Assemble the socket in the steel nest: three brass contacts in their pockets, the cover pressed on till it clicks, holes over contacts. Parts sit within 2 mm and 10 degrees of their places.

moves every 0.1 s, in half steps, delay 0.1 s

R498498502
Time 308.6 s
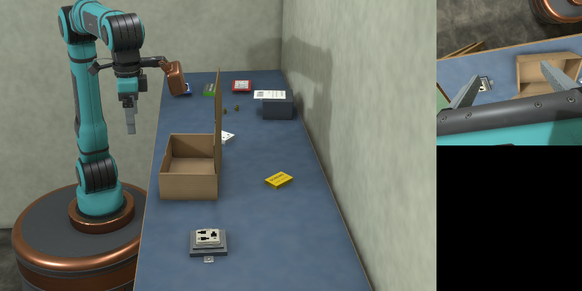C528 R447647563500600500491500600110

E497510
E491535
E482570
E474601
E470618
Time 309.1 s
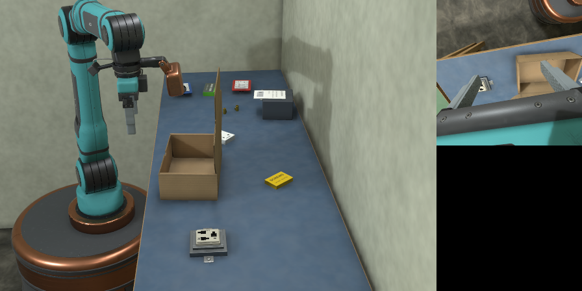C528 R447647563500600500491500600110

E471616
E476594
E485560
hold
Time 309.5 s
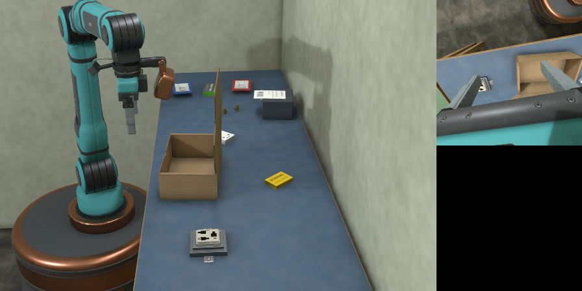C528 R447647563500600500491500600110

hold
hold
hold
hold
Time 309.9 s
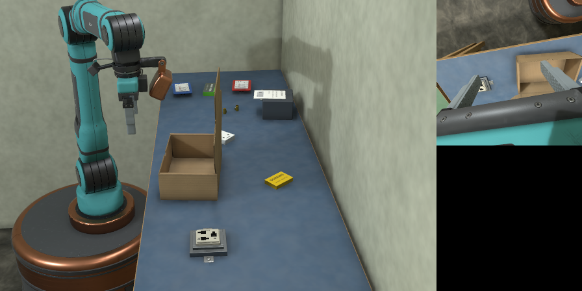C528 R447647563500600500491500600110

hold
R501502514500502498460
R507510531500506496460
R517522562501514490460
R525532588499520486460
R533540610499524484472
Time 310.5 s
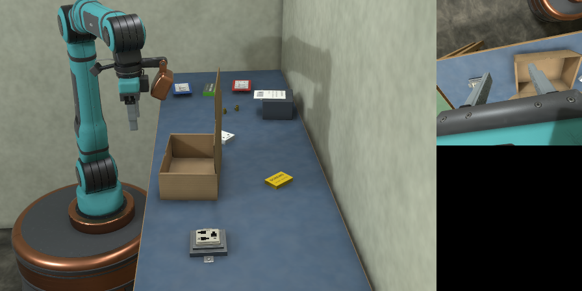C528 R449650568503600500495500600050

R538542621499526482500
R540542626498528482500
R539540627499528480500
R538538627498528480500
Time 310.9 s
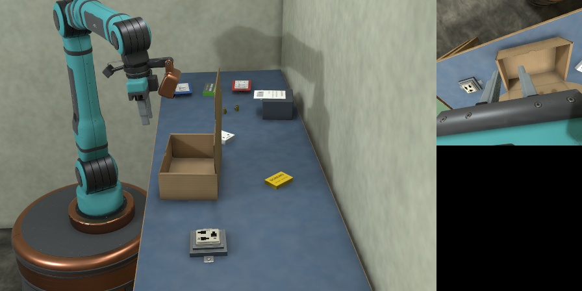C528 R456657587512599498510501599032

R538538628498528480500
R539538627497528480500
R540538627496528480500
R539540626495528481500
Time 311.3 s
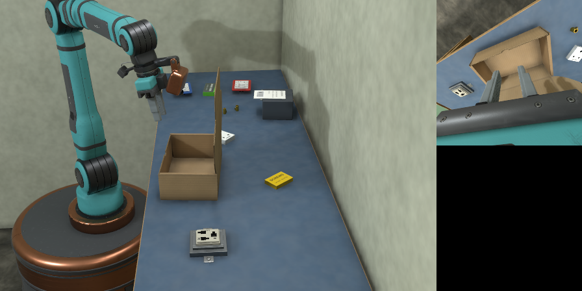C528 R462664607521598494526500597032

R538542624494528481500
R536546623494528481500
R537550621493528481500
R536556617492528482500
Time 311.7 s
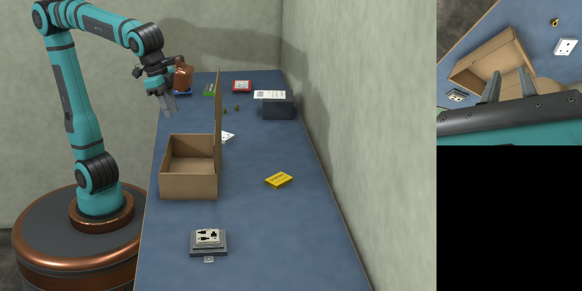C528 R469671627529595487541500591032

R536562614491528482500
R533572607491528482500
R531580598490526483500
R525584581490524485500
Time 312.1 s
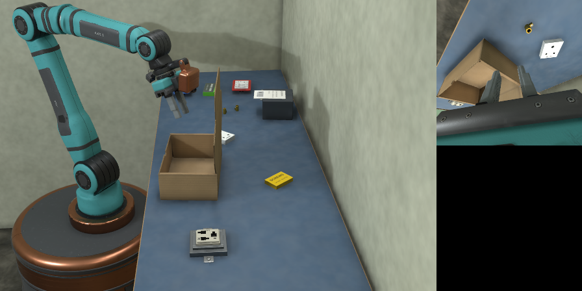C528 R475682645535591476555500584032

R520580561491520487500
R512564541493516490500
R509546524497510492500
R505526512499506496500
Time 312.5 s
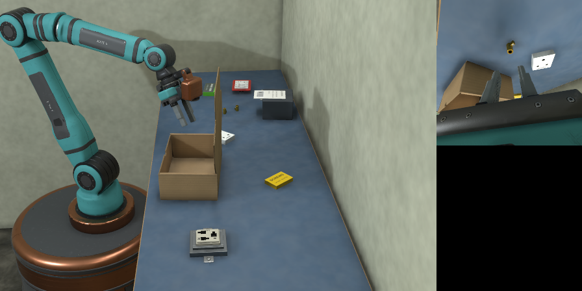C528 R478694655538587468564501577032

hold
hold
hold
hold
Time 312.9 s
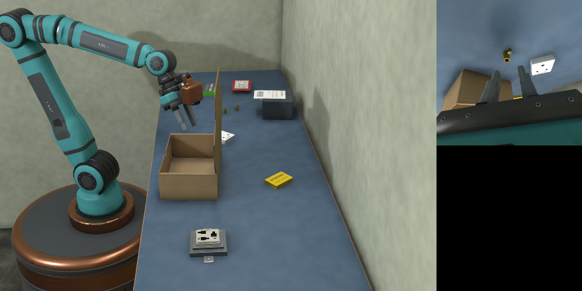C528 R478697656538586467566500576032

hold
R497498500
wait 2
R500506497
R502516493
R505532490
R506544489
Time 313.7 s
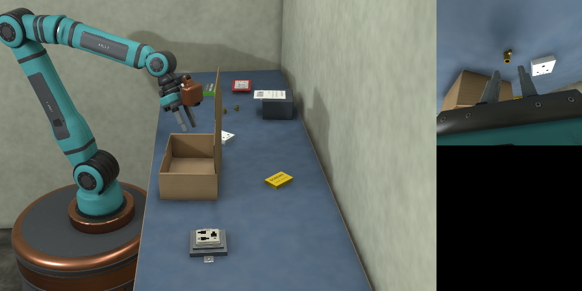C528 R479699655539586467565500576032

R505542490
R505532493
hold
hold
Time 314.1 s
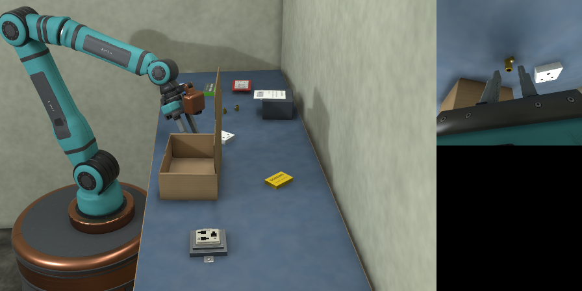C528 R480705654538586467566500576032

hold
R499500498498500501468
hold
hold
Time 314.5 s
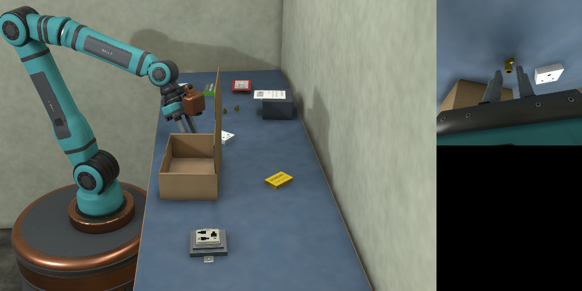C528 R480705654538586467566500576013

hold
R498496501
R499484498
R499466490
R500438466
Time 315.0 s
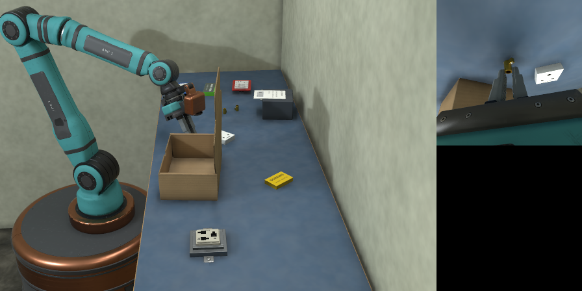C528 R480703654538586466566501576012

R501414441502498499500
R501394422
R502388411500498500500
R502394401
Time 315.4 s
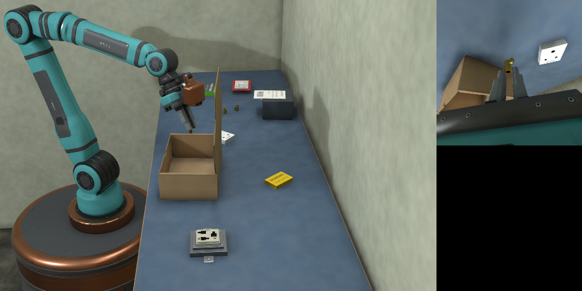C528 R480689643539587468565500576012

R502408388497498500500
R504436374
R502464362
R501486354
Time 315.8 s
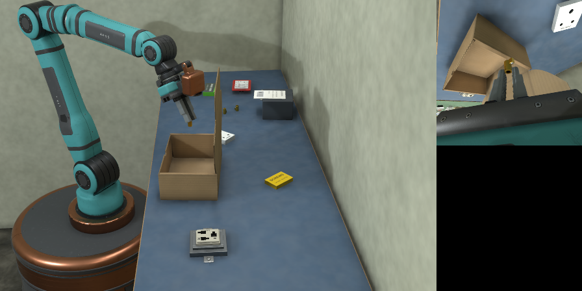C528 R481677624539586468564500577012

R501500351497500497500
R499502351
R499500351496500495500
R499498351
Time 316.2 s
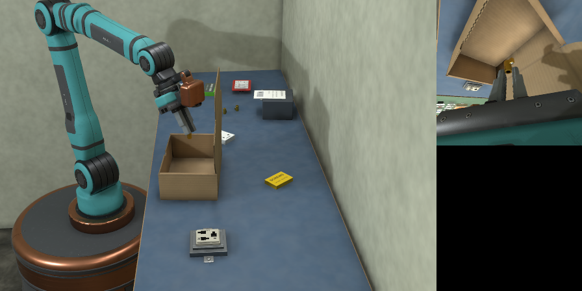C528 R481677600540586468564500577012

R499496351495500497500
R499498351
R499500351495498497500
R500506352
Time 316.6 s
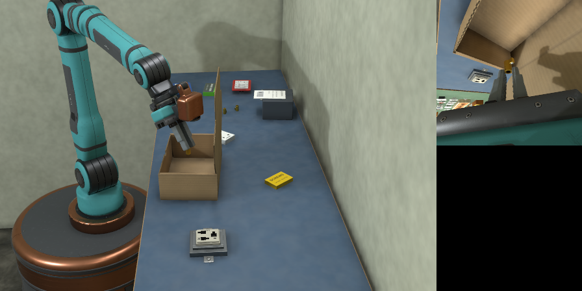C528 R481677576542584466563500578012

R503514355497498497500
R508524357
R515534359499498498500
R528540365498496501500
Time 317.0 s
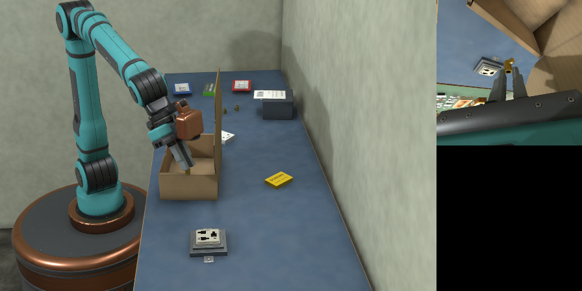C528 R483680552543584466562500578012

R539542369498494501500
R550540372500492503500
R556540376502492503500
R557538387504492505500
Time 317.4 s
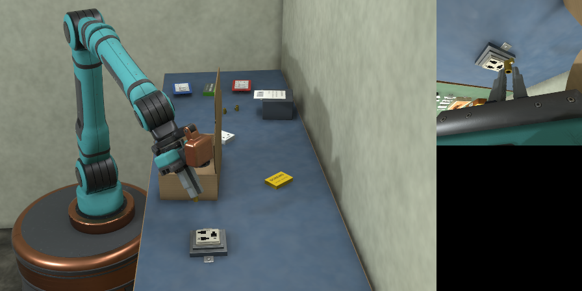C528 R490687531543585468559500581012

R554536404504494505500
R540530429502494503500
R525522453
R512512475
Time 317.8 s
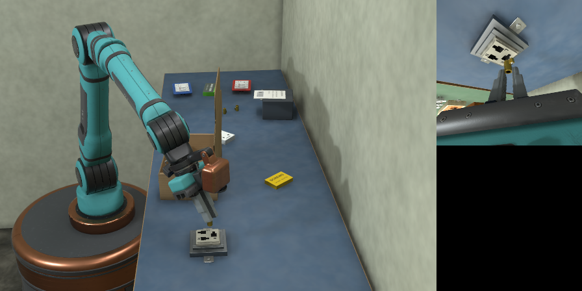C528 R498693517542586472556500583012

hold
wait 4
R498496504
hold
hold
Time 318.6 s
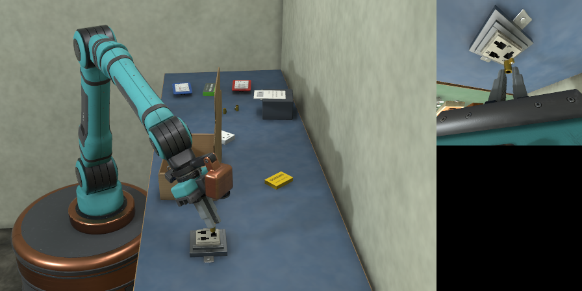C528 R499694516542586472556500583012

R499498503500498500500
R501502504500494500500
R502506506500492500500
R501510504
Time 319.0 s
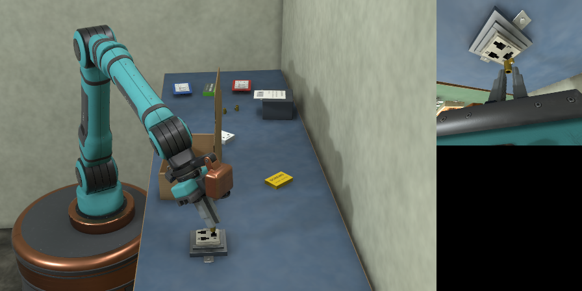C528 R499695516542586472555500584012

R499510503
R498510501
R498510501
R498510501
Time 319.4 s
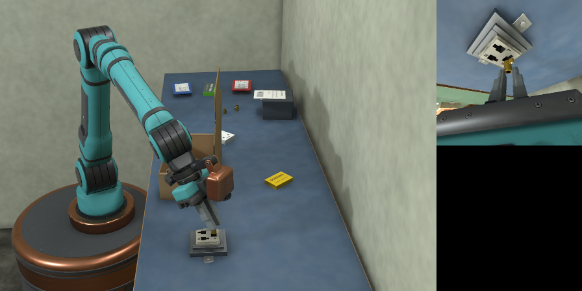C528 R499697517543586473553500585012

R498510501
R497510502
R497510502
R498510504
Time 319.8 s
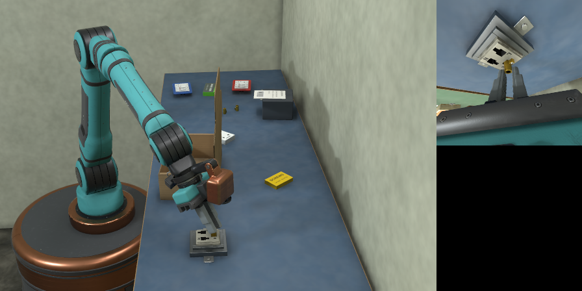C528 R499699516543586473553500585012

R499508503
hold
R498500501
hold
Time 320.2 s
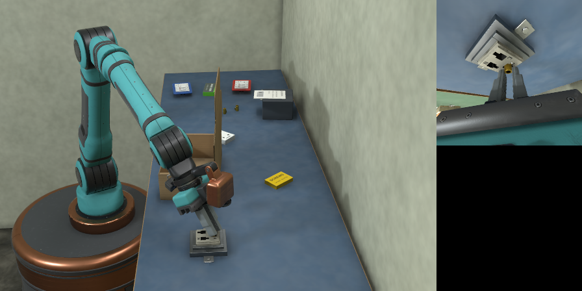C528 R499701517543586473553500585012

hold
R498496501499500498510
R498496501497500499506
hold
R498496504500500500500
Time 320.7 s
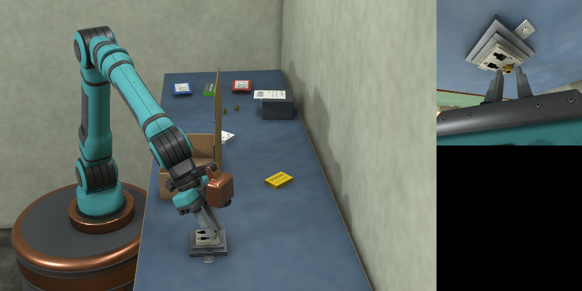C528 R499700516543586473553500585018

R498490504
R497474502
R493456511499498498500
R482442528498496497500
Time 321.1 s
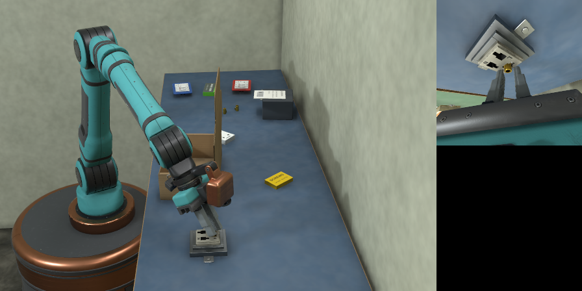C528 R499699517543586473553500585018

R468438558496494493500
R452440586494492490500
R444448608493490488512
R442456622494490490500
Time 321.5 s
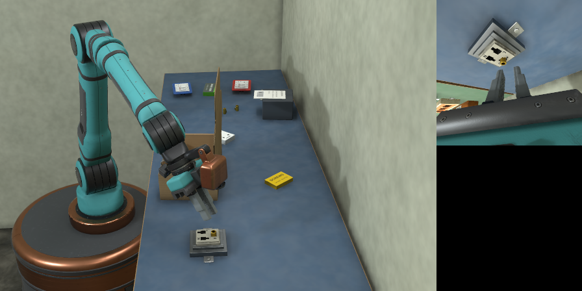C528 R494690526547584472550500587019

R445462630495490491500
R451468634496488493500
R458472638497488495500
R469476642500486496500
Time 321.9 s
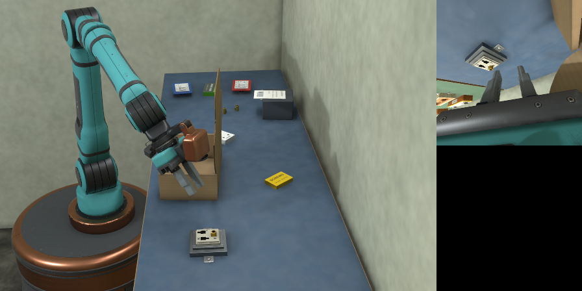C528 R486684546553580473545501589030

R482480645502486499500
R494482647504486503500
R502486648502486505500
R510488648503486507500
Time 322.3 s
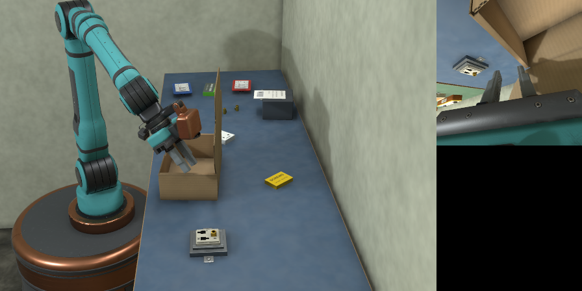C528 R483681569555580477538500592030

R514492647503486507500
R516494648503486507500
R514496646502486506500
R512498648503486503500
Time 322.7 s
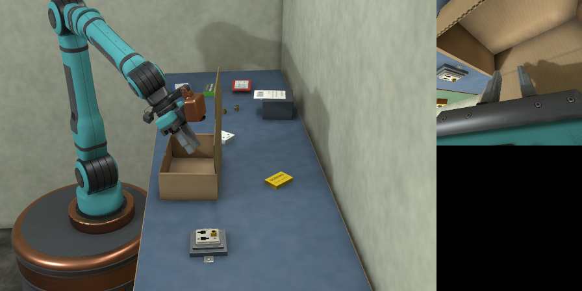C528 R486680593553583482531501595030

R509498648503486501500
R506500648502486499500
R505504648501486498500
R507506647501486498500
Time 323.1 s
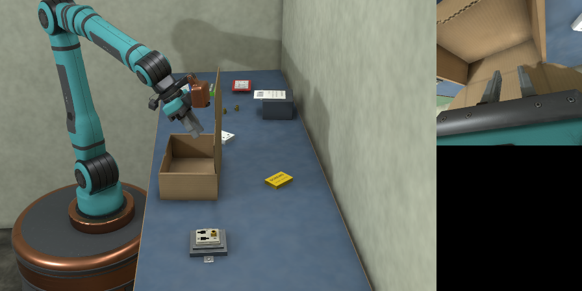C528 R488680616554583486524501597030

R510512646501486498500
R513514645500486500500
R516518644500486500500
R522522644502486500500
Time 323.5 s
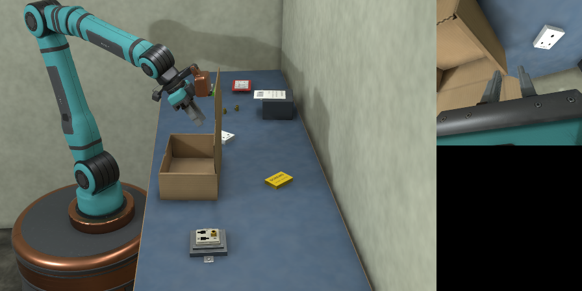C528 R489683640555583490517501599030

R525524644502484502500
R528524641502484502500
R531524641502484502500
R534524641502484502500
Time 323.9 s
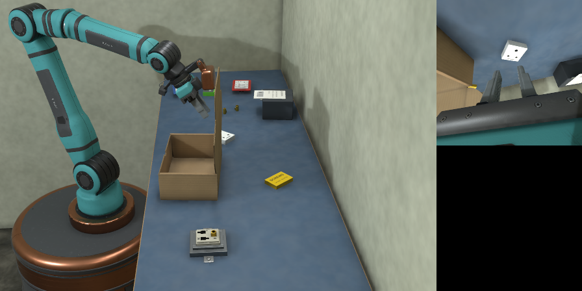C528 R493687663555584495509501600030

R535522642502484502500
R536520642502484504500
R535520643502484504500
R536520642502484504500
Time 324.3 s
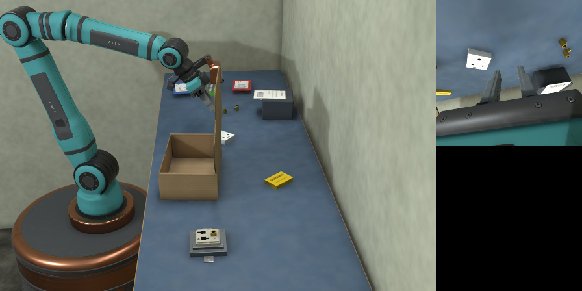C528 R499690685553585499500501600030

R535520636502486502500
R532522623502486502500
R525522601502488500500
R517522571502490500500
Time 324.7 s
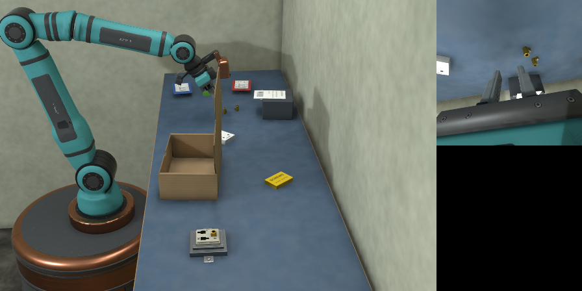C528 R504694706552586503493501600030

R511516543
hold
hold
hold
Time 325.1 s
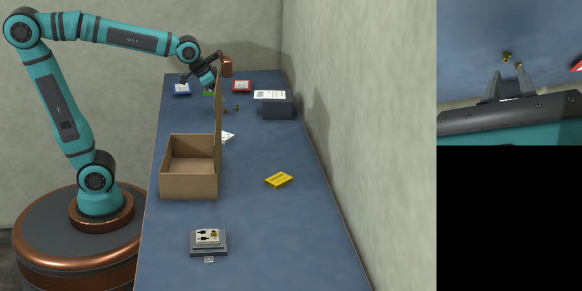C528 R506697714552585505489500599030

R500498502
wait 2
R500506498
R503516494
R507530493
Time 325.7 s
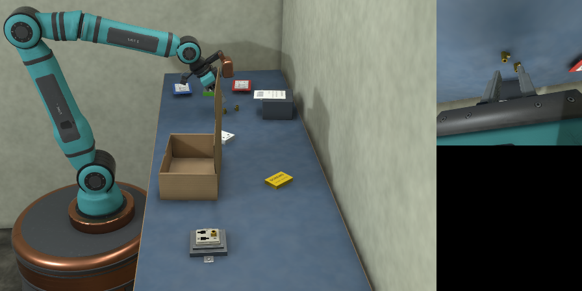C528 R507698714552585506489500599030

R511540493
R510538497
R506530499
R502516500
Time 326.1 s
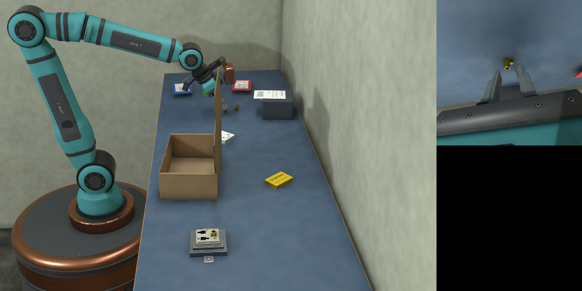C528 R509704713552585506489500599030

hold
hold
R498498500500500500470
hold
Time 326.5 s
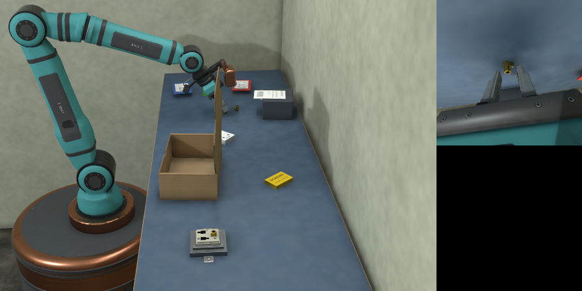C528 R509705713552585506489500599022

hold
hold
R500496498
R498484496
R497470490500502500500
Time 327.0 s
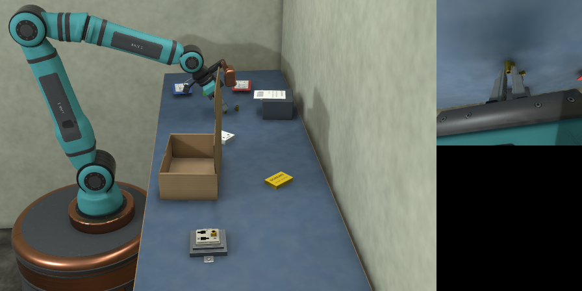C528 R509705713551586506489500599010

R488454462500506500500
R477448431500512500500
R468448400498516498500
R460450380498520498500
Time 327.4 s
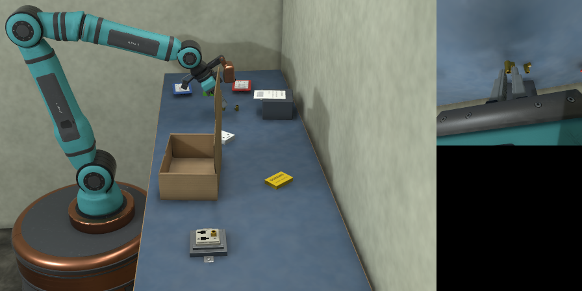C528 R506698704552585504494499600010

R458456369498520496500
R457460364498520496500
R459462362498520496500
R459464361498522498500
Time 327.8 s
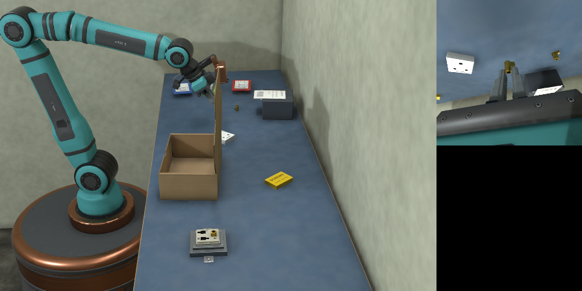C528 R500691683554584498505500600010

R460462360498522498500
R460462361498522498500
R461462359498522498500
R463460360498522498500
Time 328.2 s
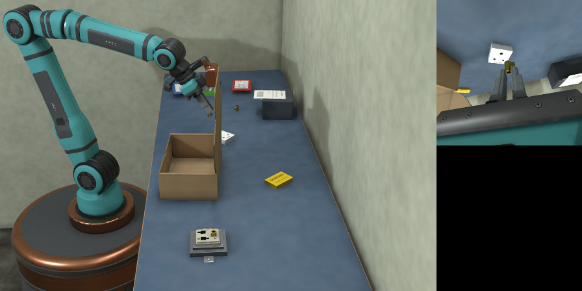C528 R494685661554584491516500599010

R467462360498522498500
R470462357498524498500
R474464356498524498500
R477468353498524500500
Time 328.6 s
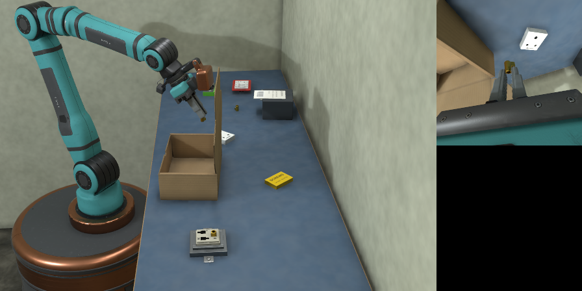C528 R489679639554583485528500596010

R480472354498524501500
R483478352500526500500
R487484352500526500500
R490488351498526501500
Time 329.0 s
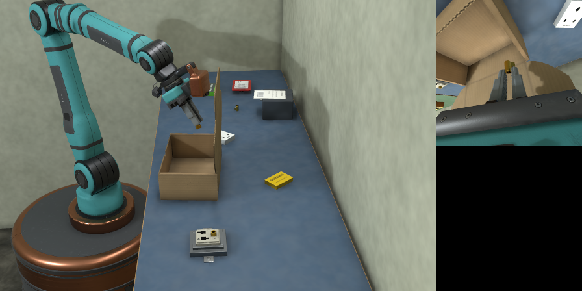C528 R486675615551583478541499591010

R490494351498526501500
R492500351498526501500
R491502351498526501500
R490506351498526501500
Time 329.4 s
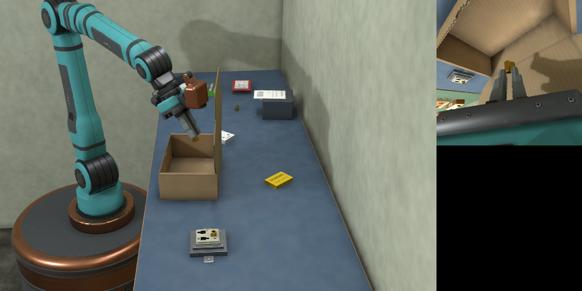C528 R485675591547583471553500585010

R488510352497526499500
R487514352499526498500
R490516354499526498500
R495520354499526498500
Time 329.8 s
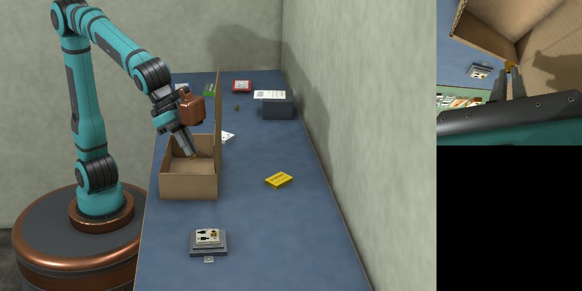C528 R484677568543583465564499576010

R501526355497526500500
R509530357499524501500
R516534359500522503500
R524536362500520503500
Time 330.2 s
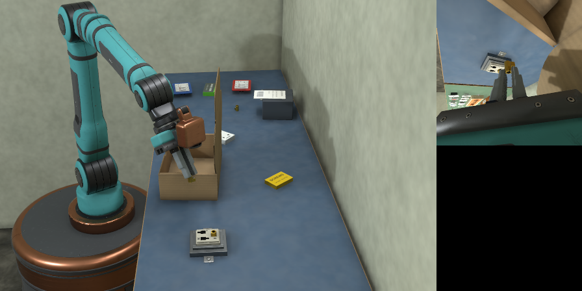C528 R485682545537583459574500567010

R529540364503520503500
R530542370503520503500
R529544382503520503500
R527542399503518502500
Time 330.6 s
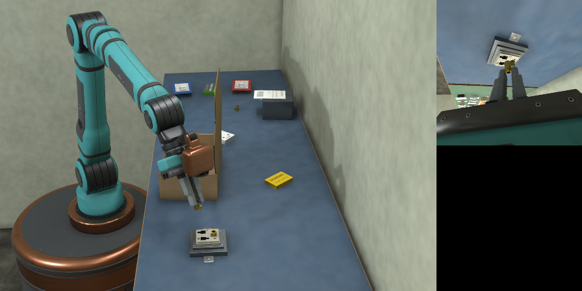C528 R489689523531585457581500559010

R518536427502514501500
R511526452
R505514474
R501504491500502500500
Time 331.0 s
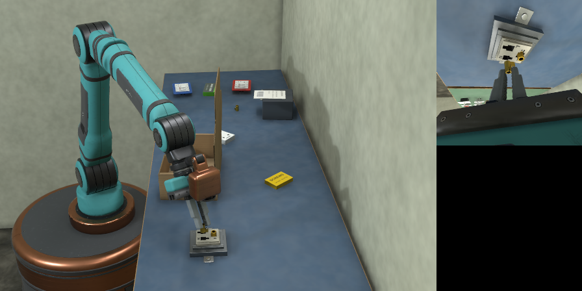C528 R492694513528586456584500553010

hold
hold
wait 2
R499500502498502499500
R497504501498508499500
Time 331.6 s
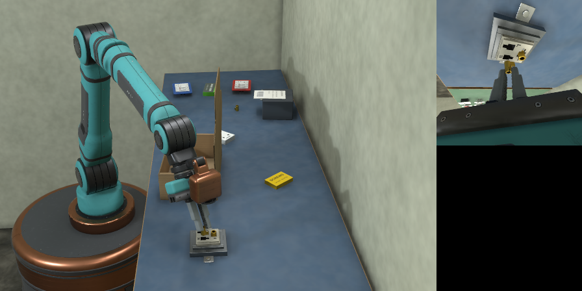C528 R492695513527586456585500553010

R496506502498510499500
R496508502
R496508502
R497508501
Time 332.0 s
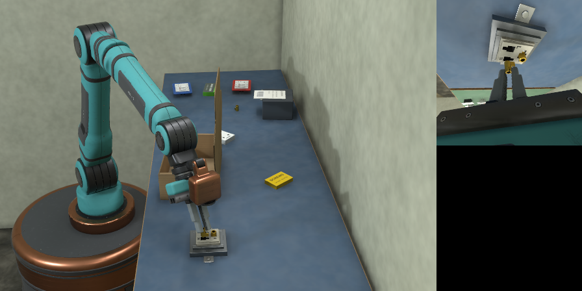C528 R492696513526585455587500549010

R499510502
R499510502
R499510502
R497508501
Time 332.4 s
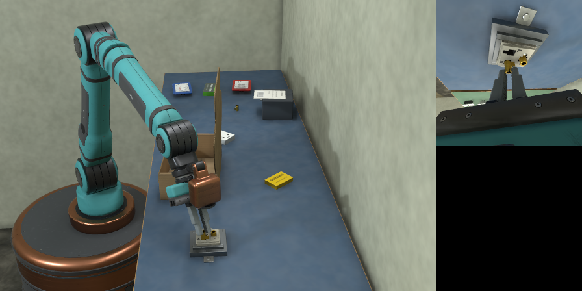C528 R492698513526585455587500549010

R497508501
R497508501
R498506503
R498504503
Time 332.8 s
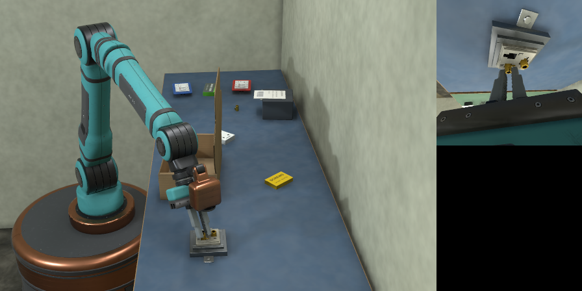C528 R492700512526585455587500549010

hold
hold
R497498501500500500510
R497498501500500500507
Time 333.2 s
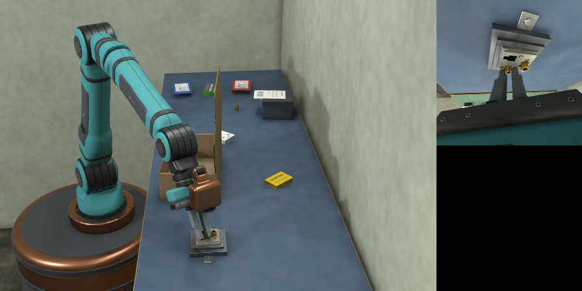C528 R492701513526585454587500549014

R497494501
R499480502
R497464505
R490448522498498499500
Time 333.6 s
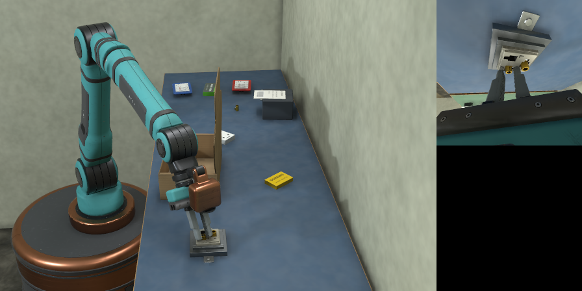C528 R492700513526585454587500549017

R481442546498496499500
R471442580497494498500
R466446607497492498513
R466454626497494498500
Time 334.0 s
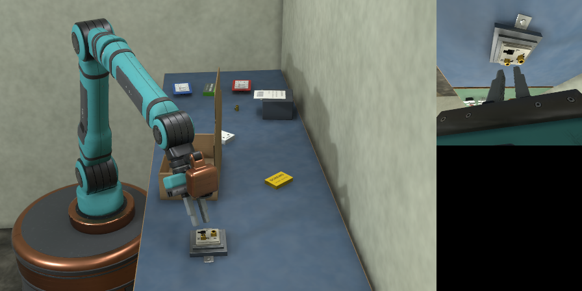C528 R489692520527585454586500551017

R467460636497494498500
R471466639
R475470642
R480472644500498500500
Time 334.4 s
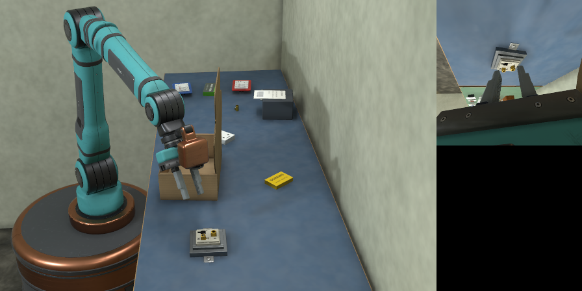C528 R485685542529583453584500554030

R487472643
R498474645
R504478645503502499500
R509486646
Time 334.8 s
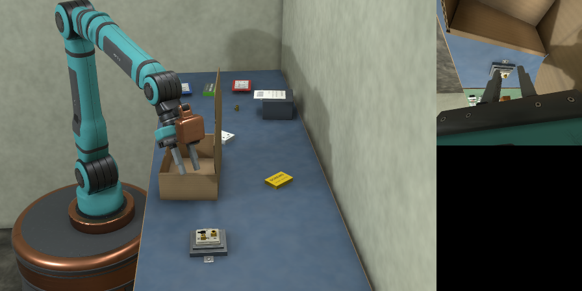C528 R483681565530583453584501554030

R509490646500502500500
R505494645500502500500
R503496646498502499500
R502498645
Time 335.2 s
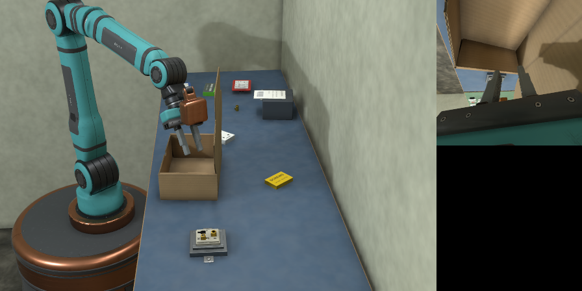C528 R485680588529583452585501553030

R501500646
R503502648499500497500
R505504646
R508506645499500497500
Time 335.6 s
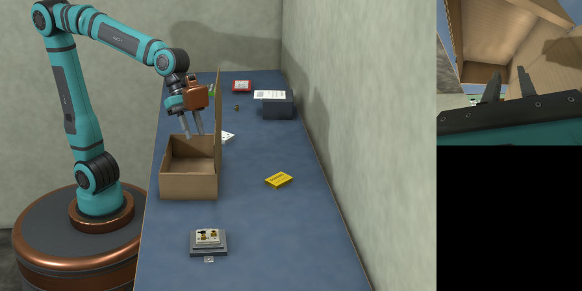C528 R485680611529582451585500552030

R509508643
R513512644
R516514643500500500500
R523518643
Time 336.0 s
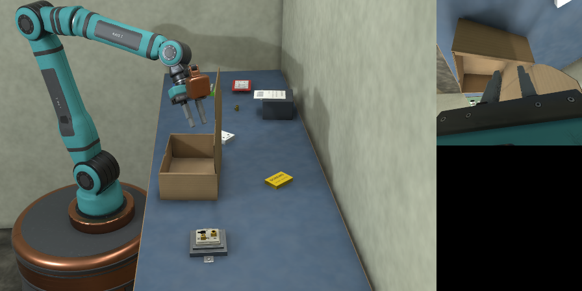C528 R487682635530581450586500552030

R532520641502498501500
R537524639
R545524637504498500500
R551524636506498501500
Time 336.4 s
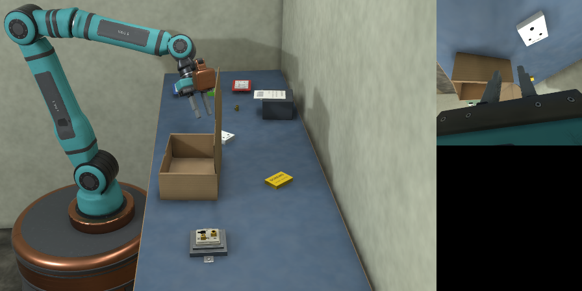C528 R492686657530582450585501552030

R556520635506496501500
R558518634505496503500
R558516635505496503500
R559516636
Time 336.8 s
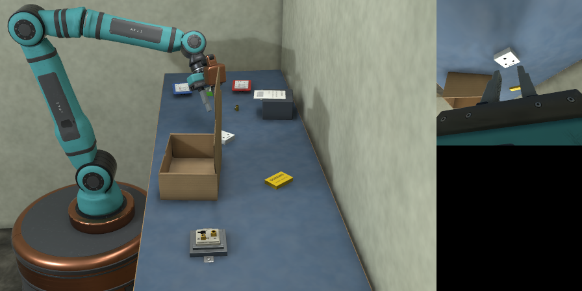C528 R501689679530583452585500553030

R558514636505498503500
R559514635505498503500
R558516632505496503500
R553520624506496502500
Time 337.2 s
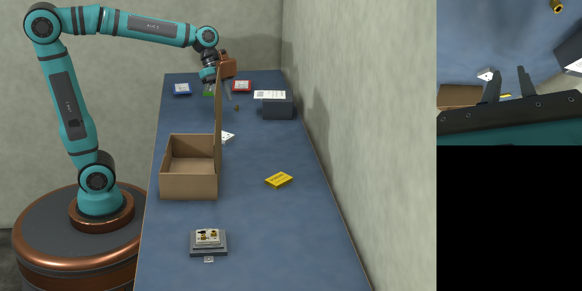C528 R510691700529584454584501554030

R546522609
R534522582
R524520554
R512512529
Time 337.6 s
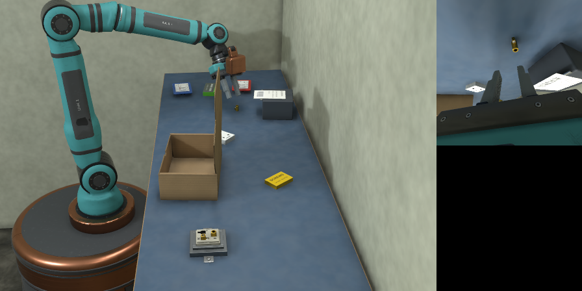C528 R517695717529585456583500555030

hold
hold
hold
hold
hold
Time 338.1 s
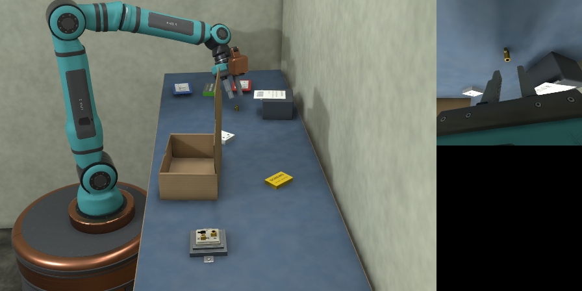C528 R519696719529585457583500555030

hold
R499500497
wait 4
R499506497
R502516494
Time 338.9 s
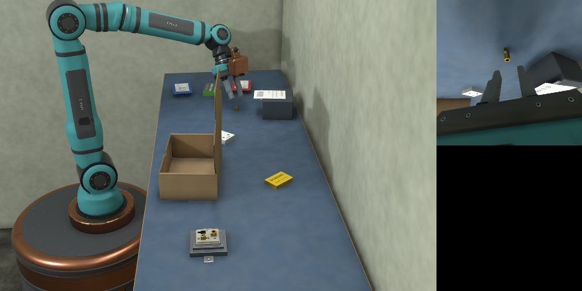C528 R519697719529585457583500555030

R504532491
R506542487
R505540489
R503532492
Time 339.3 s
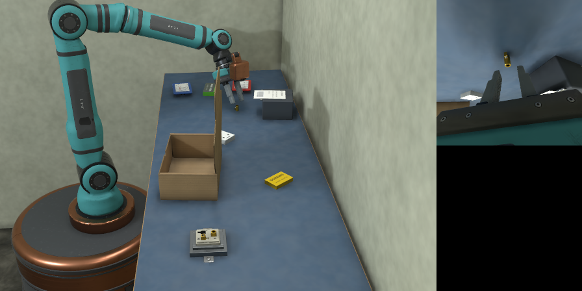C528 R520703717529585456583500555030

R501518496
hold
hold
R498498499500500500470
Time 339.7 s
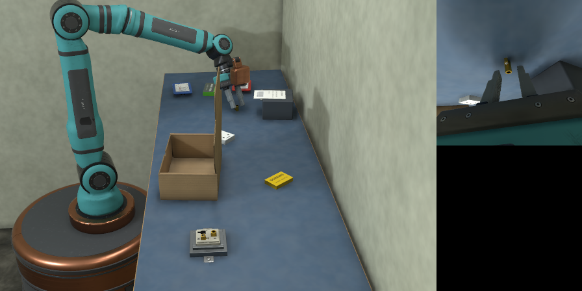C528 R520705717529585456583500555030

hold
hold
hold
R498496499
R497482498500498500500
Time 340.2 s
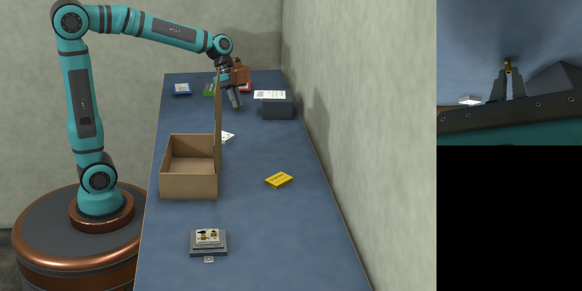C528 R520705717529585456583500555011

R495468489500496500500
R484454463500490500500
R471450429498484499500
R459452398498478499500
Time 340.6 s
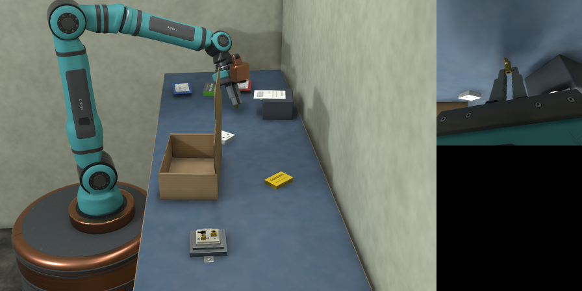C528 R518700712531585458581500559011

R451456380498476496500
R446462371497476498500
R443464369497476497500
R443464370496474496500
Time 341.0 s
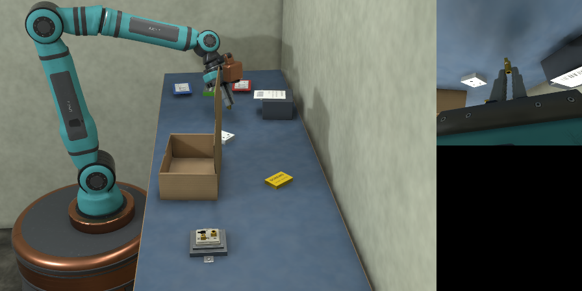C528 R511694693537585462572500570011

R441464371496474496500
R440460371494474494500
R440460372495476494500
R441458375495476494500
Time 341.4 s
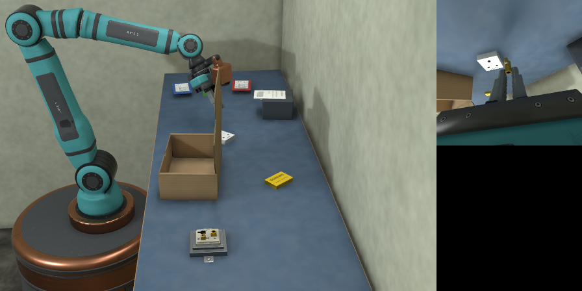C528 R501688672545583466561499579011

R444460377495476494500
R449460379494478495500
R456462378494478494500
R461466376496480498500
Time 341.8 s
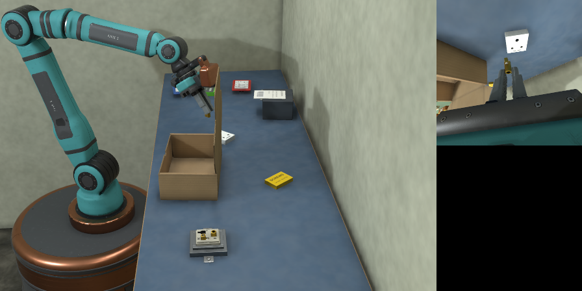C528 R493682653551581471550500587011

R469470370497480499500
R477474363500480500500
R483480359501480502500
R488484354502480504500
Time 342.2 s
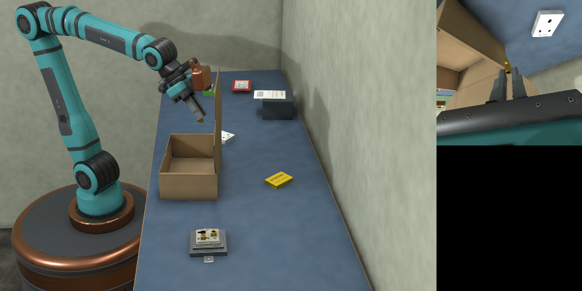C528 R489678631555581477539500592011

R490488354500480504500
R492490353499482503500
R490492353498482501500
R487496353500482500500
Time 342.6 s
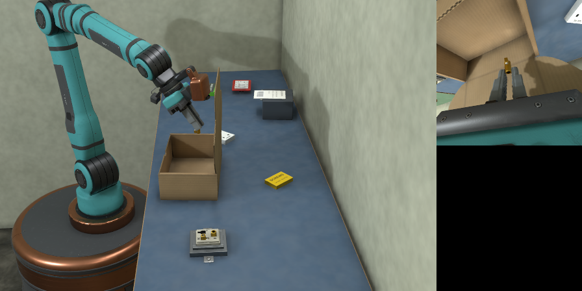C528 R488676608555582483529500596011

R485498354499482498500
R485500355499482498500
R485502355499482496500
R487504355499482496500
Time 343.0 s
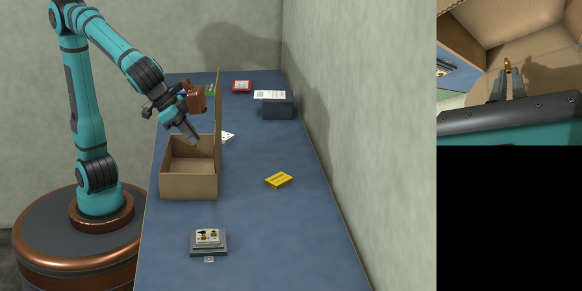C528 R486676584557581489519500598011

R489510356499482496500
R495514357498482498500
R501520359498484500500
R509524360498484502500
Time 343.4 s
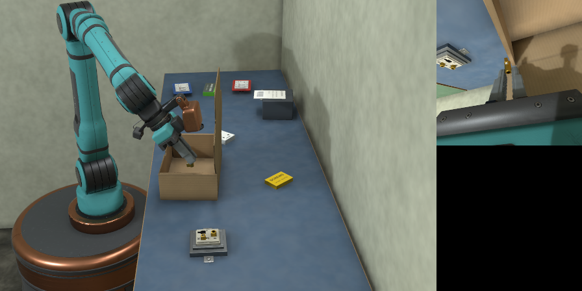C528 R485678561559580495508500600011

R514530360500486502500
R519538363500486504500
R522546365500488506500
R525552375498488508500
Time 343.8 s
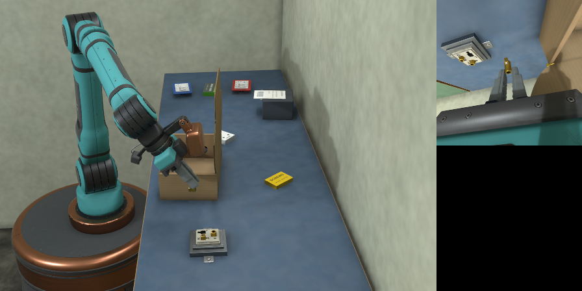C528 R488685538558582500500499600011

R526554390498490510500
R523550414498492510500
R518538440
R511524464500498506500
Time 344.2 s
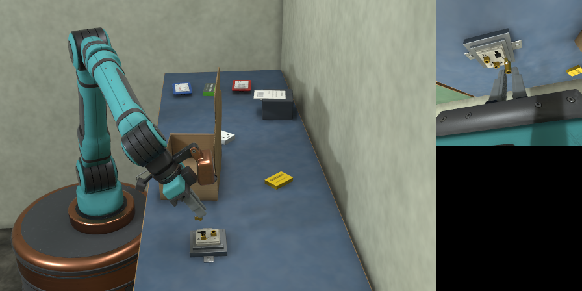C528 R492693522553585503495500600011

R505510484
hold
R498498500498500500500
R498496502
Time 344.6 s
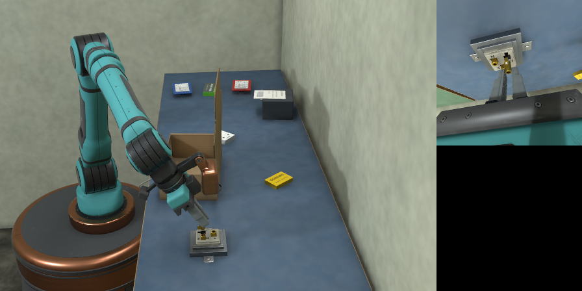C528 R493695520552586503495500600011

hold
hold
R498502502
R498506502500498498500
R498510502
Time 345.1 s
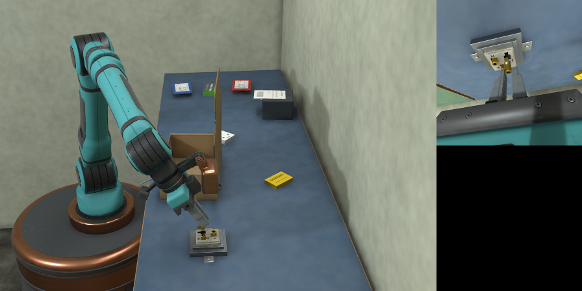C528 R493695520552586502495500600011

R498510502
R498512502
R498512502
R498512502
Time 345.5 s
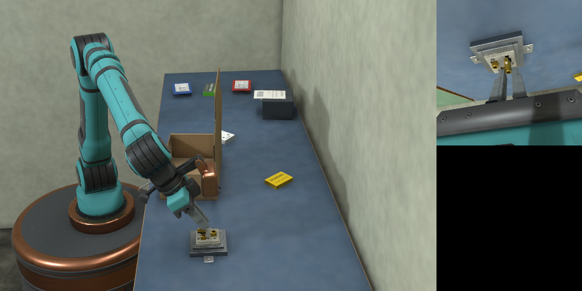C528 R493698520552585503494500600011

R498512502
R498496502
hold
hold
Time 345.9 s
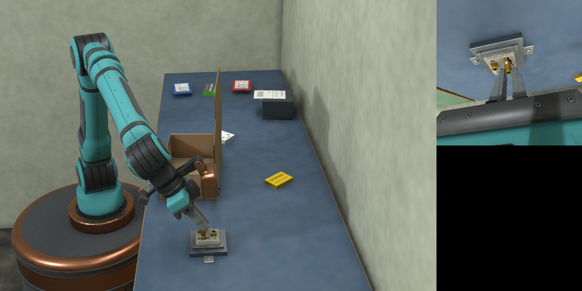C528 R493698520553585503494501600011

hold
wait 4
R500494504502502498500
R500498504
R498504502
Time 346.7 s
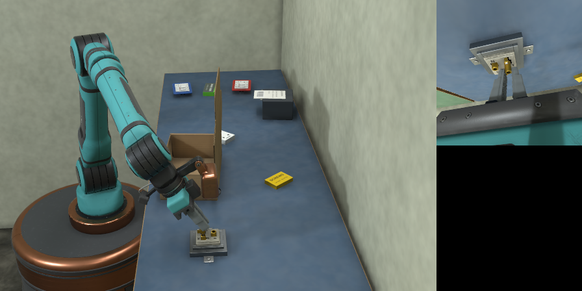C528 R493698520553585503495500600011

R498508502
R498510502
R498510502
R498510502
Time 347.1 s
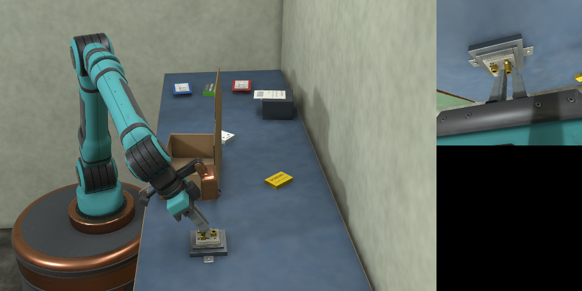C528 R493700520553585503495499600011

hold
hold
hold
R498498502
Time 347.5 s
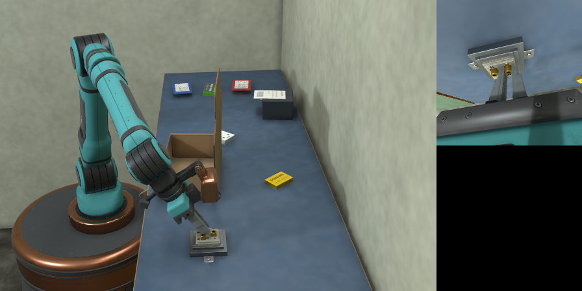C528 R493701520553585503495499600011

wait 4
R498498504
hold
hold
hold
R498498502500500500510
R498498502500500500506
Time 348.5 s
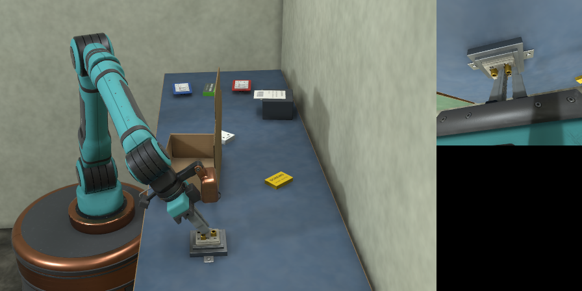C528 R493701521553585503495499600019

hold
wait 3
R498494502
R498480502
R496464506
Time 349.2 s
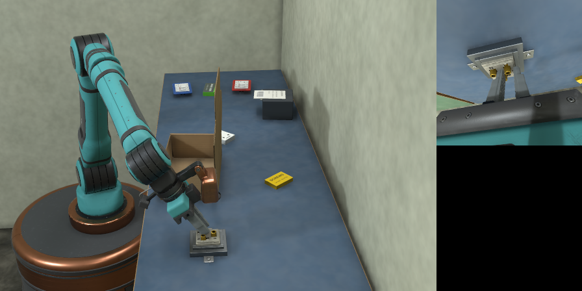C528 R493701521553585503495499600017

R487446523500502498500
R476436547500506498500
R460434578500508496500
R448438602500510496540
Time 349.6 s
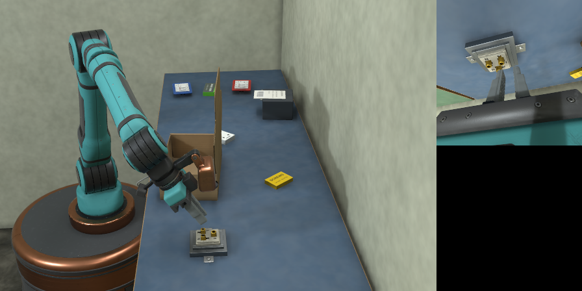C528 R490692526554584502497499600017

R443446619500510498540
R444450627500510500540
R454452632500510504538
R466454637500512508500
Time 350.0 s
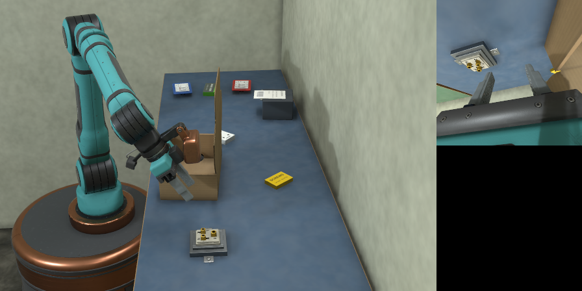C528 R482684546555584499503499600078

R480458641500512512500
R491466643501514514500
R498476646501514512500
R501486646501514510500
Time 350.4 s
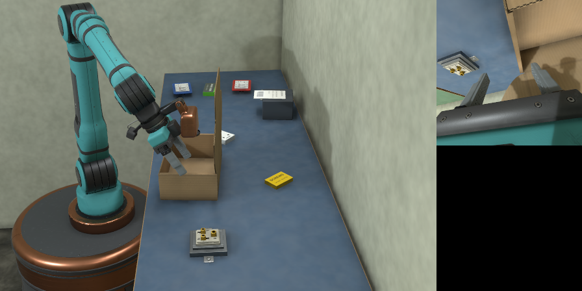C528 R480678568549587495511500599078

R500494649501516506500
R499498647500518502500
R498498648500518498500
R500498648499518496500
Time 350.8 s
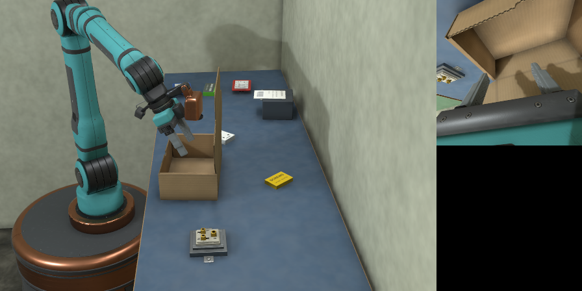C528 R480678592546588490520500598078

R502496647499518494500
R504498647499520494500
R507500647500520492500
R512502647499518490500
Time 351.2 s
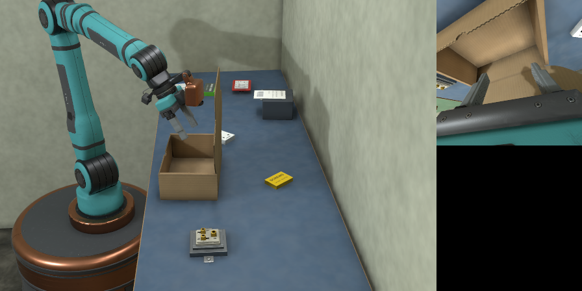C528 R481678615547587484531501595078

R520506645496516489500
R527510641495516487500
R535516636494514485500
R543522631496512484500
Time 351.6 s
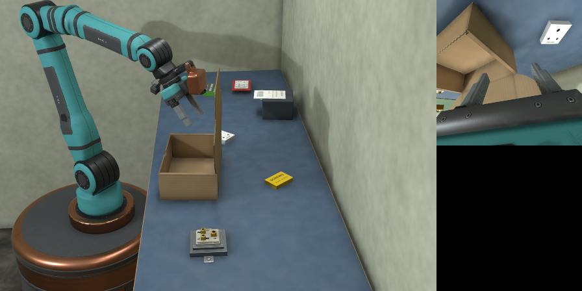C528 R485680638550583477540501592078

R550532624497512488500
R557542615499514494500
R564558596506518508500
R569572570517522525500
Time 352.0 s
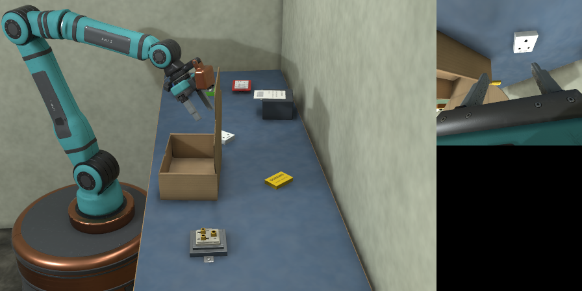C528 R494686657552581472548500588078

R562576539526526540500
R551572512533526548500
R533552496530522543500
R518534490524516532500
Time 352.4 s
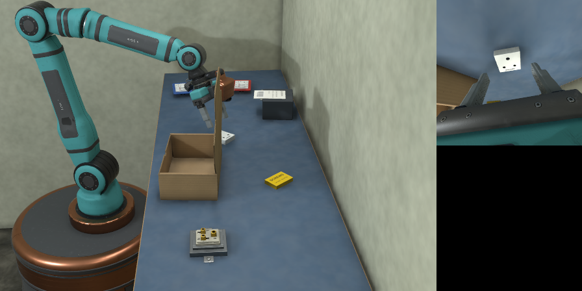C528 R503698662528594479559500580078

R506516491514510519500
R499506496507504509500
hold
R498498501501500502500
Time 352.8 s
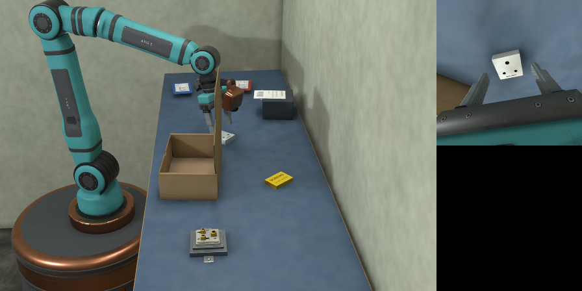C528 R504700661519597485563500578078

hold
R500498500
R499502498
R500510497
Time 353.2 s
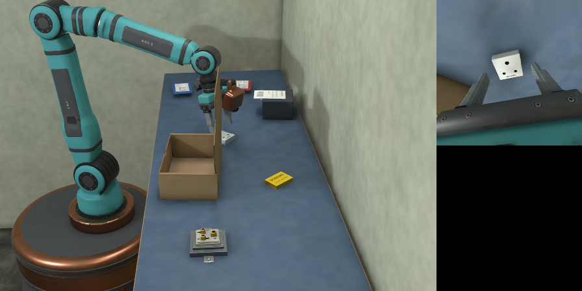C528 R504700661519597485563500578078

R503522495
R507536492
R508542491
R505538493
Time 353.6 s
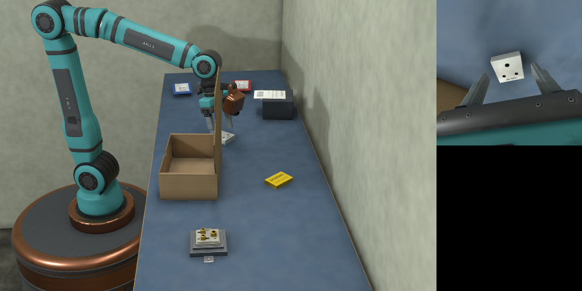C528 R505705660519597485563500578078

R505526496
R502514499
R500504500500500500460
R497500500500500500460
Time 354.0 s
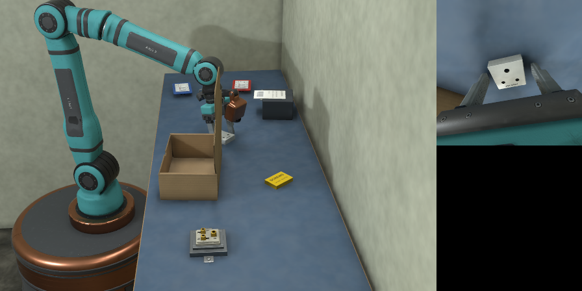C528 R506709659519597485563500578072

R497498500500500500460
R497498500500500500490
R498498501500500500490
R498498501500500500490
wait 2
R498492501499500498500
R498480504
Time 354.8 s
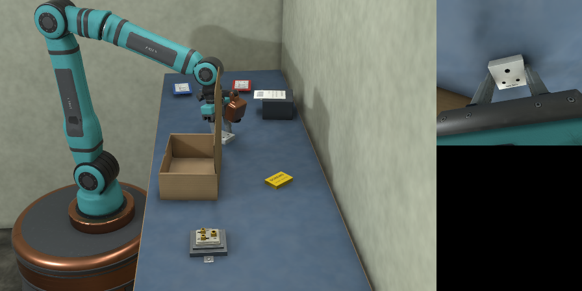C528 R506709659519597485563500578053

R497462513494498492500
R491440530484498480500
R477426539476500470500
R454422532474510467500
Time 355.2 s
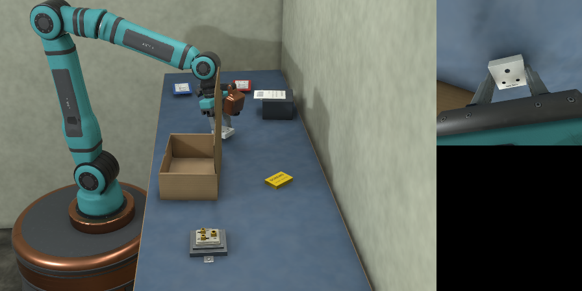C528 R505701662526594478562501578053

R430424505478524472500
R411432470486540483500
R403434438493552492500
R410436411501560501500
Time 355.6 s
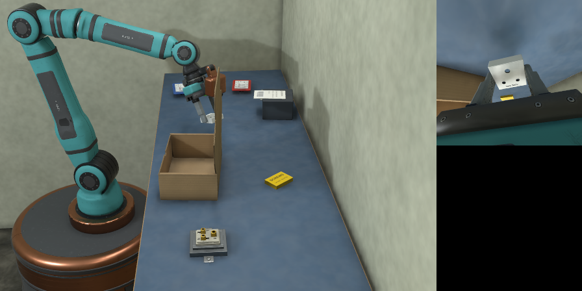C528 R492690660532588464575499566053

R425438394506564505500
R442442380511564508500
R456450372514564508500
R463458368516560508500
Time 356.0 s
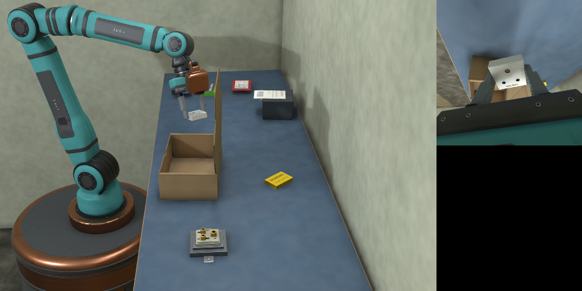C528 R482681643517590460593499537053

R469468365519558507500
R470476362519556506500
R472484361522554505500
R472492361520552503500
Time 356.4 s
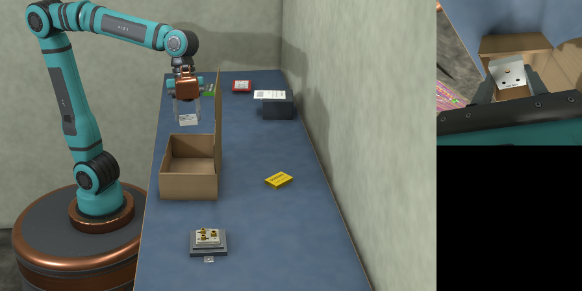C528 R477676621503595468600499506053

R472496362520550501500
R472500362520550500500
R474500362522550496500
R476504362521550495500
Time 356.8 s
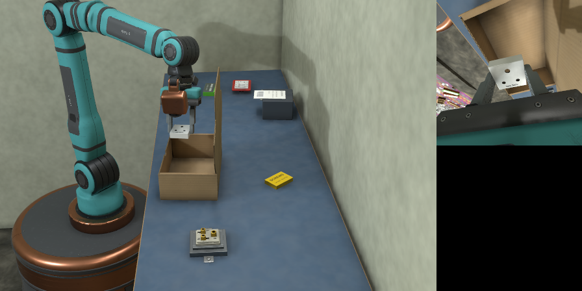C528 R473676599495598479597500478053

R477504362521550493500
R479504364520550492500
R480504364520552490500
R486502365519554489500
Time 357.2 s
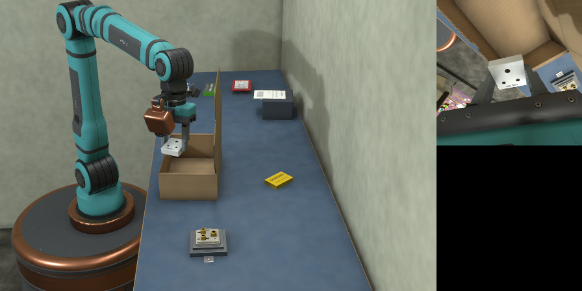C528 R470677577496600493587500451053

R493502364518556488500
R503502364516560487500
R516508365510562490500
R534516370503564494500
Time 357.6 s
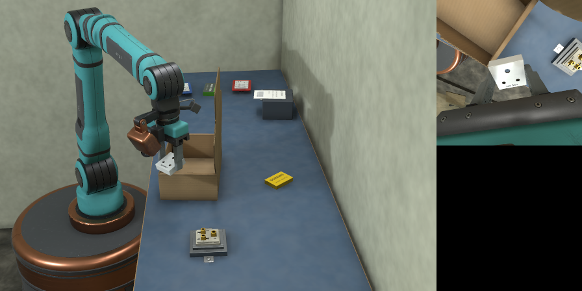C528 R470678555502600503567501425053

R551524377496562504500
R563534385490558513500
R572544391489556521500
R574552398488554528500
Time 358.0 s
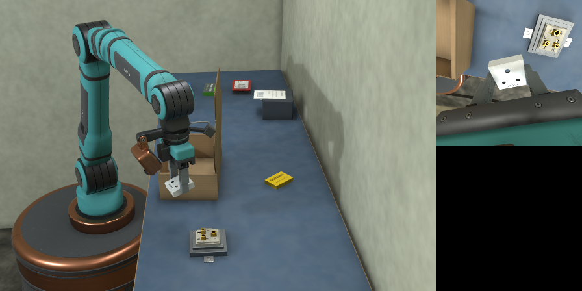C528 R480683535498600500538501408053

R571558408490550530500
R564558420493546529500
R551552436494538525500
R534540455497530518500
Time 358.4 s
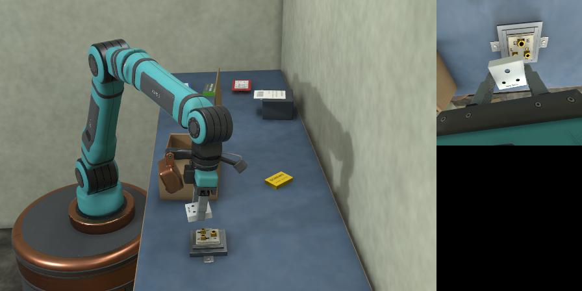C528 R491692521481598498512501401053

R522528472499520512500
hold
hold
hold
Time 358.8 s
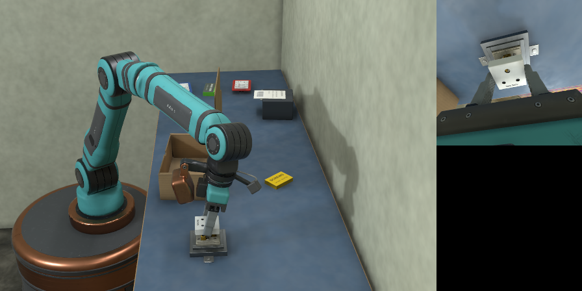C528 R494696517476597500503500400053

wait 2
R498500502
R498502500
R498506500498500498500
R498508500
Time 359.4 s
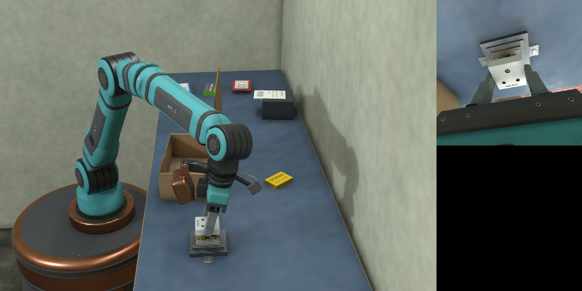C528 R494697517476597500503500400053

R498510502
R498508502
R498508502
R498508502
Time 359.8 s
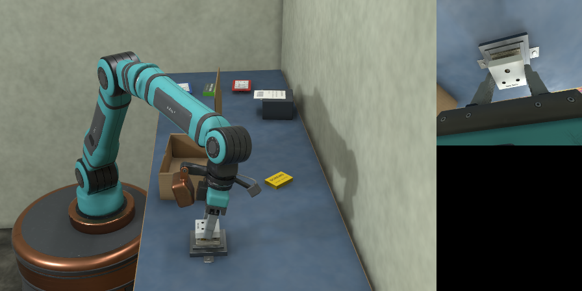C528 R494699517476597499503500400053

R498510502
R498510502
R498510502
R498508502
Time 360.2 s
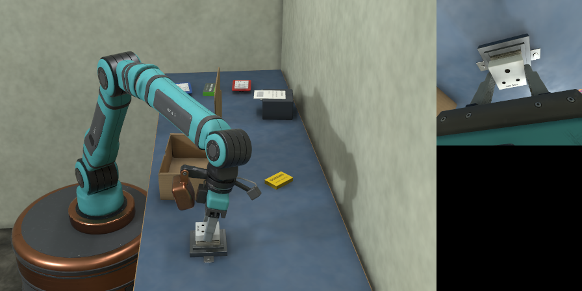C528 R494701517476597499503500400053

R498506502
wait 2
R498504500
R498508500
R496514500
R496518500
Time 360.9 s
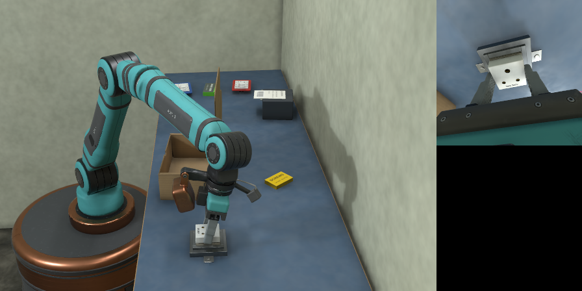C528 R494702517476597499503500400053

R496522500
R496526500
hold
R496524502500500498500
R496516502
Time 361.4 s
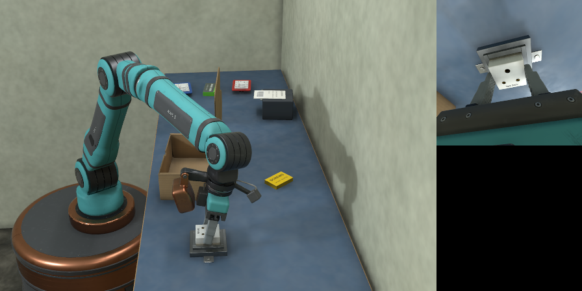C528 R494702517477597499503499400053

R498508502
R498502502502500500500
R498498502
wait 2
R498498502
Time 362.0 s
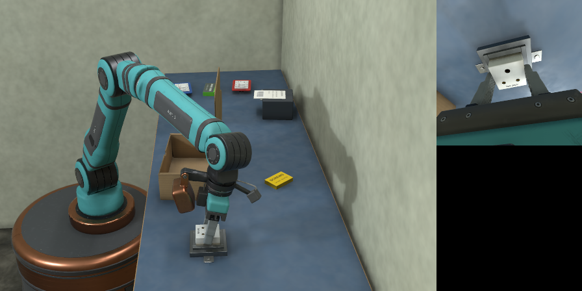C528 R494702517476597499503500400053

hold
hold
R498498502500500500513
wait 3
R498488502
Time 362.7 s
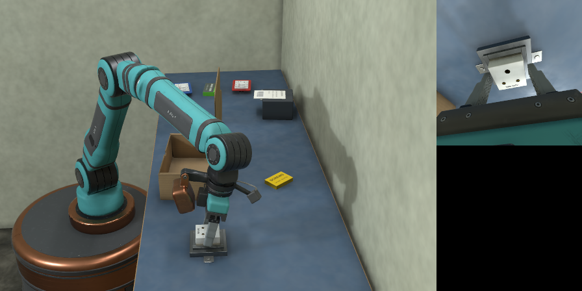C528 R494703517476597499503500400066

R498474502
R506450502
R520420503
R532404503
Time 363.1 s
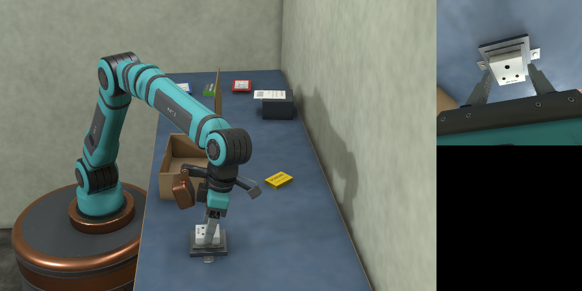C528 R495697517476597499503500400066

R538400503
R532414503500500500514
R524434503
R514456502
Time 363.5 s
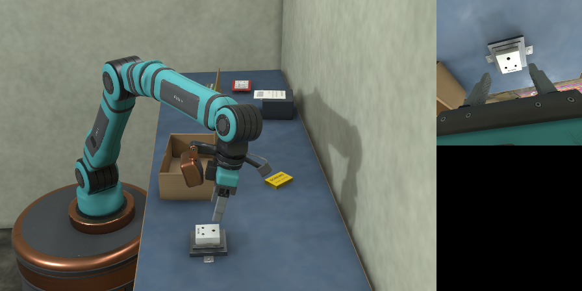C528 R500682517476597499503500400080

hold
R502490502
hold
hold
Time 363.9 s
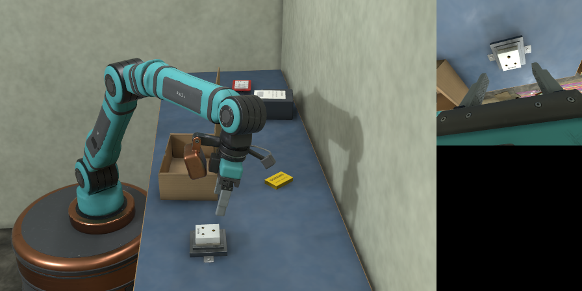C528 R501680518476597499503500400080

hold
hold
hold
hold
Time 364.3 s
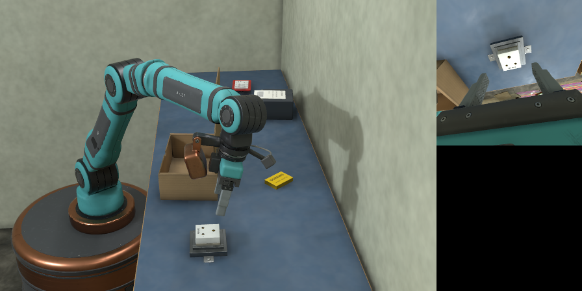C528 R501680518476597499503500400080

hold
hold
hold
hold
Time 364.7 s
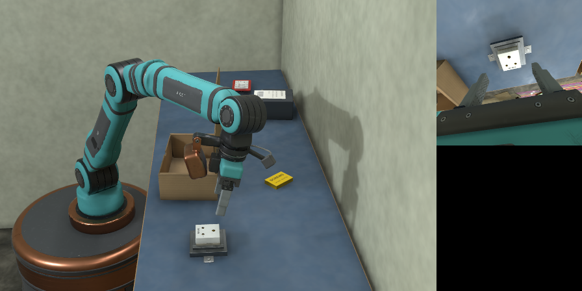C528 R501680518476597499503500400080

done
